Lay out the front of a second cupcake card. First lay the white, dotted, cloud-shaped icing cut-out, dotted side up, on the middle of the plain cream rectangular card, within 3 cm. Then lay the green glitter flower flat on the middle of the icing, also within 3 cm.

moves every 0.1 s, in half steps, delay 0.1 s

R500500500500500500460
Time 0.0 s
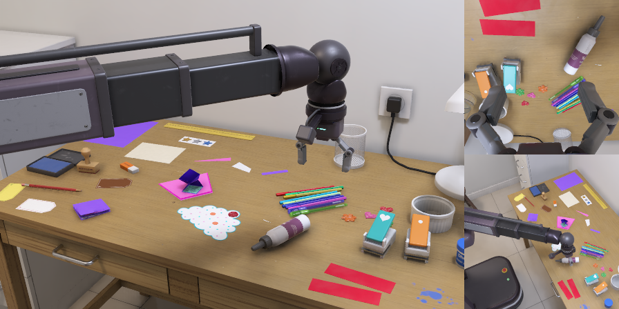C526 R535615470500600501411500545070e511567461

R491500509498496502500
R476500526494488503500
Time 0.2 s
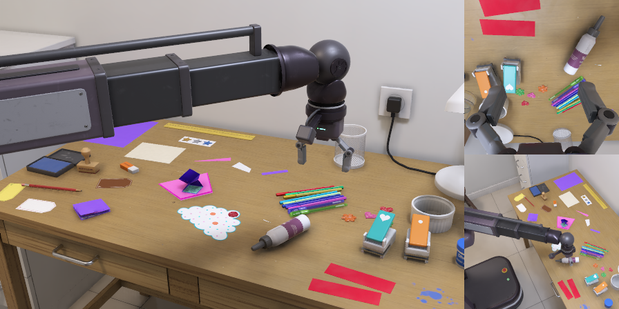C526 R535615470500600500410500544066e511567462

R460500547490478503500
R445498559486470505500
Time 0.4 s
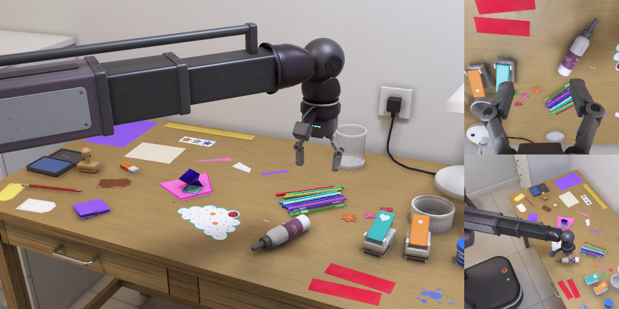C526 R531615475499600496407500537043e508567467

R438498567484466505500
R438496569484466505500
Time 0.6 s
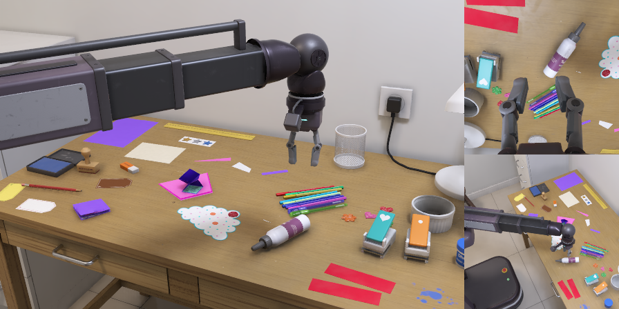C526 R524615482498599490403500525030e502567476

R438496571484466505500
R437494573484466503500
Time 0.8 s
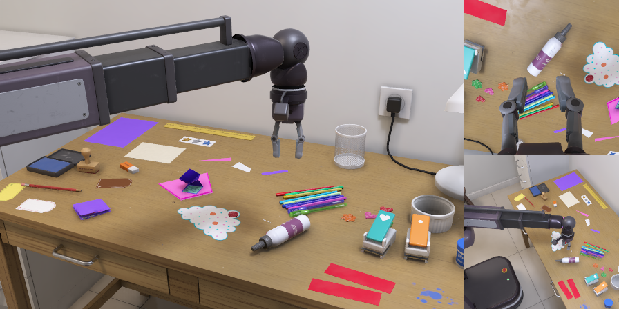C526 R517615490498599483401500512030e496567485

R439494575484466501500
R439492575482466500500
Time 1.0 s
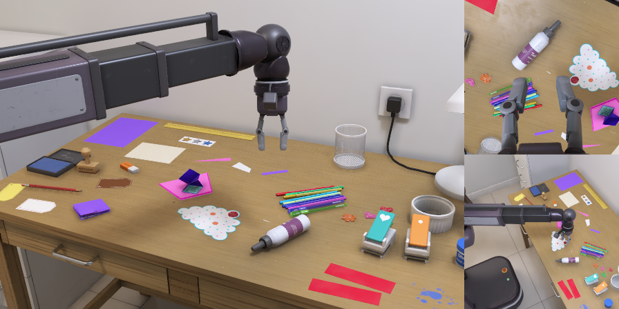C526 R511614498500597477400500499030e489567495

R439492575482466498500
R437492577484464499500
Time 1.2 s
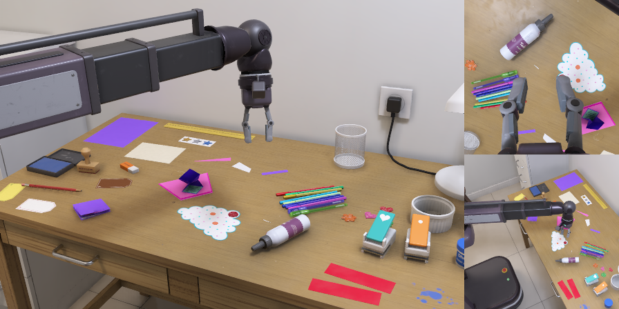C526 R504613506504595470401500486030e482567505

R444492567486470497500
R457492553488476497500
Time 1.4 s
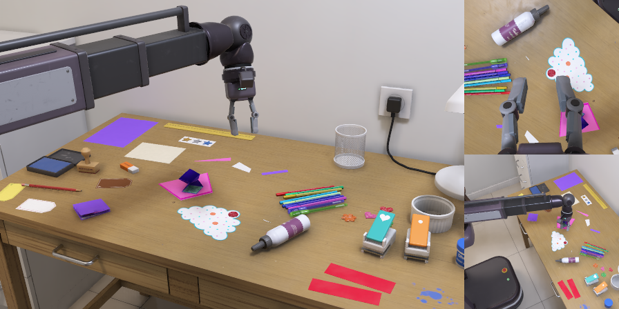C526 R498612514509594466403500474030e474567513

R475496532492486499500
R491498513498494500500
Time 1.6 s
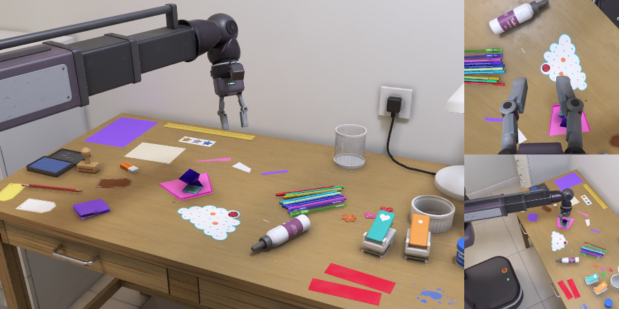C526 R494612518512592463405500468030e471567518

R498500502
hold
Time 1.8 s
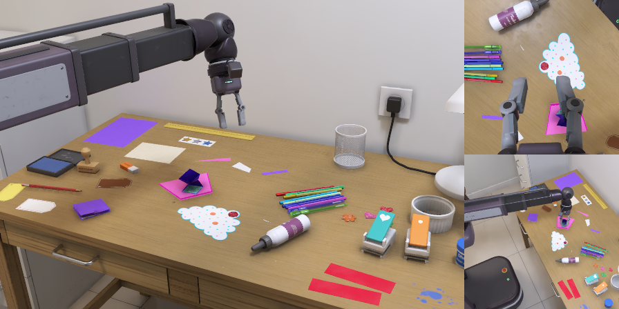C526 R494612518513592464406500467030e470567518

hold
R502504500
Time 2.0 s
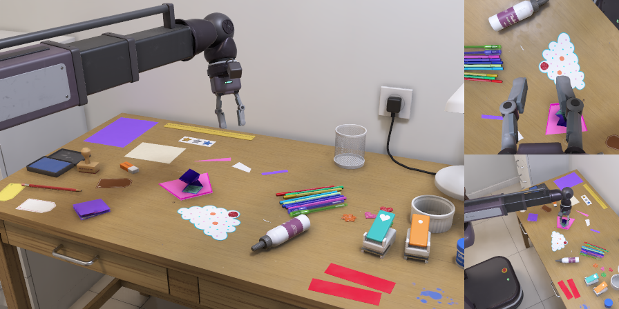C526 R494612518513592464405500467030e470567518

R502510500e502510500
R500522500e502522500
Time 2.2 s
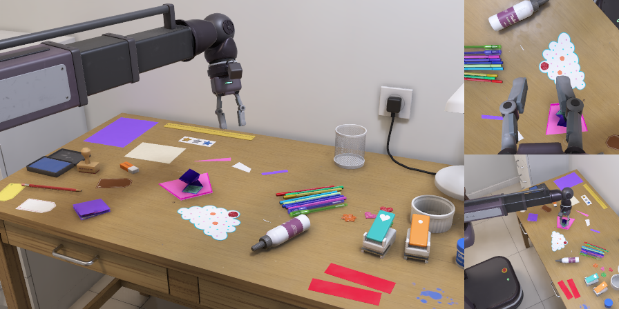C526 R494613518512592464405500467030e470568518

R500532500e500532500
R500542500e500540498
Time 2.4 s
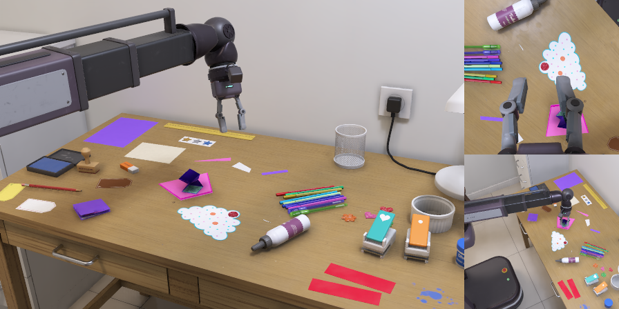C526 R494616518512592464405500467030e470571518

R500550500e502544496
R500558500e502546496
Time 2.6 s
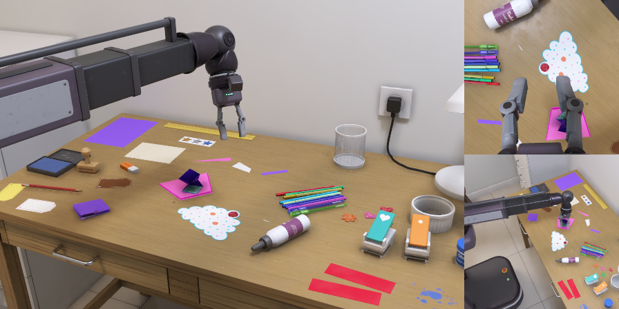C526 R494621518512593464405500468030e470576517

R500556500e500544496
R500556500e500544498
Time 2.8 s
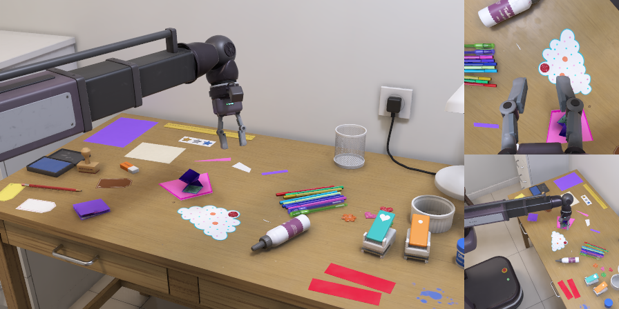C526 R494626518512593465405500468030e471581517

R500554500e500544500
R500556500e500544500
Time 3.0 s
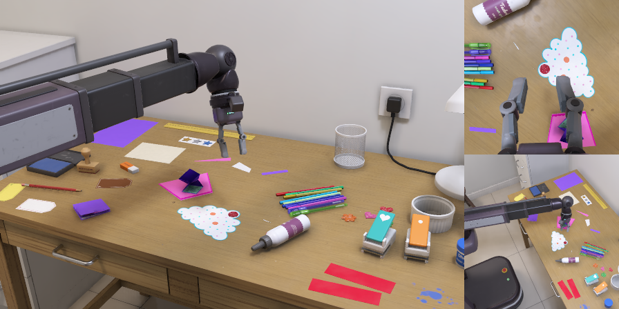C526 R494631518512593465405500468030e471586517

R500556500e500544500
R500556500e500544500
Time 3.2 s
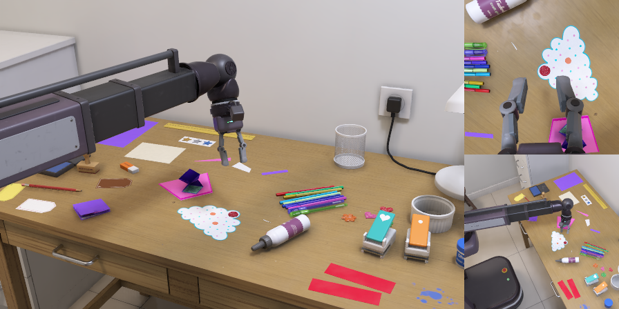C526 R494636518512593465405500468030e471591517

R500554500e500544500
R500556500e500544500
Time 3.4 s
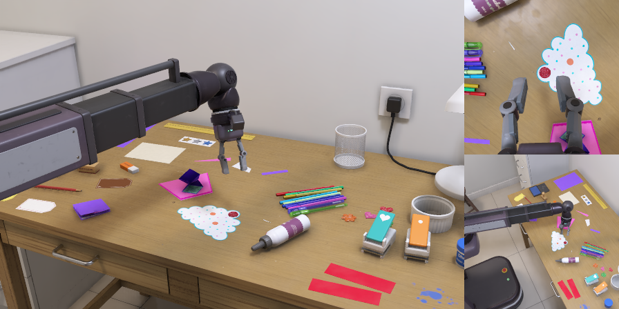C526 R494641518512593465405500468030e471596517

R500554502e500544500
R500554500e500544500
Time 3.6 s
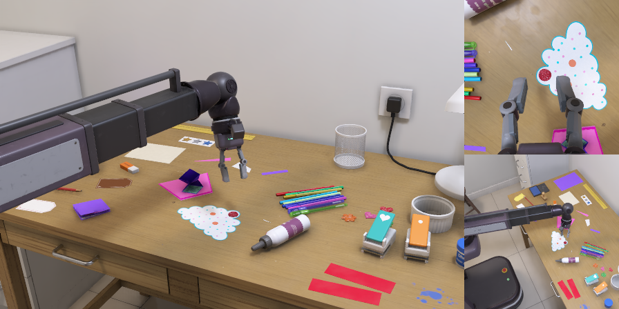C526 R494646518512593465405500468030e471601517

R500554500e500544500
R500554500e500544500
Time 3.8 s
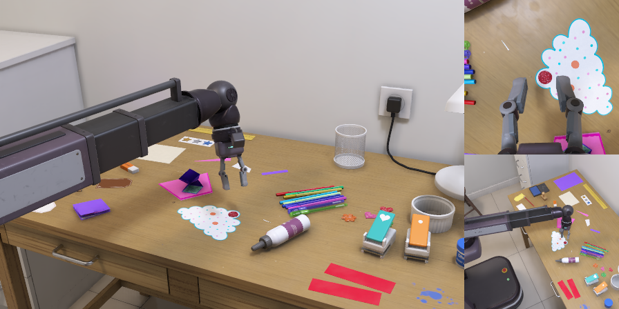C526 R494651518512593465405500468030e471606517

R500554500e500544500
R500554500e500544500
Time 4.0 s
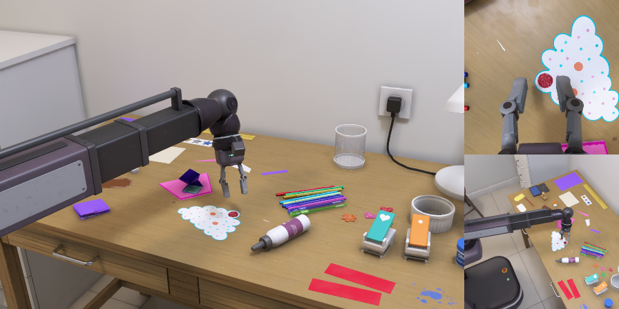C526 R494656518512593465405500468030e471611517

R500548500e500544502
R500538500e500540504
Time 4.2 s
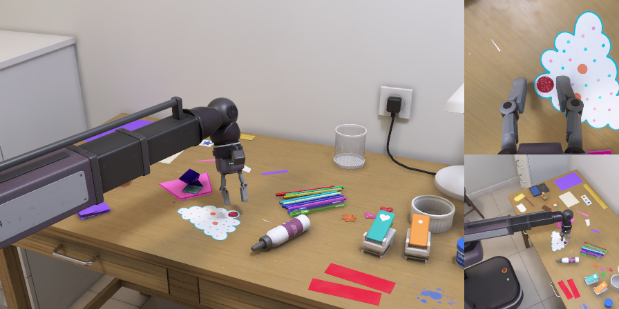C526 R494661518512593464405500468030e471616517

R500524500e500526504
R500510500e500510502
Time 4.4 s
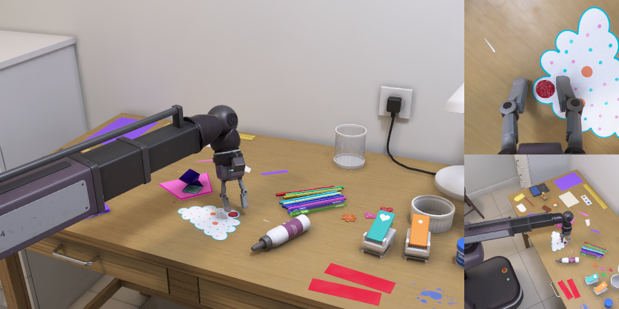C526 R494664518512592464405500468030e470619518

hold
hold
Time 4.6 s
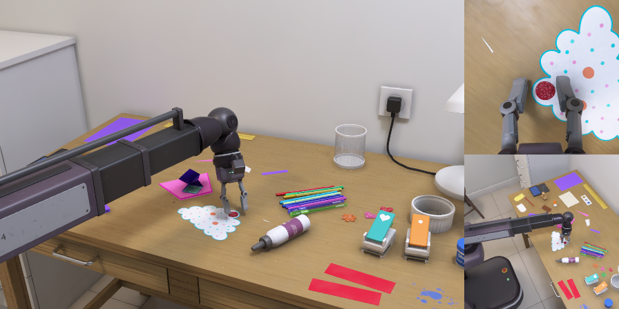C526 R494664518512592464405500468030e470619518

R494498505
R487500509500502500500
R489500507
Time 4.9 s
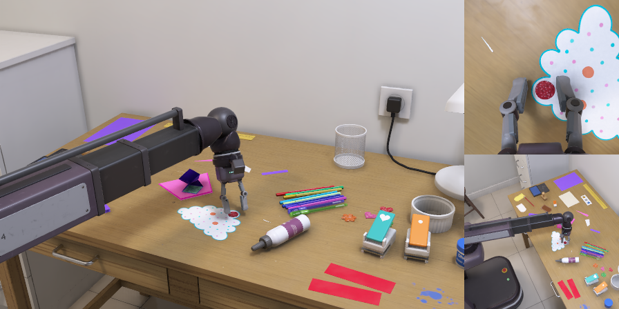C526 R493664519512592464405500468030e469619519

hold
hold
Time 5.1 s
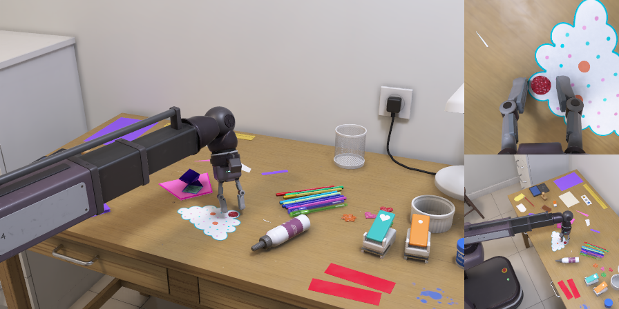C526 R492664519512592464405500468030e469619519

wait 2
R500502500
R500504500
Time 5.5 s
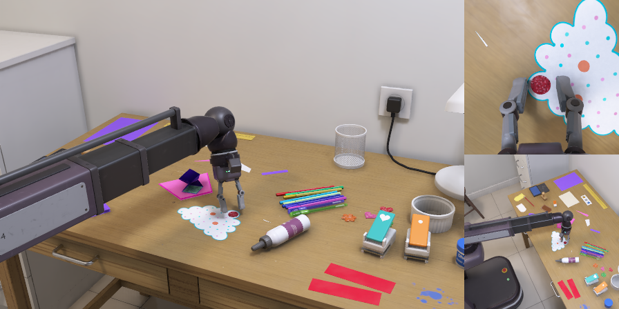C526 R492665519512592464405500468030e469619519

R500506500
R500508500
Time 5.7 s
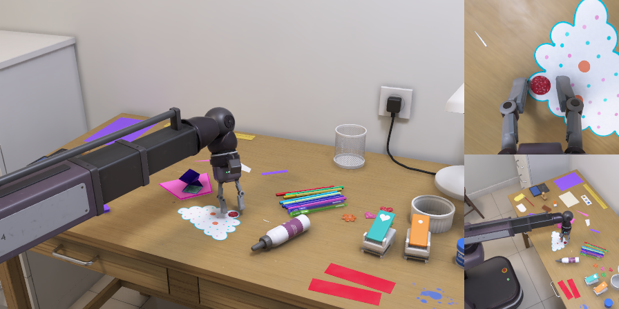C526 R492665519512592464405500468030e469620519

R500510500
R500510500
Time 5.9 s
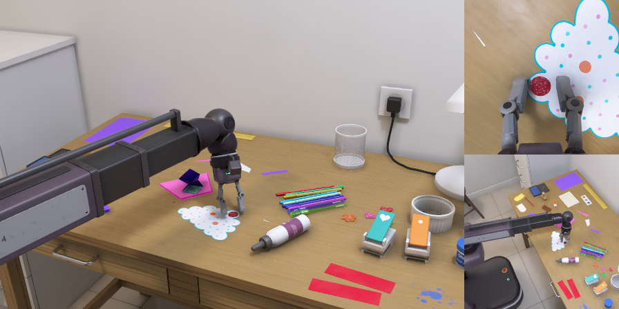C526 R492666519512592464405500468030e469621519

R500508500
R500508500
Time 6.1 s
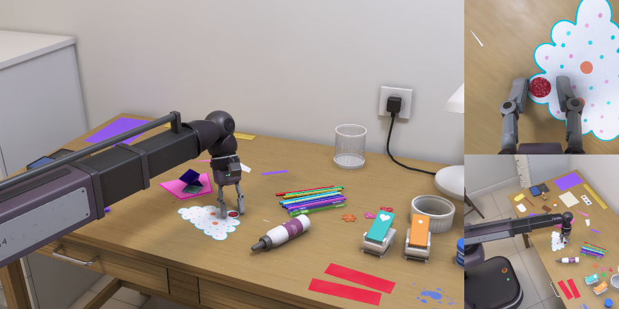C526 R492667519512592464405500468030e469622519

R500506500
R500500500
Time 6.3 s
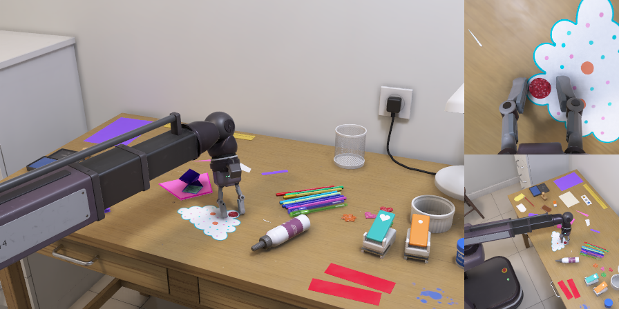C526 R492668519512592464405500468031e469623519

hold
hold
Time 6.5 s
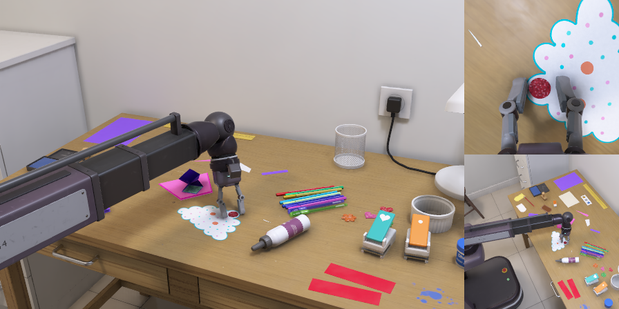C526 R492667519512592463405500468030e469622519

hold
hold
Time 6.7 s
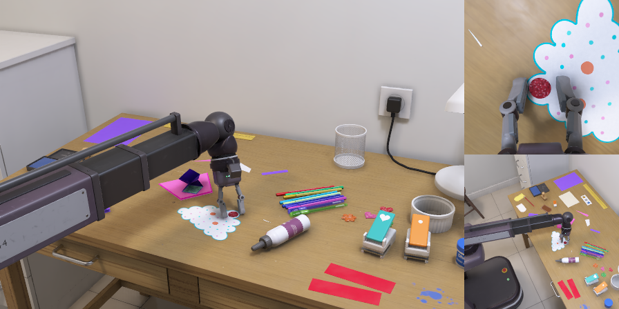C526 R492667519512592464405500468030e469622519

R500500500500500500490
hold
hold
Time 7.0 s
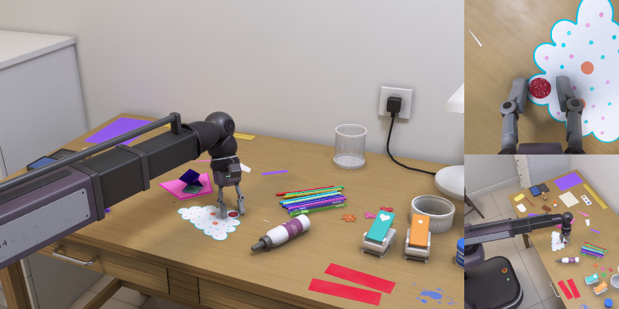C526 R492667519512592463405500468028e469622519

hold
R498500500500500500494
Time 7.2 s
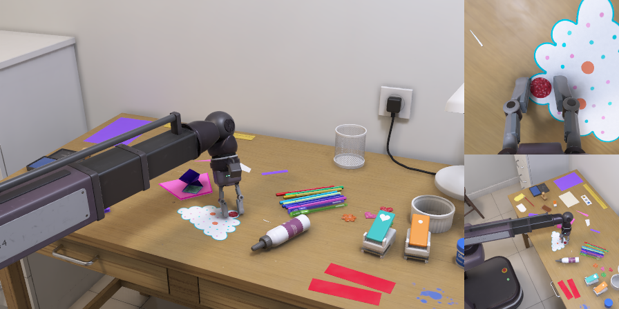C526 R493667520512592463405500468023e469622519

hold
R500502498
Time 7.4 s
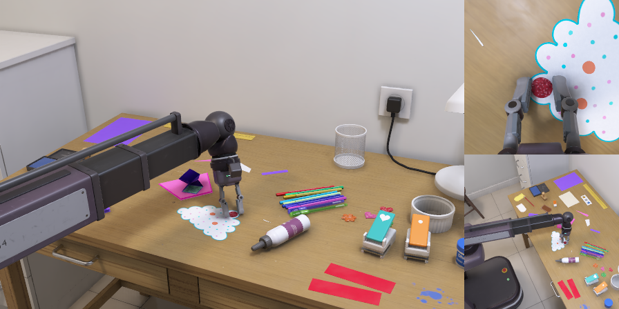C526 R492667520512592463405500468022e469622519

hold
hold
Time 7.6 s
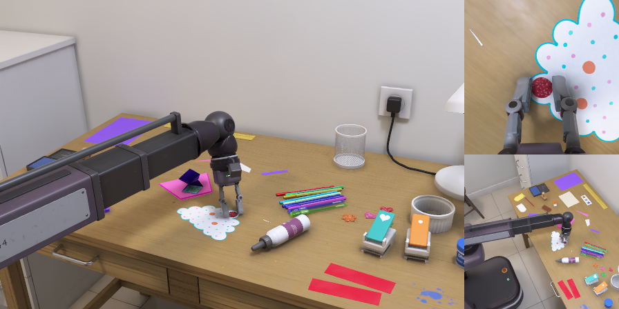C526 R492667520512592463405500468022e469622519

R500500498500500500507
R500492498e500490498
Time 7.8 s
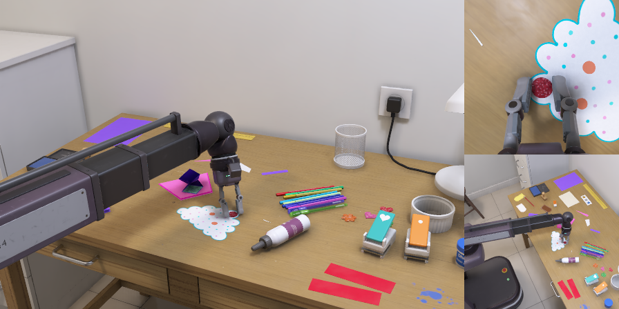C526 R492667520512592463405500468022e469622519

R500476498e500474498
R500458500e500462500
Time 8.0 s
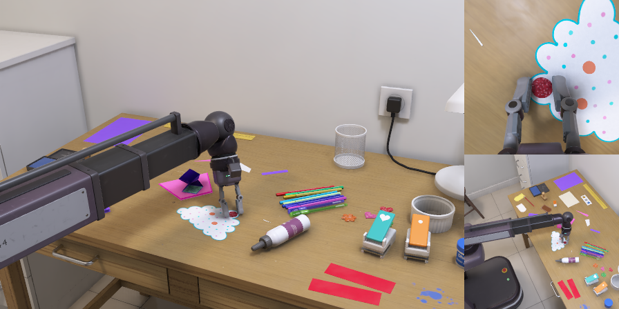C526 R493666519512592463405500468022e469620519

R500446500e500454504
R500442500e499454506
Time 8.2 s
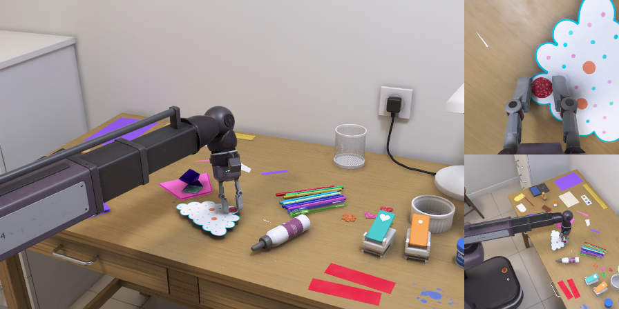C526 R492661519512592463405500468022e469615519

R500442500e500456504
R500444500e500456502
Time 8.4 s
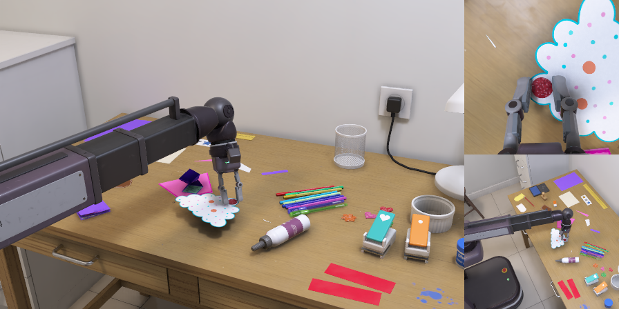C526 R492656519513592462405500468022e469610519

R500450500e502456498
R500464500e502460496
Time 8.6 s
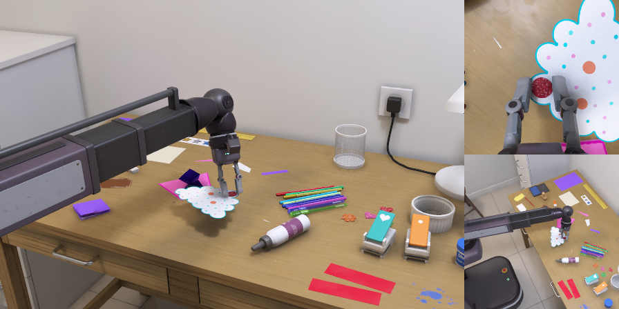C526 R492651519513592462405500468022e469605519

R500482500e502480496
hold
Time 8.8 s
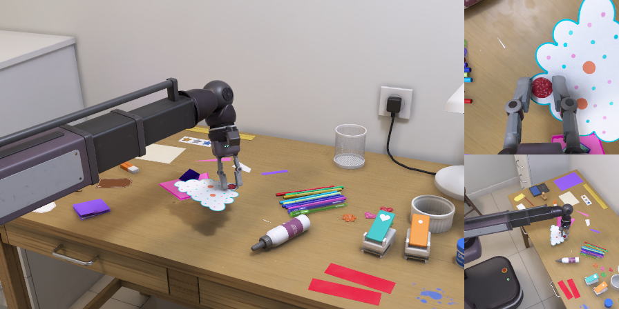C526 R492647519512592463405500468022e469602519

hold
hold
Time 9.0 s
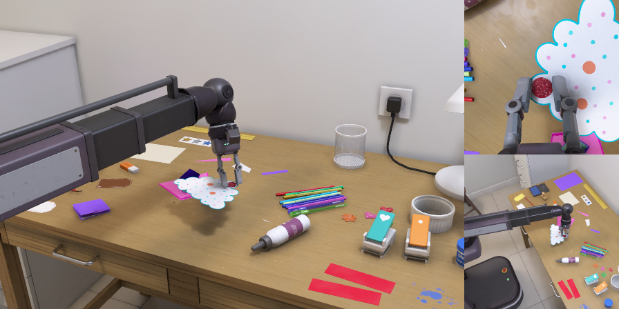C526 R492648519512592463405500468022e469603519

R498498504
R490498523
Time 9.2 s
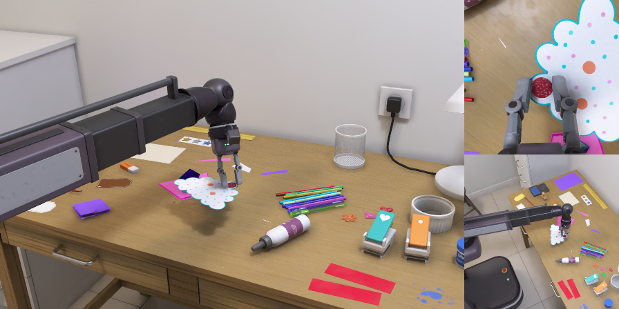C526 R492648519512592463405500468022e469603519

R480500546
R470502572500498502500
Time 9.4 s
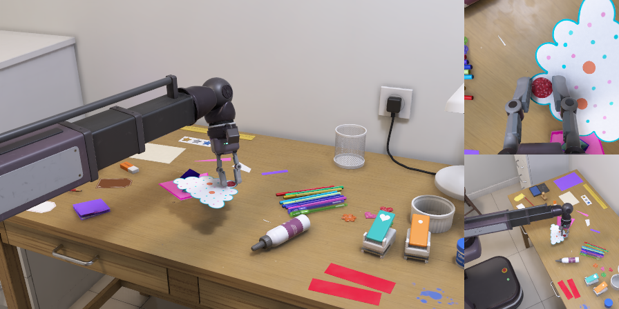C526 R491647523512592463405500468022e467602523

R462500587500496502500
R458500595
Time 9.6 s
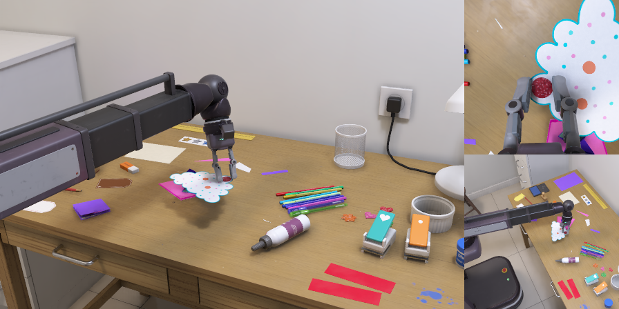C526 R487648531512592463406500467022e464603532

R456500597502498500500
R458502595502498500500
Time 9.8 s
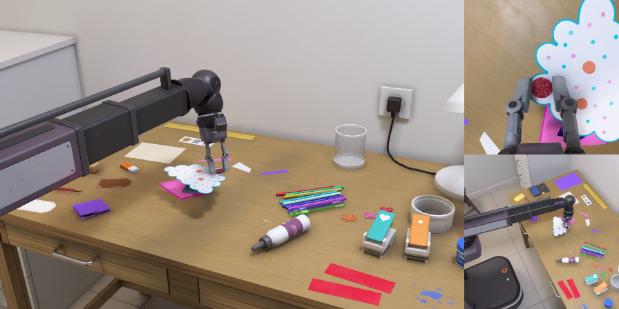C526 R483647542513592464406500466022e460602541

R458500595500498500500
R458500595500496500500
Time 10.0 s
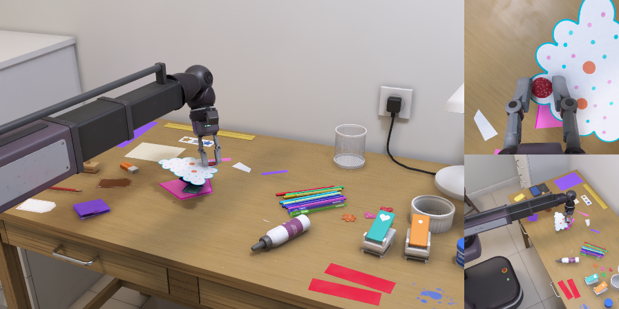C526 R478647552513592464406500466022e456602551

R458500597
R458502595
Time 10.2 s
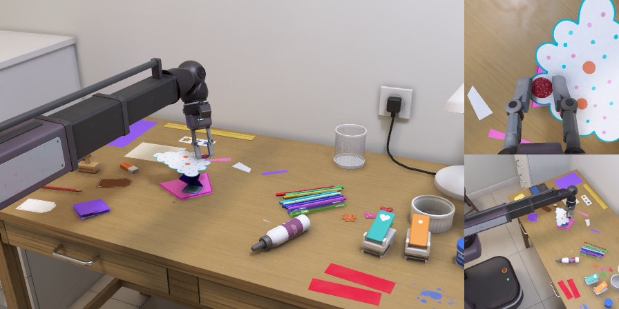C526 R473647562514592464407500464022e453602561

R458502595500498500500
R458500595500496500500
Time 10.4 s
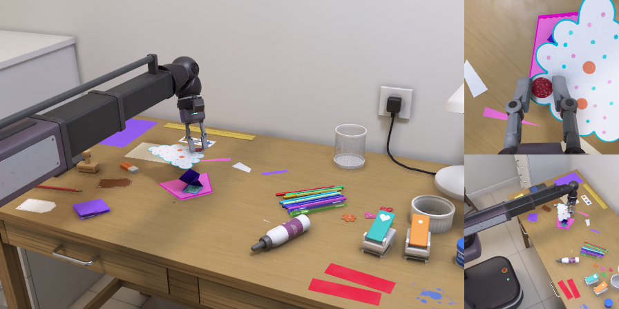C526 R469648573514592464407500464022e449603571

R460500595
R458500597502498502500
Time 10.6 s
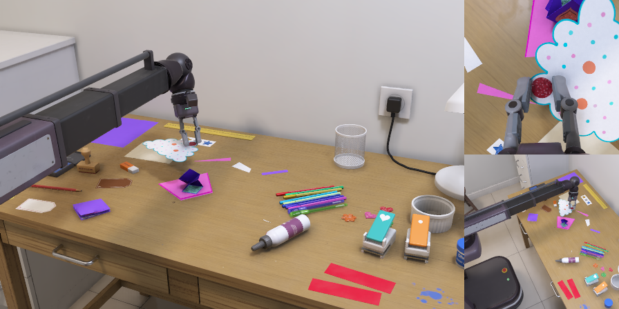C526 R464648583515592464407500462022e445603580

R458500595
R458500595500498500500
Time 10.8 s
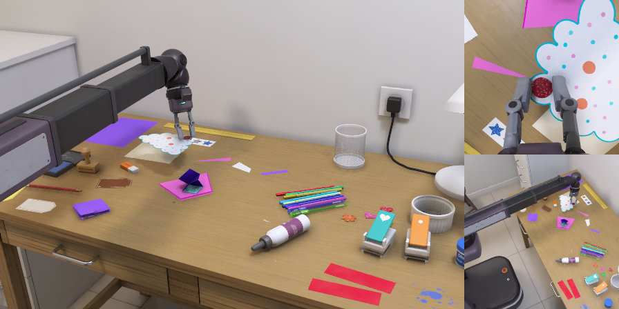C526 R460648594514592465408500462022e441602590

R460500593500496500500
R465500579
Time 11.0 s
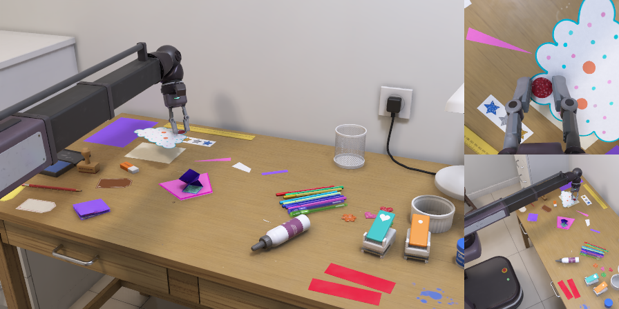C526 R455648604515592464408500461022e437603600

R473500558
R487500529
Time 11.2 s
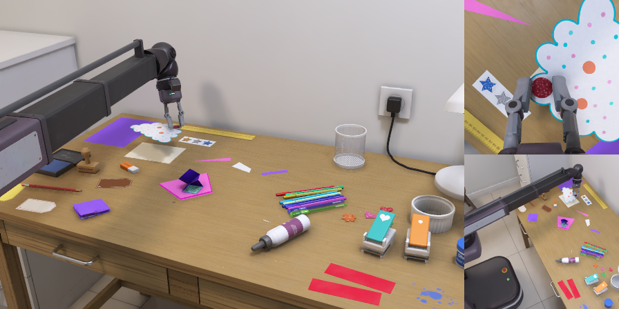C526 R452648612515592465408500460022e435602607

R497500508
hold
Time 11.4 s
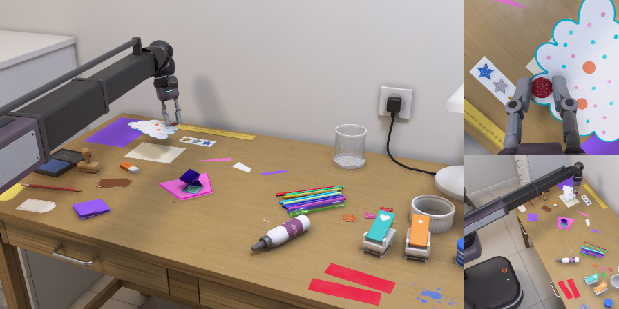C526 R451648615515592465408500460022e434602608

hold
R500500500
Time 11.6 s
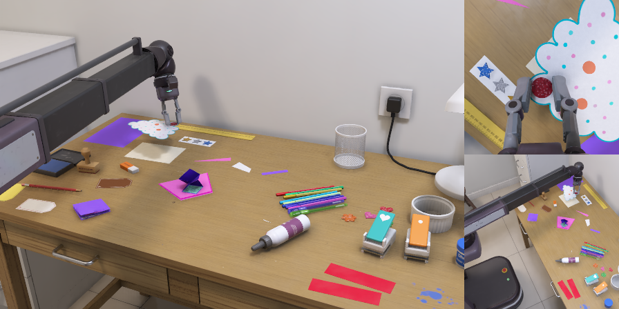C526 R451648614515592465408500460022e434602608

hold
R500504500
R500516500e498516500
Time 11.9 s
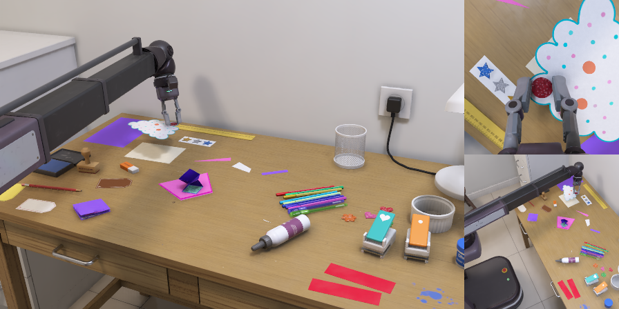C526 R451648614515592465408500460022e434603608

R500534500e500532498
R500548500e500544498
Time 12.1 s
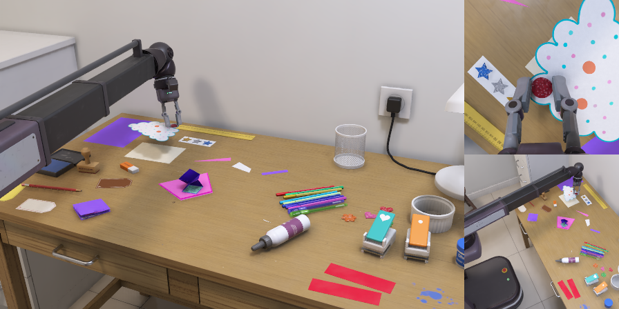C526 R451651614515592465408500460022e434606608

R500556500e500546496
R500556500e501544494
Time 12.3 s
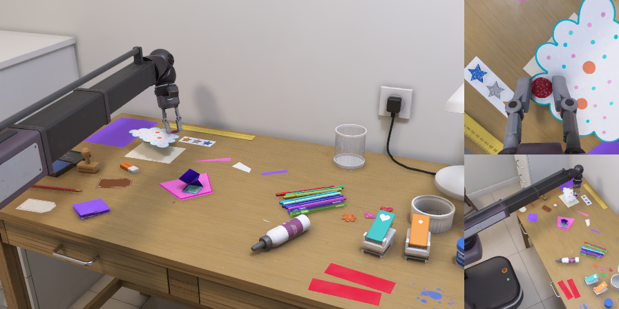C526 R451657614515593465408500460022e435611607

R500554500e500544498
R500544500e498544502
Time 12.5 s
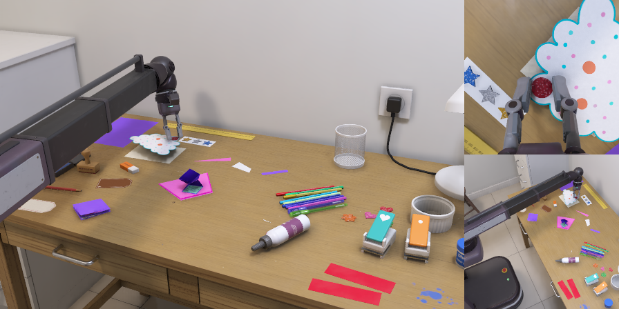C526 R451662614514593466408500460022e435616607

R500528500e498530504
hold
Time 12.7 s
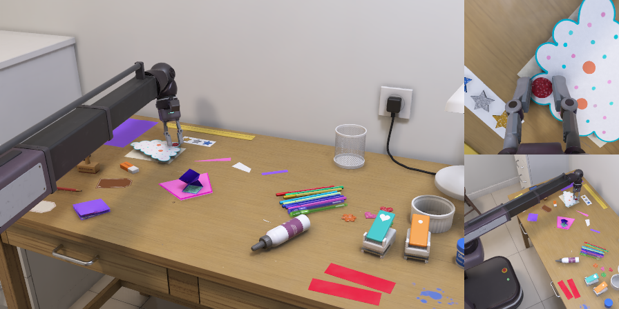C526 R451665615515592465408500460022e434620608

hold
hold
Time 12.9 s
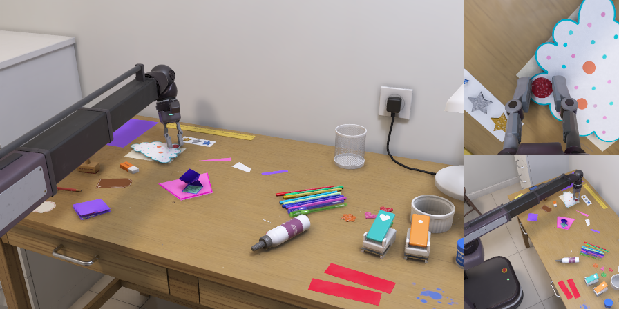C526 R451665614515592465408500460022e434620608

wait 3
R500502500
R500504500
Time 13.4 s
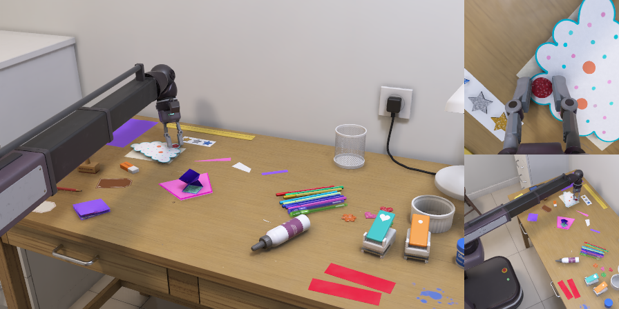C526 R451665614515592465408500460022e434620608

R500506500
R500508500
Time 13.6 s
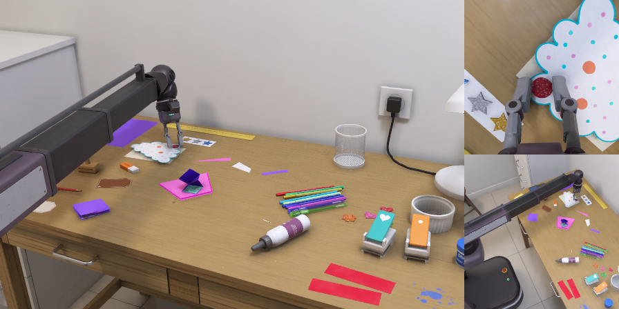C526 R451666614515592465408500460022e434621608

R500508500
R500508500
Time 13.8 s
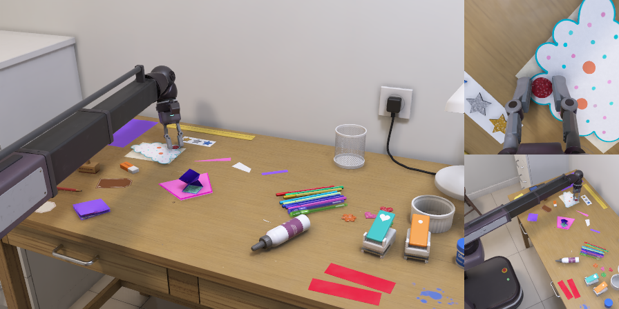C526 R451667614515592465408500460022e434622608

R500506500
R500500500
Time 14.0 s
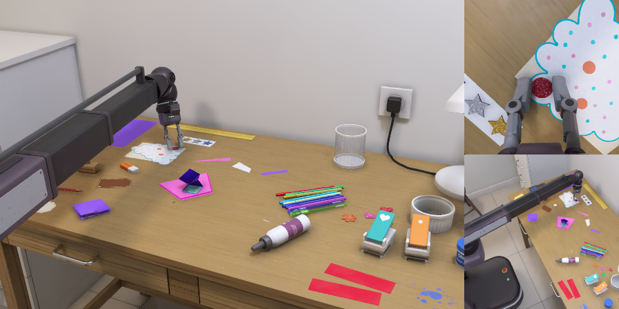C526 R451667614515592465408500460022e434622608

hold
hold
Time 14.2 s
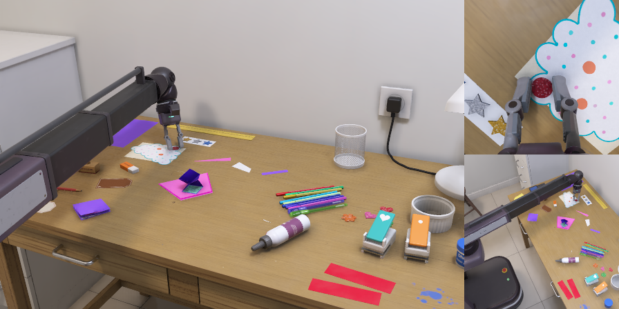C526 R451667615515592465408500460022e434622608

hold
hold
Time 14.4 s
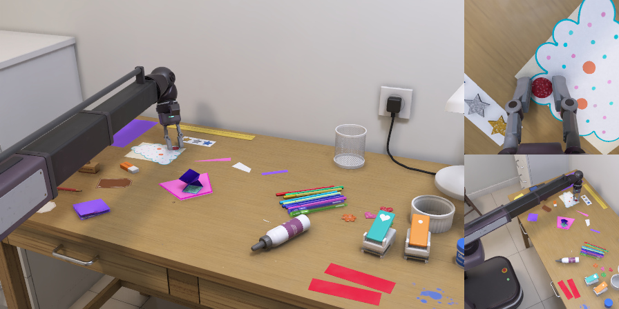C526 R451667614515592465408500460022e434622608

R500500500500500500510
hold
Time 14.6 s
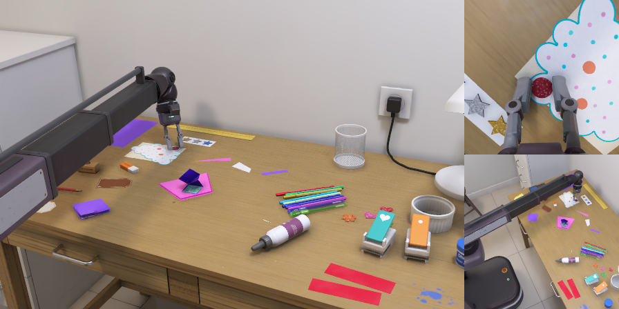C526 R451667614515592465408500460023e434622608

hold
hold
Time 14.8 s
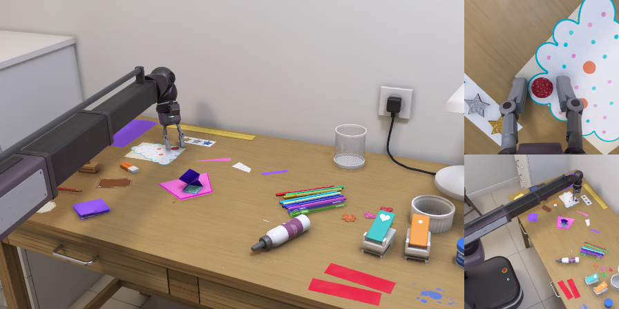C526 R451667615515592465408500460032e434622608

hold
hold
R500496500
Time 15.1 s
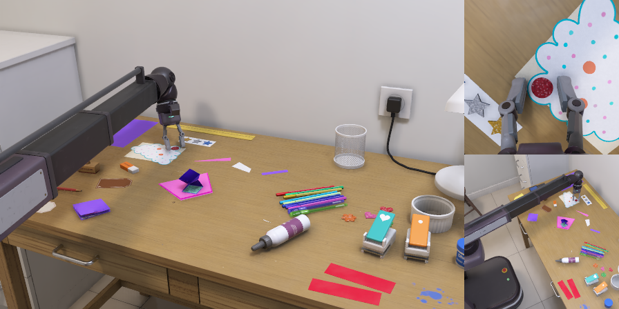C526 R451667614515592465408500460032e434622608

R500486500e500486500
R500470500e500470500
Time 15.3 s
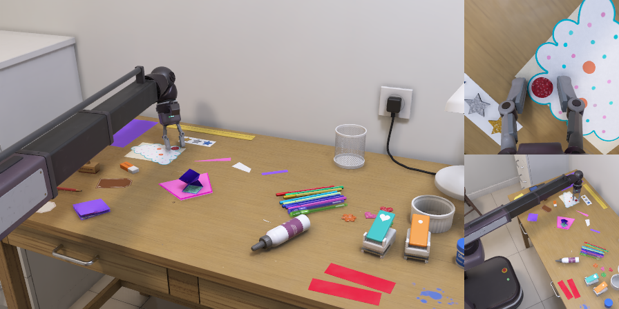C526 R451666614515592465408500460032e434621608

R500456500e500460502
R500448500e500456504
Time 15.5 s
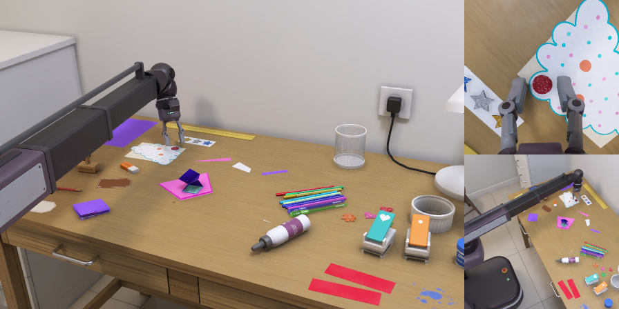C526 R451662614515592465408500460032e434616608

R500448500e500454504
R500454500e500456500
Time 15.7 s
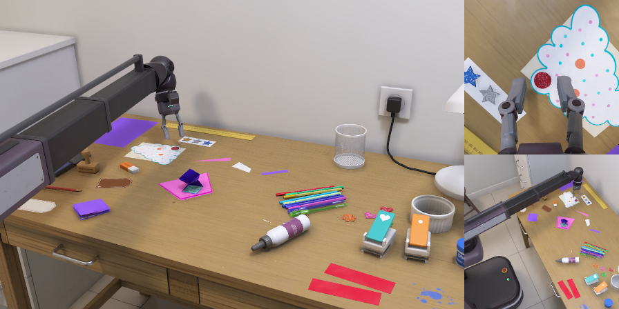C526 R451656615515592464408500460032e434611608

R500468500e502468498
hold
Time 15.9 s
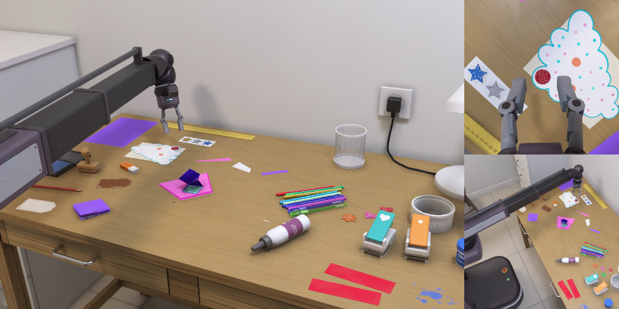C526 R451652614515592465408500460032e434607608

hold
hold
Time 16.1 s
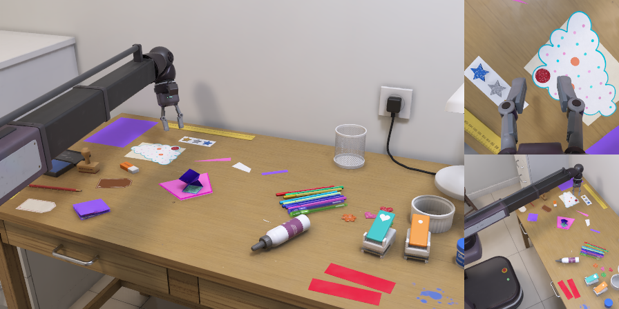C526 R451652615515592465408500460032e434607608

hold
R519500484500496500508
R541500465500490500500
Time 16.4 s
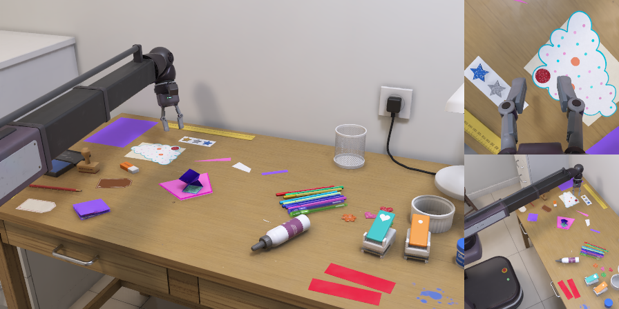C526 R451652614515592465408500460032e435607607

R563500447500484500500
R576500438500480500500
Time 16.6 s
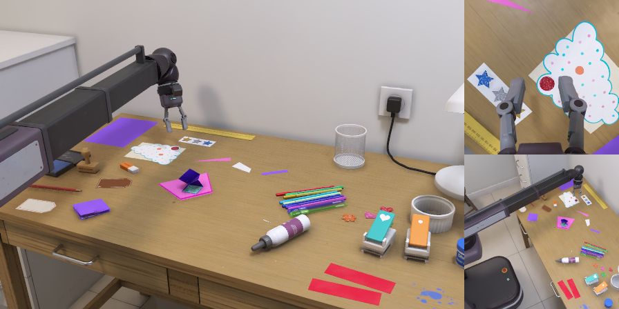C526 R457652610517592466410500456040e440607601

R582500433500478500500
R582500433500478500500
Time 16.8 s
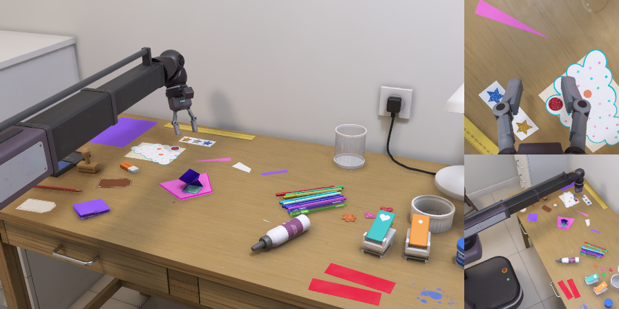C526 R465652602519593467414500449040e447607593

R584500433500480498500
R584498431500480498500
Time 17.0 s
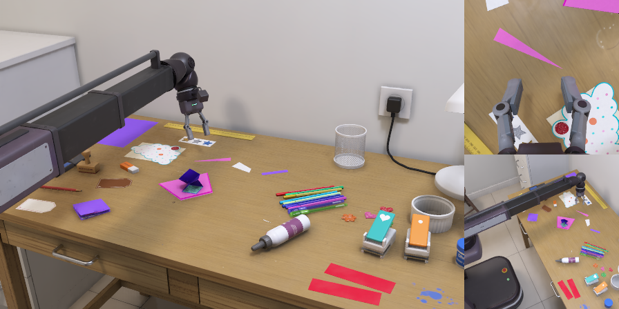C526 R474652595522593469418500442040e454607585

R584500433500478500500
R582500433500478500500
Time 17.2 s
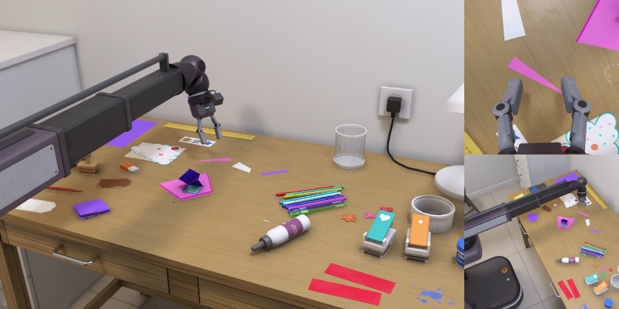C526 R483652587524593471423500436040e460607578

R582500433498480500500
R582498431498480500500
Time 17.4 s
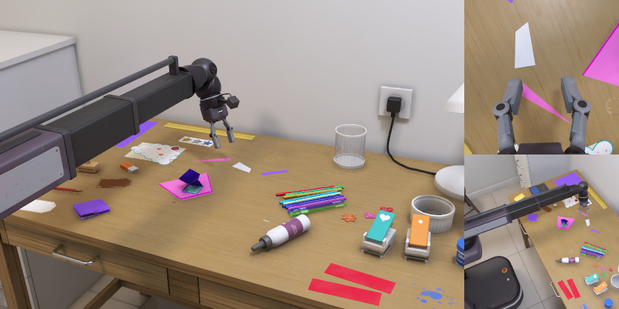C526 R492653580526593473429500430040e467607570

R582500433500478498500
R582500433500478498500
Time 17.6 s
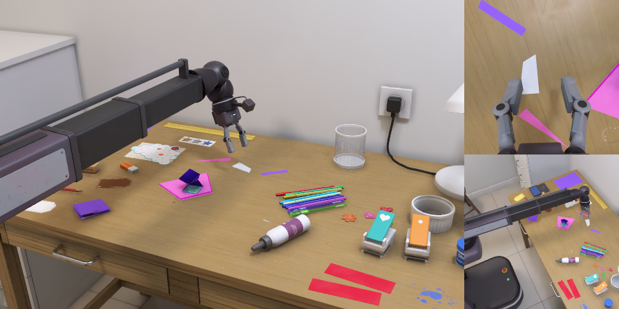C526 R501652573528593475434499425040e474607562

R584500433500478500500
R582500433500480500500
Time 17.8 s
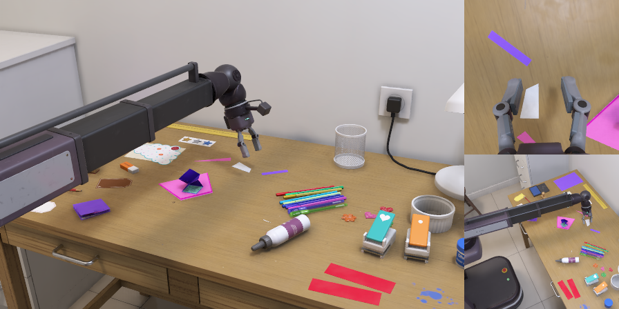C526 R510652565530593477441500420040e481607555

R582500433500480498500
R582498433500478498500
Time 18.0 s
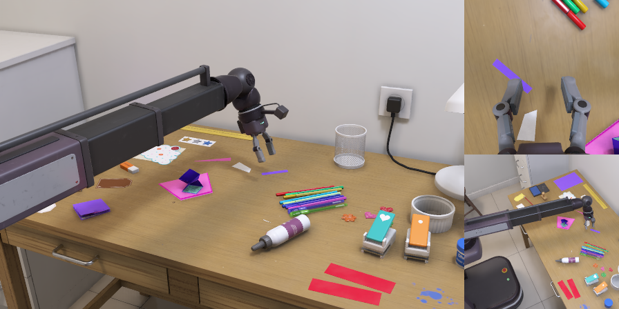C526 R519653558532593480447500415040e488607547

R584500433498478500500
R582500433498480500500
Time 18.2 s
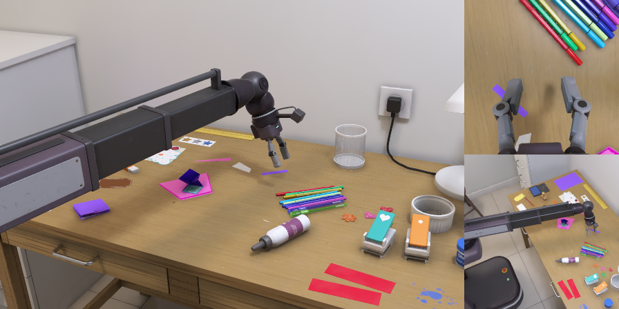C526 R528652551534592483454500411040e495607539

R582500433500480500500
R582500435500480500500
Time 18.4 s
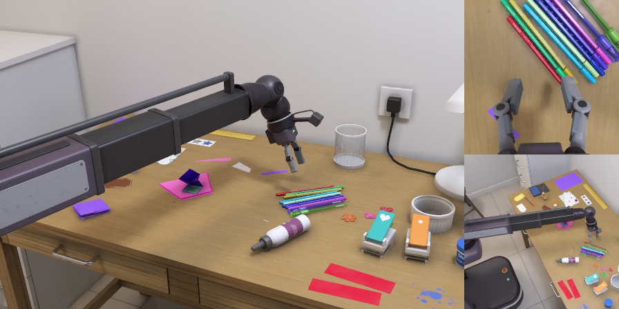C526 R537652543535593485461500408040e503607532

R582500433500478498500
R582500433500478498500
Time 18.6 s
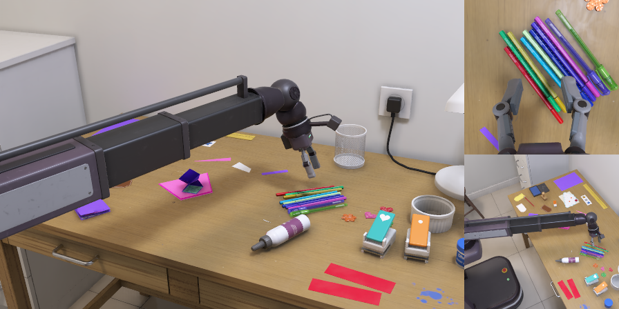C526 R546652536536593488469500405040e510607524

R582498433500480500500
R582498435500480500500
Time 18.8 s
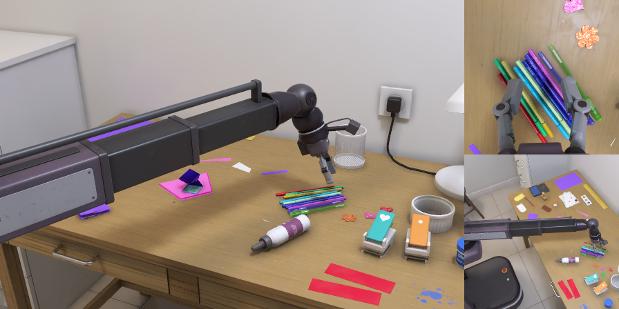C526 R555653528537592491477500403040e518607516

R582500435500480500500
R580500435500480500500
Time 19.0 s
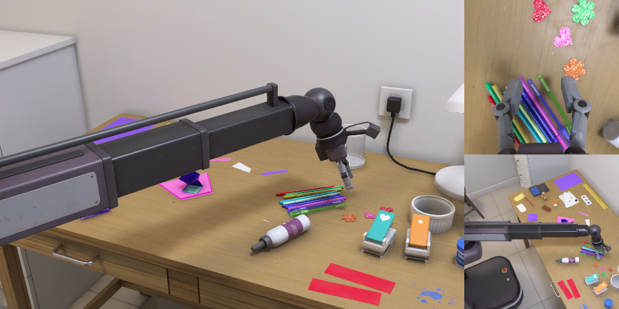C526 R564652521538593494484500401040e526607509

R567500446500482498500
R550500458500486498500
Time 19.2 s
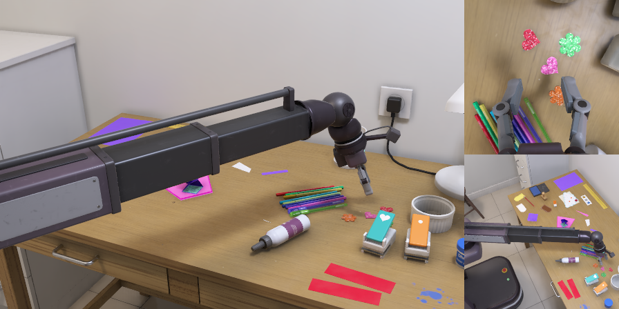C526 R573652514538593497491500400040e533607502

R526500478
hold
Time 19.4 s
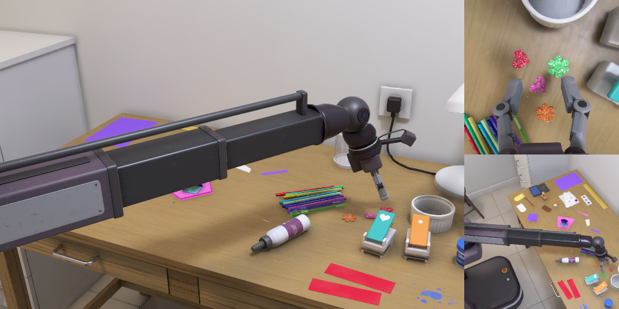C526 R577652510538592499496500400040e536607499

hold
hold
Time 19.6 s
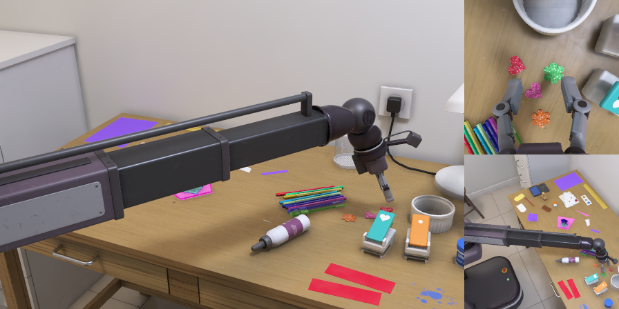C526 R577652510538592499496500400040e536607499

R502500482498496500500
R505500468498492500500
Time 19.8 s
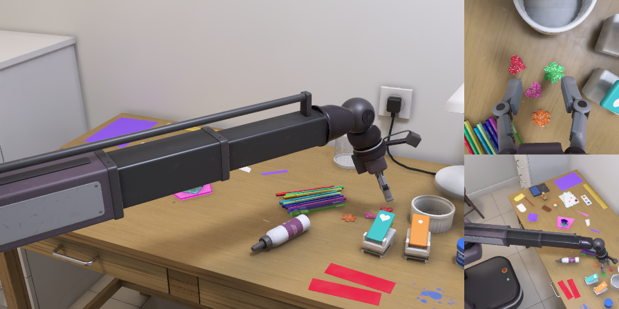C526 R577652510538592499496500400040e536607498

R504500474
hold
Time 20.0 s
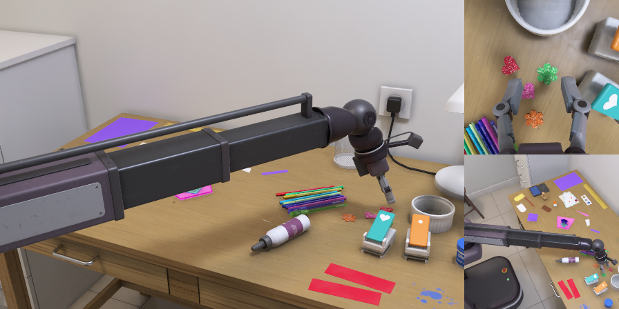C526 R578652506538592499499499400040e536607495

R500500500
hold
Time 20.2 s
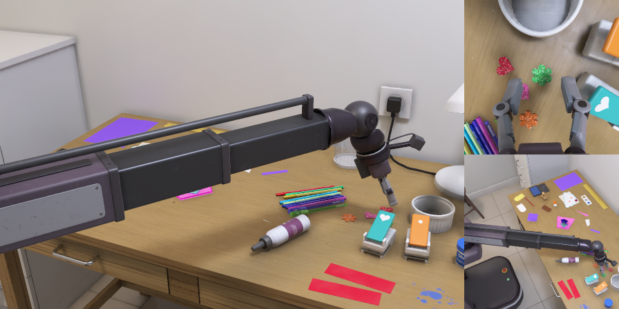C526 R578652505539592499499499400040e536607495

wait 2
R500504500
R500518500e502518500
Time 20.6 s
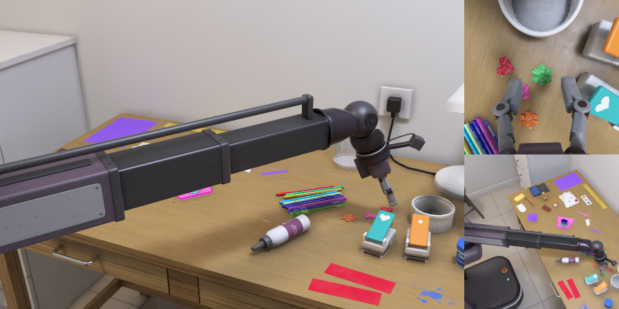C526 R578652505539592499499499400040e536608495

R500534500e502534500
R500548500e504542500
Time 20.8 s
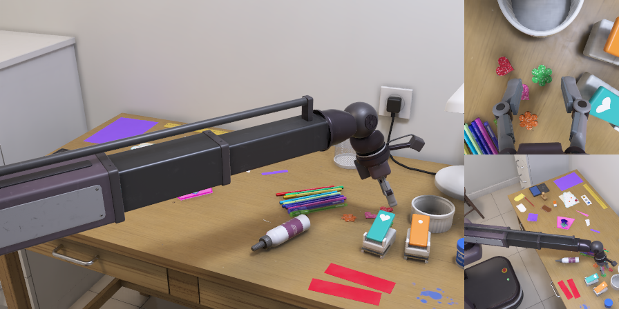C526 R578655505539592499499499400040e536611495

R500550500e504544500
R500548500500500500500e502546500
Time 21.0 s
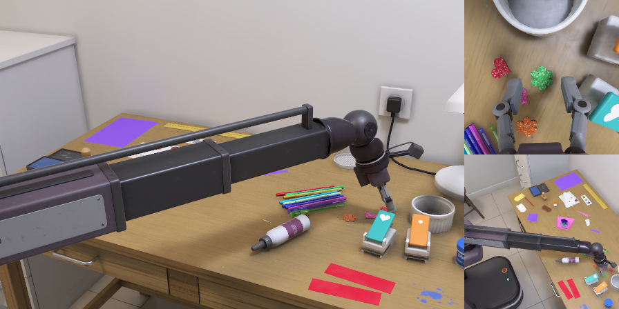C526 R578660505538592499499499400040e536616495

R500536500e500536500
hold
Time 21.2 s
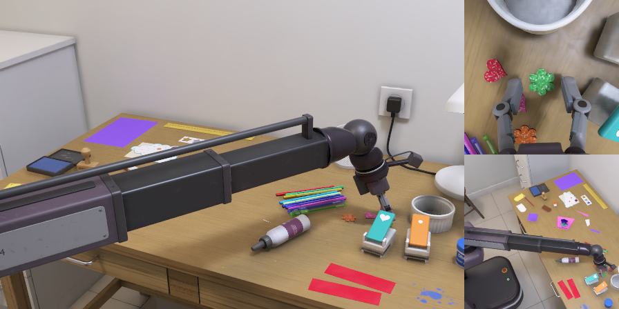C526 R578665505538592499499499400040e536621495

hold
hold
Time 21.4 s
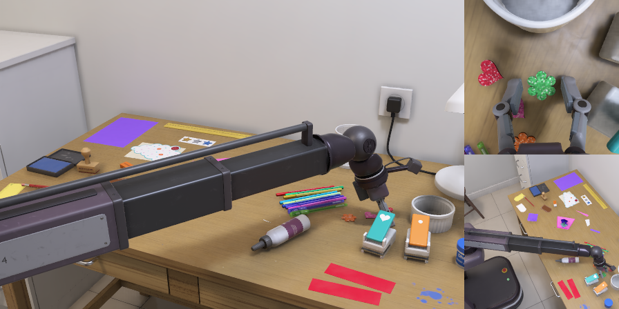C526 R578666505538592499499499400040e536621495

R500500500
R500502500
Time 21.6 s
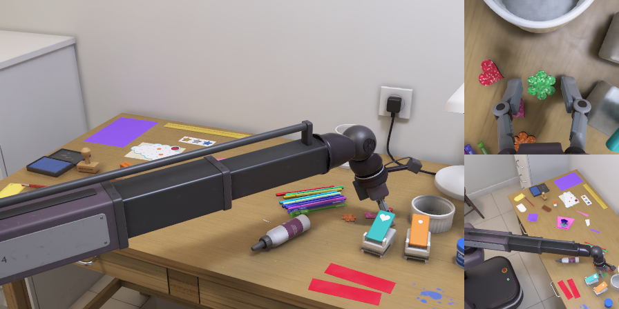C526 R578666505538592499499499400040e536621495

R500506500
R500508500
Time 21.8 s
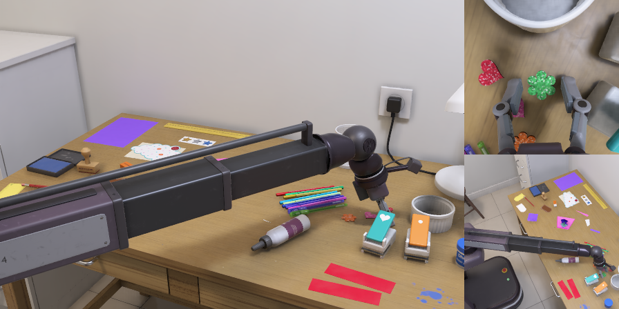C526 R578666505538592499499499400040e536621495

R500508500
R500506500
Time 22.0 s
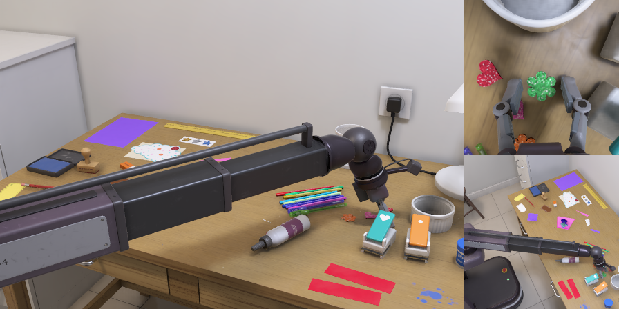C526 R578667505538592499499499400040e536622495

R500506500
R500506500
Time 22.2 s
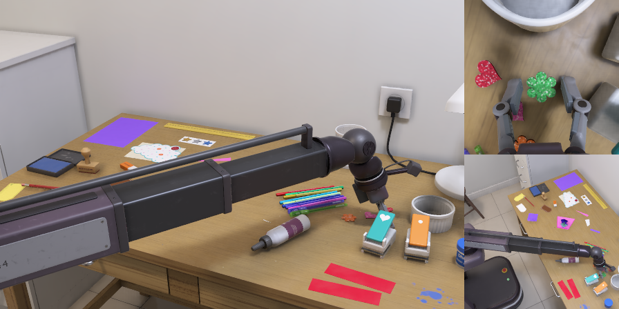C526 R578668505539592499499500400040e536623495

R500500500e500498500
hold
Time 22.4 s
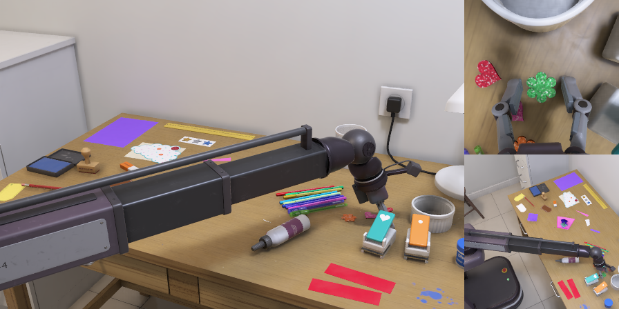C526 R578668505539592500499500400040e536623495

hold
hold
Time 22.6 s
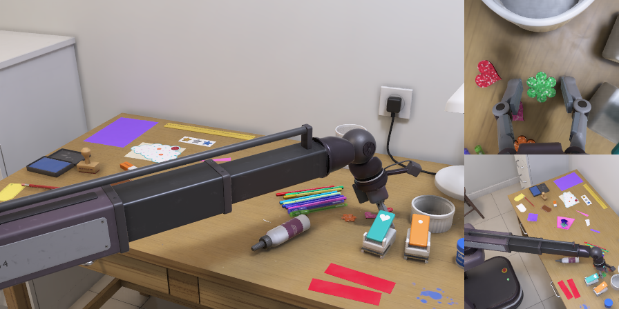C526 R578668505538592500499500400040e536623495

hold
R500500500500500500494
hold
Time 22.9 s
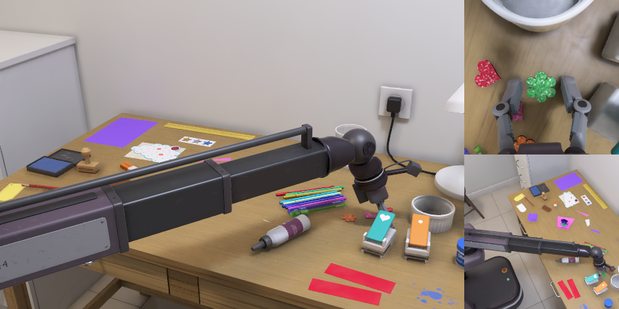C526 R578668505538592499499500400040e536623495

hold
hold
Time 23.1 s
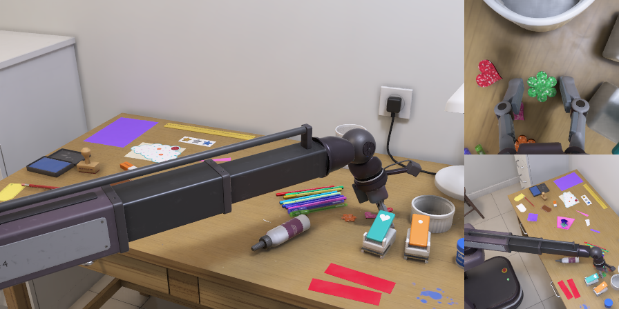C526 R578667506539592500499500400035e536623495

R502500498498500500494
hold
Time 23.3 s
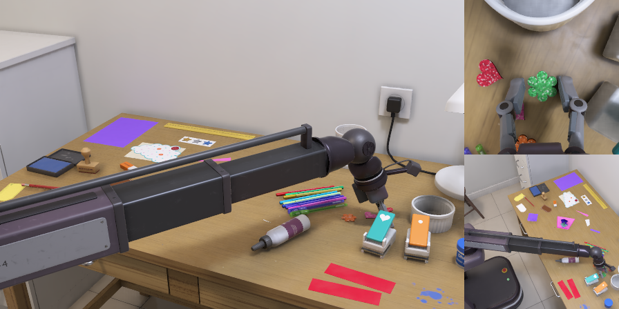C526 R578667506539592500499500400034e536623495

hold
R502502496498500502497
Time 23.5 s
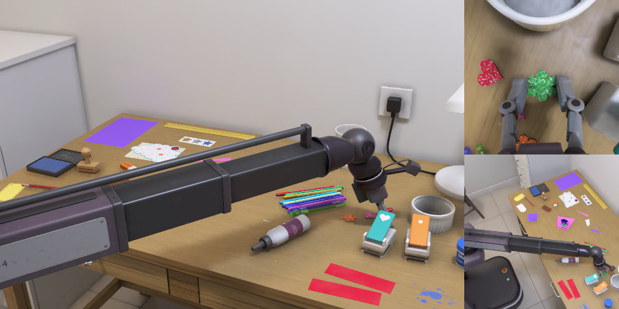C526 R578667506539592500499500400031e536623495

hold
hold
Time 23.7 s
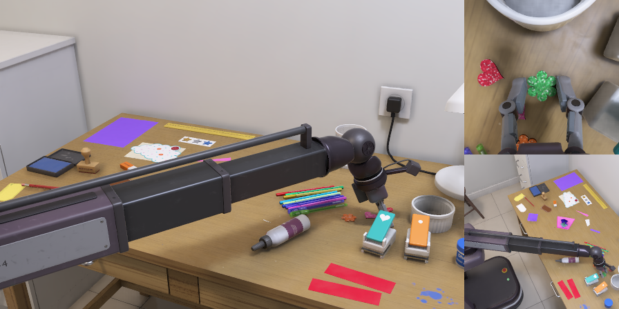C526 R578667506538592500500500400031e536623495

R502498496
R502484496e500482500
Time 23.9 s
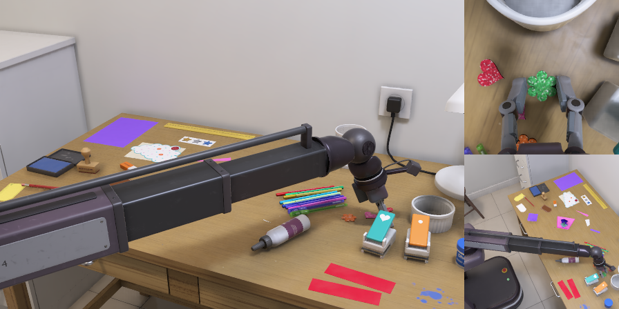C526 R578667506538592500499500400031e536622495

R500466498e500466500
R498450500e496458502
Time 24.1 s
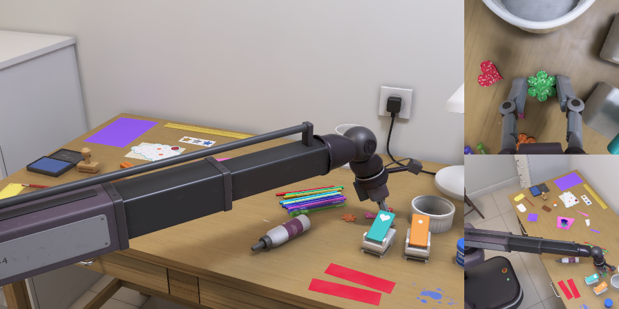C526 R578664505538592499499500400031e536619495

R500446500e496454502
R502448500e498456500
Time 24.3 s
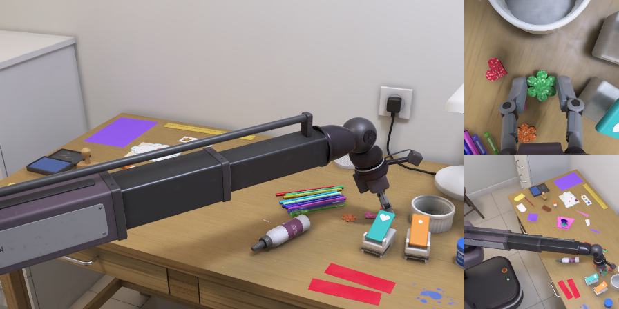C526 R578659505539592499499499400031e536614495

R500456500e502456500
R500472500e502472500
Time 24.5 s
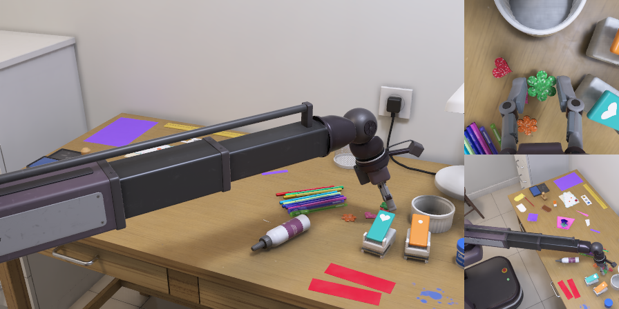C526 R578654505538592499499499400031e536609495

hold
hold
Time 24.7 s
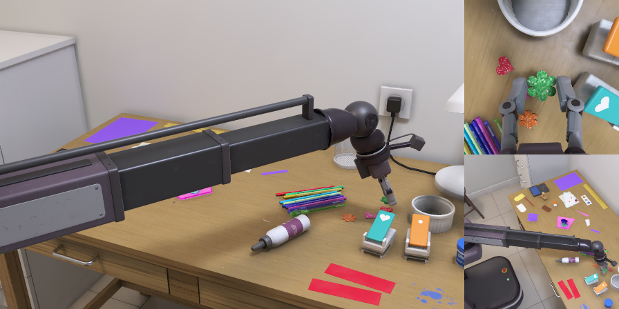C526 R578653505538592499499499400031e536607495

hold
hold
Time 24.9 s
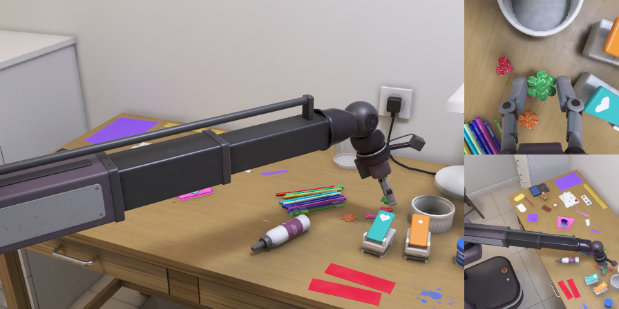C526 R578653505538592499499499400031e536608495

R479500514
R457500532502500500500
R434498548
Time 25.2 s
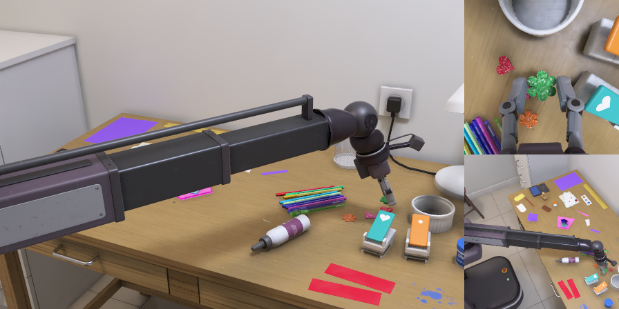C526 R575653508538592499499500400031e532608497

R421500557
R414500561
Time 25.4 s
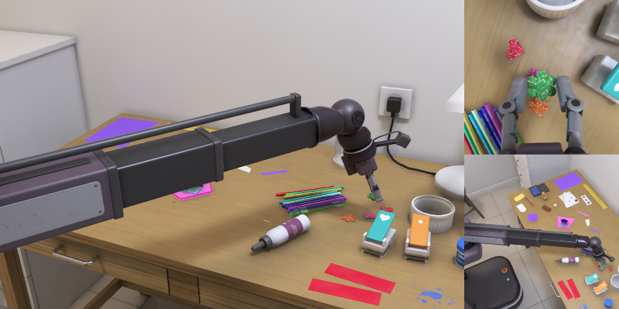C526 R567653513538592500499500400031e524608502

R414500563
R412500563500500500500
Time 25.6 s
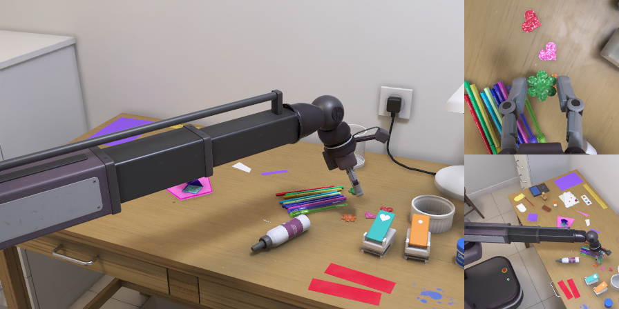C526 R558653520538592500499500400031e516608508

R412500563
R414500563
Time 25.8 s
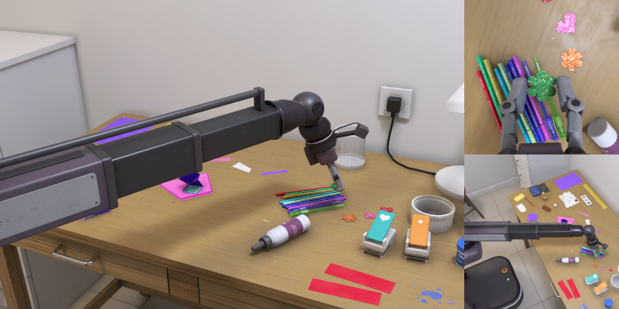C526 R549653527538592500499500400031e507608514

R414500563
R412500563
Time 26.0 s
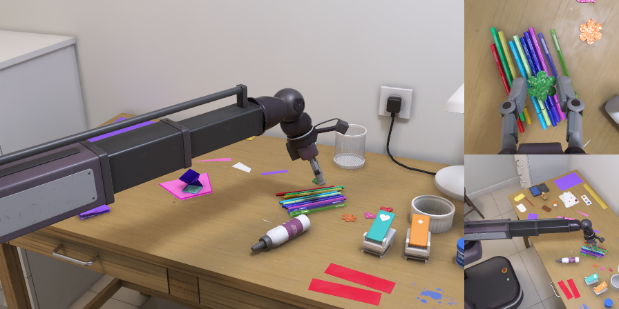C526 R539653534538592500499500400031e498608520

R412500563
R414500563
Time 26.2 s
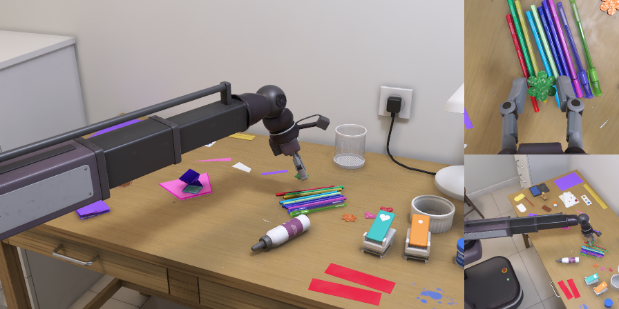C526 R530653541538592500499500400031e490608526

R416500563
R414500563
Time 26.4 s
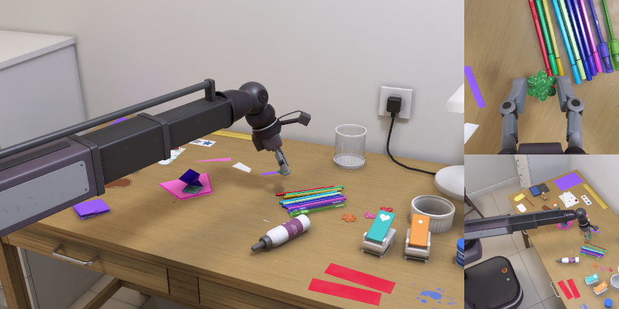C526 R520653548538592500499500400031e482608531

R412500563
R412500563
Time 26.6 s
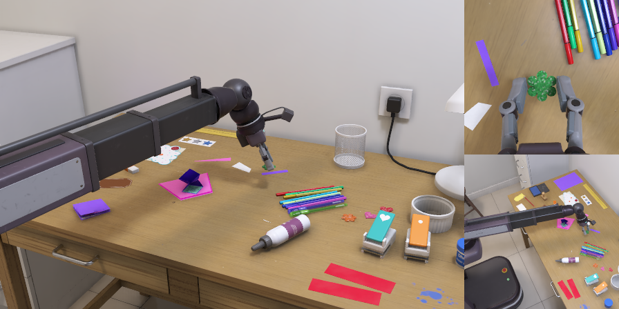C526 R511653555538592500499500400031e473608537

R414500563
R414500563
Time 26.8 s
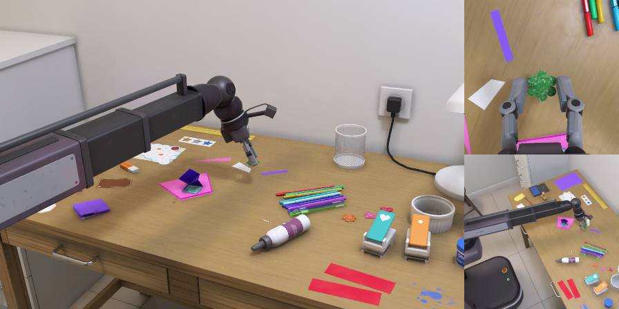C526 R501653561538592500499500400031e465608543

R414500563
R414500561
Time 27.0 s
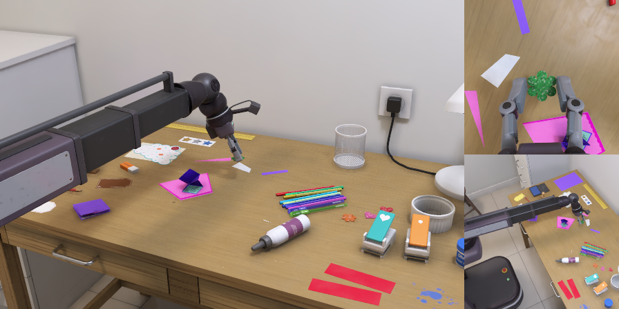C526 R492653568538592500499500400031e457608549

R414500563
R414500563
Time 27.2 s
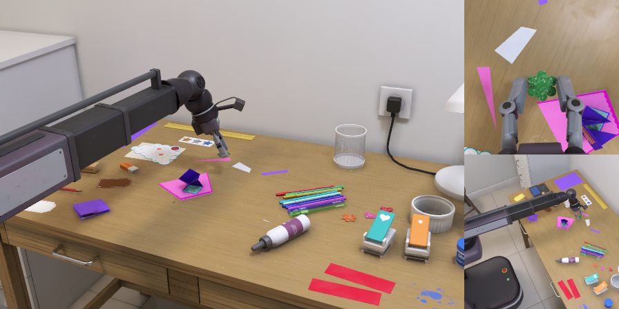C526 R483653575538592500499500400031e449608555

R414500563
R414500563500500500500
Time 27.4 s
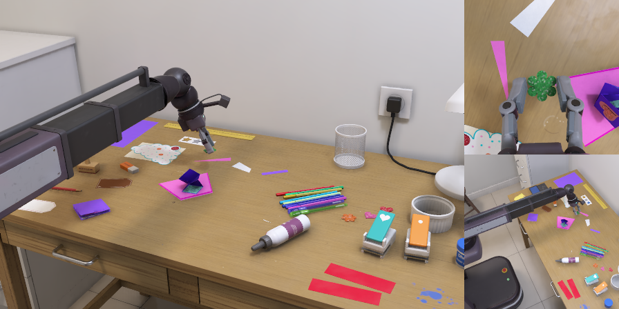C526 R473653582538592500499500400031e441608561

R414500563
R412500563
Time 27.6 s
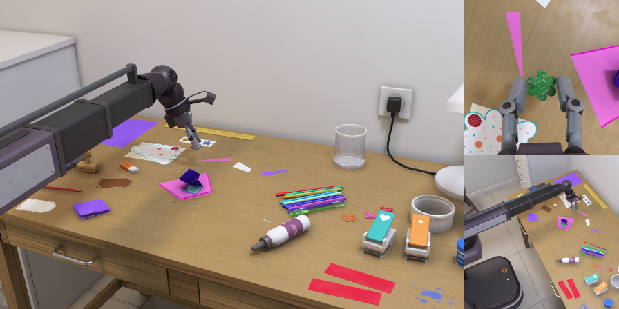C526 R464653589539592499499500400031e433608568

R414500563
R414500563
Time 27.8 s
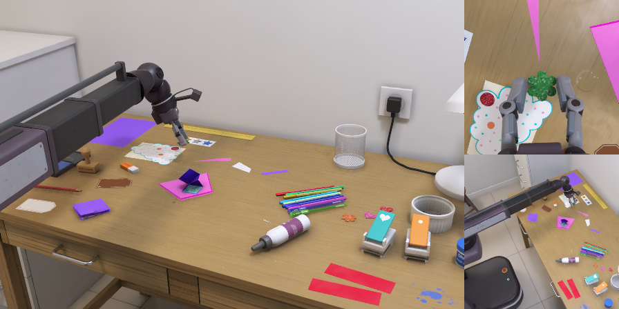C526 R455653596539592499499500400031e424608574

R416500561
R431500550
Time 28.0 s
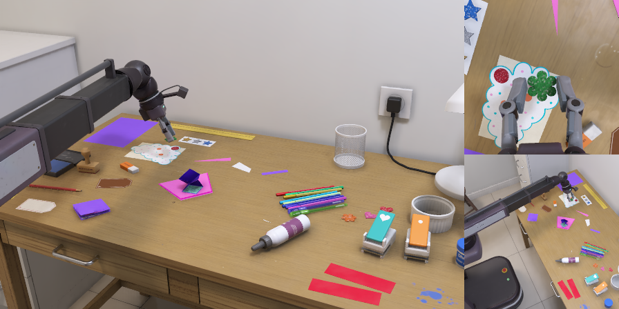C526 R445653603539592499499500400031e416608580

R449500538
R472500520
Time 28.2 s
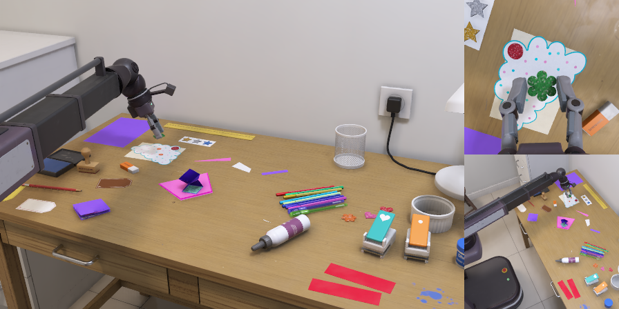C526 R438653608539592499499500400031e411608584

hold
hold
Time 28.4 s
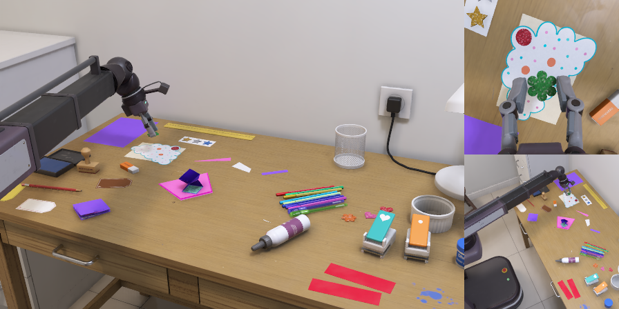C526 R436653610539592499499500400031e410608585

hold
hold
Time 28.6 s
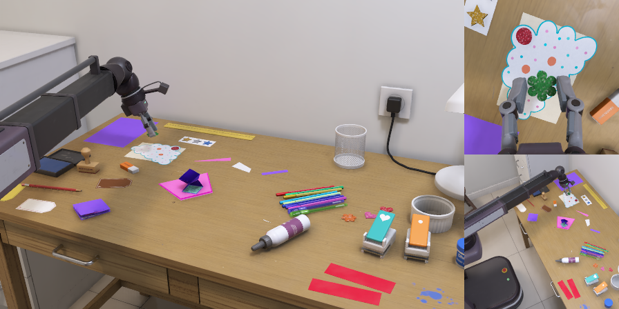C526 R436653609538592500499500400031e410608585

hold
R500504500
R500518500e500518500
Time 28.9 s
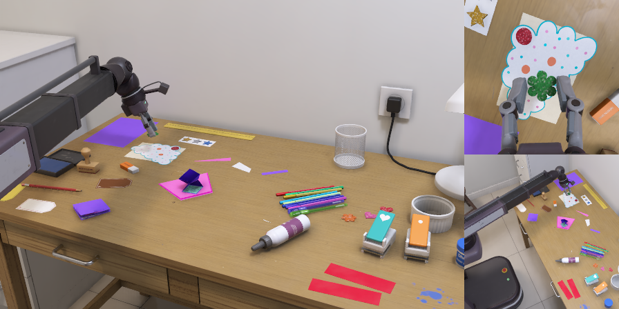C526 R436653609538592500499500400031e410608585

R500536500e500534500
R500548500e502544500
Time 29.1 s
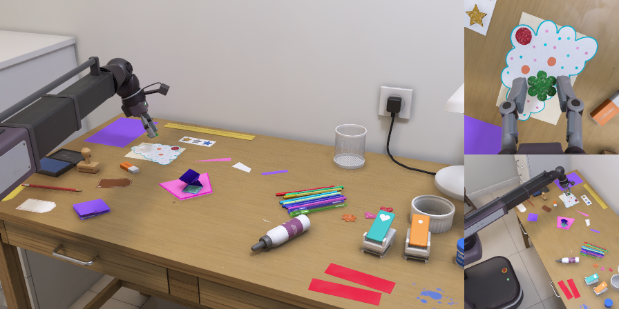C526 R436655609538592500499500400031e410611585

R500550500e502546500
R500542500e500544500
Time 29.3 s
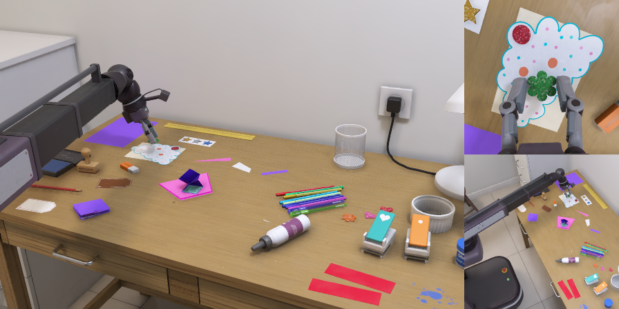C526 R436661609538592500499500400031e411617585

R500530500e498530500
hold
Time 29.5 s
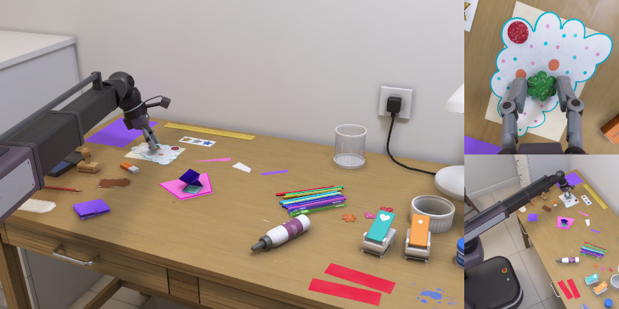C526 R436665609538592500499500400031e410620585

hold
hold
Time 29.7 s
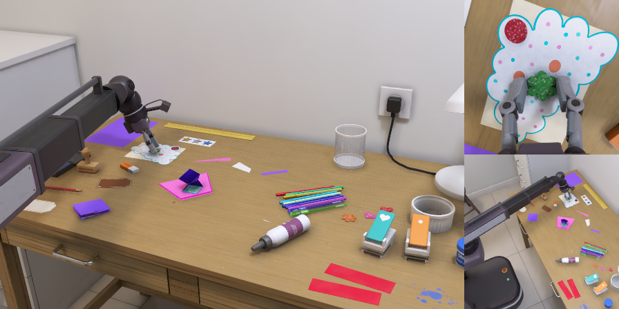C526 R436666609538592500499500400031e410621585

hold
hold
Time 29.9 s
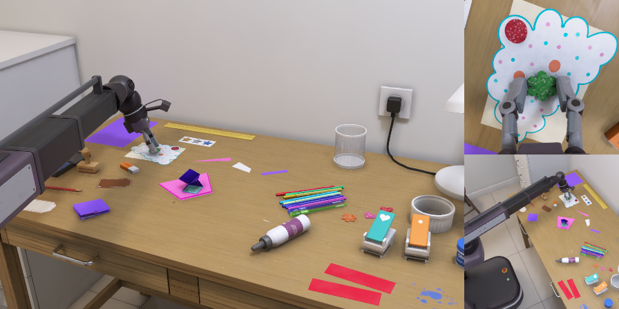C526 R436666609538592500499500400031e410620585

hold
R500502500
R502504500
R500506500
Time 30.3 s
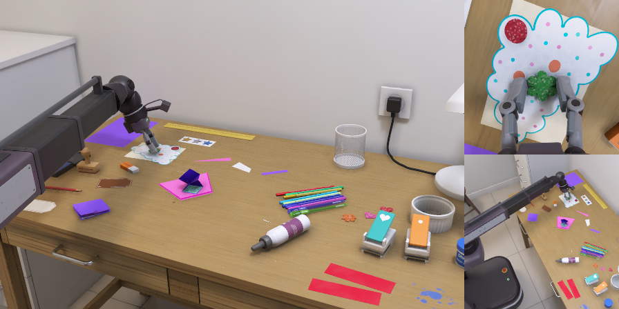C526 R436666609538592500499500400031e411621585

R500508500
R500508500
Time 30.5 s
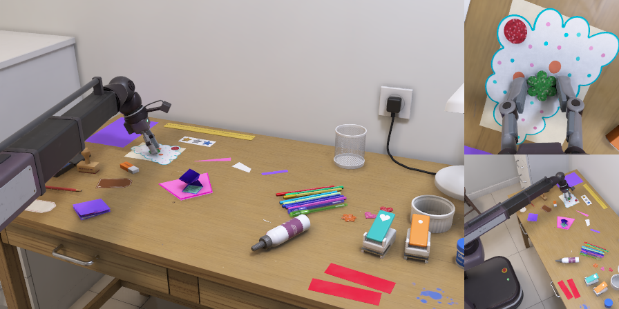C526 R436667609538592500499500400031e410622585

R500508500
R500500500
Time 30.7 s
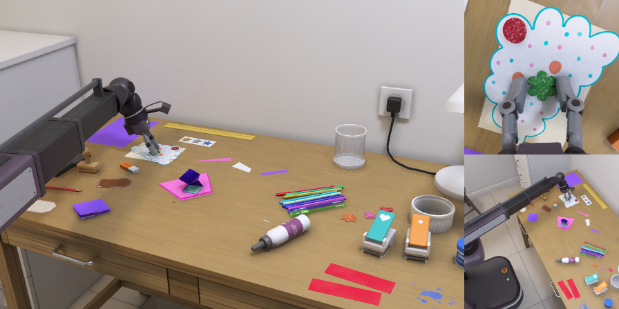C526 R436667609539592500499500400031e410623585

hold
hold
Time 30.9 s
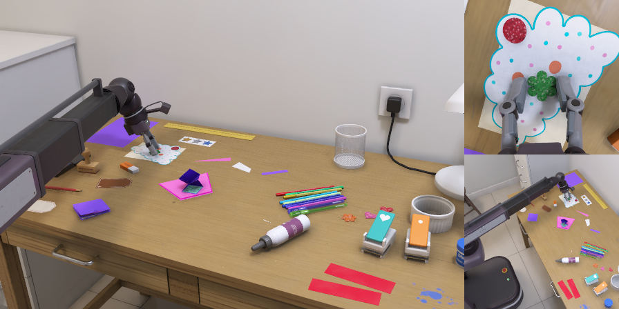C526 R436667609538592500499500400031e410622585

hold
hold
R500500500500500500515
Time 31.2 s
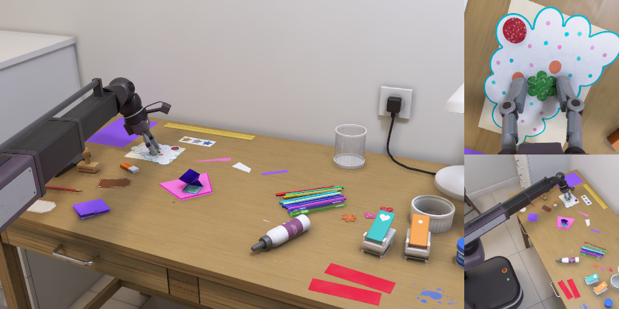C526 R436667609538592500499500400031e410622585

hold
hold
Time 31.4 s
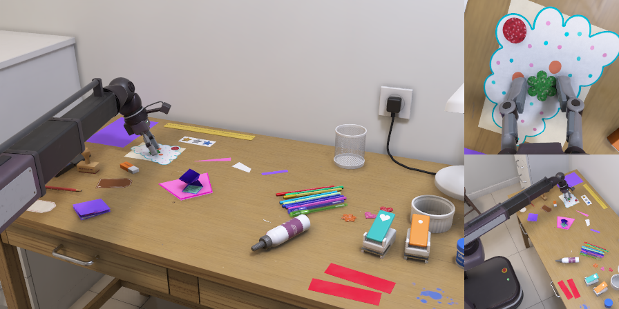C526 R436667609538592500499500400035e410622585

hold
hold
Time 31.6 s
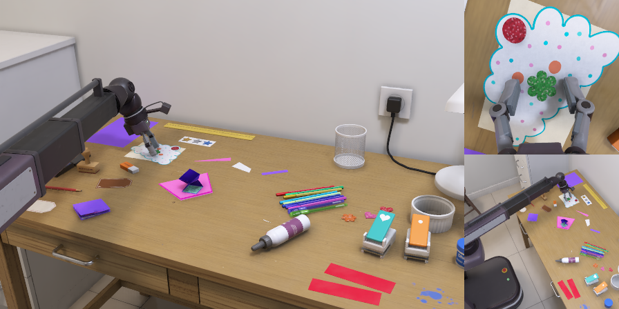C526 R436667609538592500499500400046e410622585

hold
R500496500
R500486500e500488500
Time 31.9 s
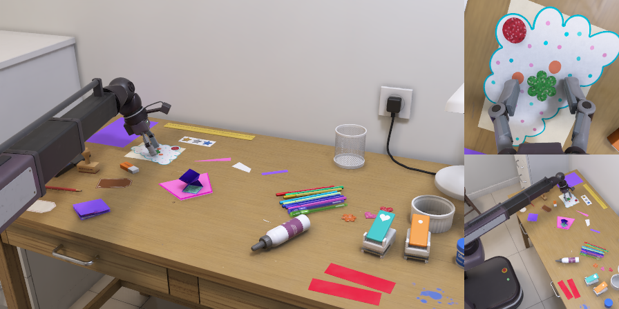C526 R436667609538592500499500400046e410622585

R500472500e500474500
R500458500e500462500
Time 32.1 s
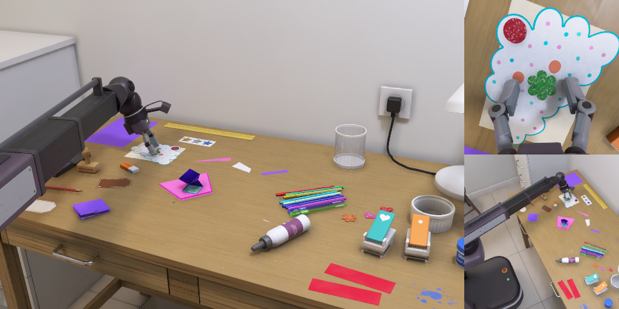C526 R436665609538592500499500400046e410619585

R500446500e498456500
R500442500e496454500
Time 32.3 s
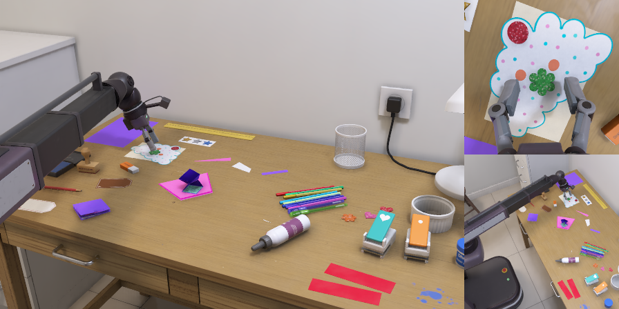C526 R436661609539592500499500400046e410614585

R500442500e496456500
R500444500e498456500
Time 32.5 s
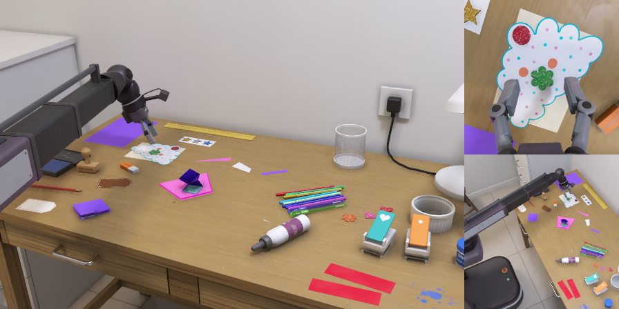C526 R436655609540592500499500400046e410609585

R500446500e500456500
R500446500e500456500
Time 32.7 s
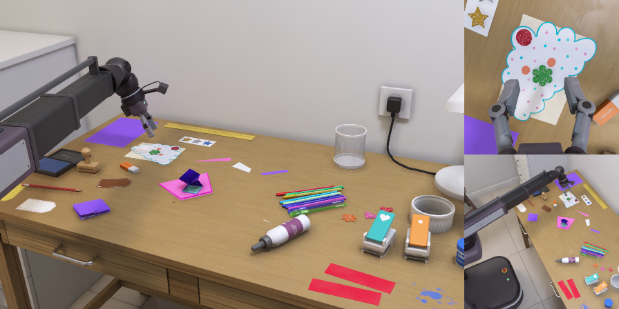C526 R436650609540592500499500400046e410604585

R500446500e500456500
R500448500e500456500
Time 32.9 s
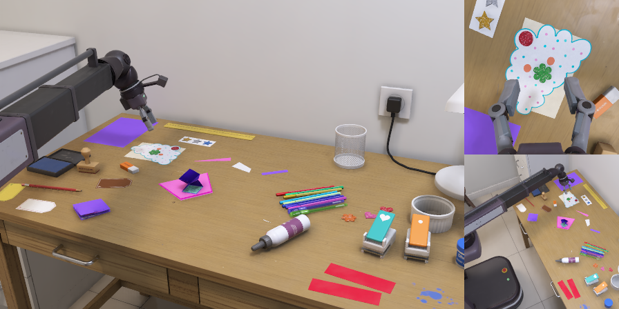C526 R436645609540592500499500400046e410599585

R500456500e504456500
R502472500e506470501
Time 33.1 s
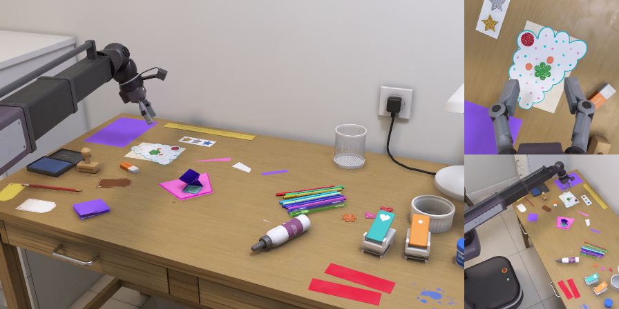C526 R436640609539592500499500400046e410594585

hold
hold
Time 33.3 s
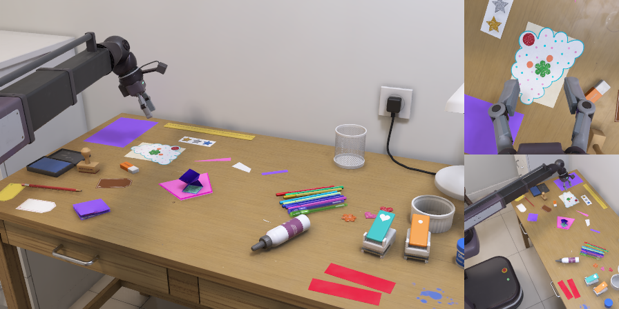C526 R436638609538592500499500400046e411593585

hold
hold
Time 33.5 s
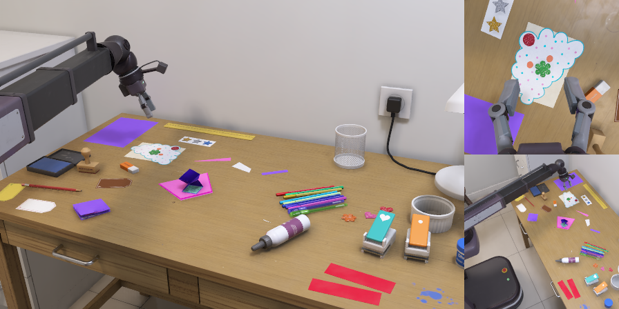C526 R436638609538592500499500400046e411593585

hold
hold
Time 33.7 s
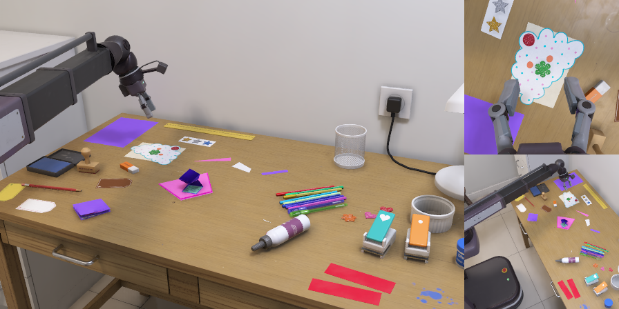C526 R436638609538592500499500400046e411593585

hold
hold
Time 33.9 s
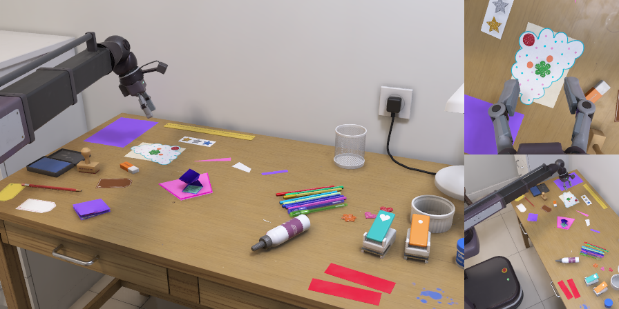C526 R436638609538592500499500400046e411593585

hold
hold
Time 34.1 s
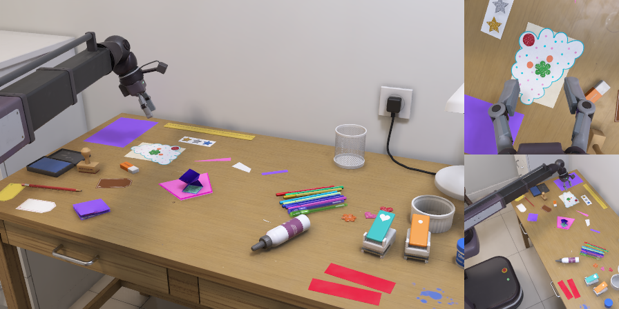C526 R436638609538592500499500400046e411593585

hold
hold
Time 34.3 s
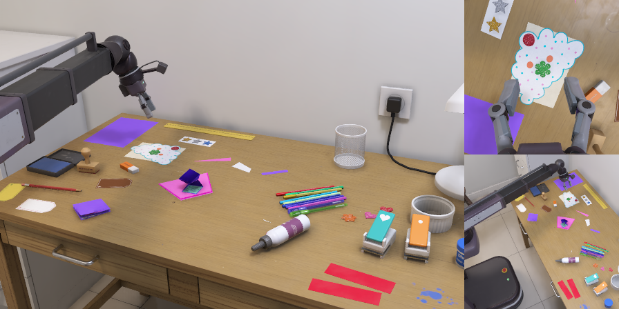C526 R436638609538592500499500400046e411593585

done
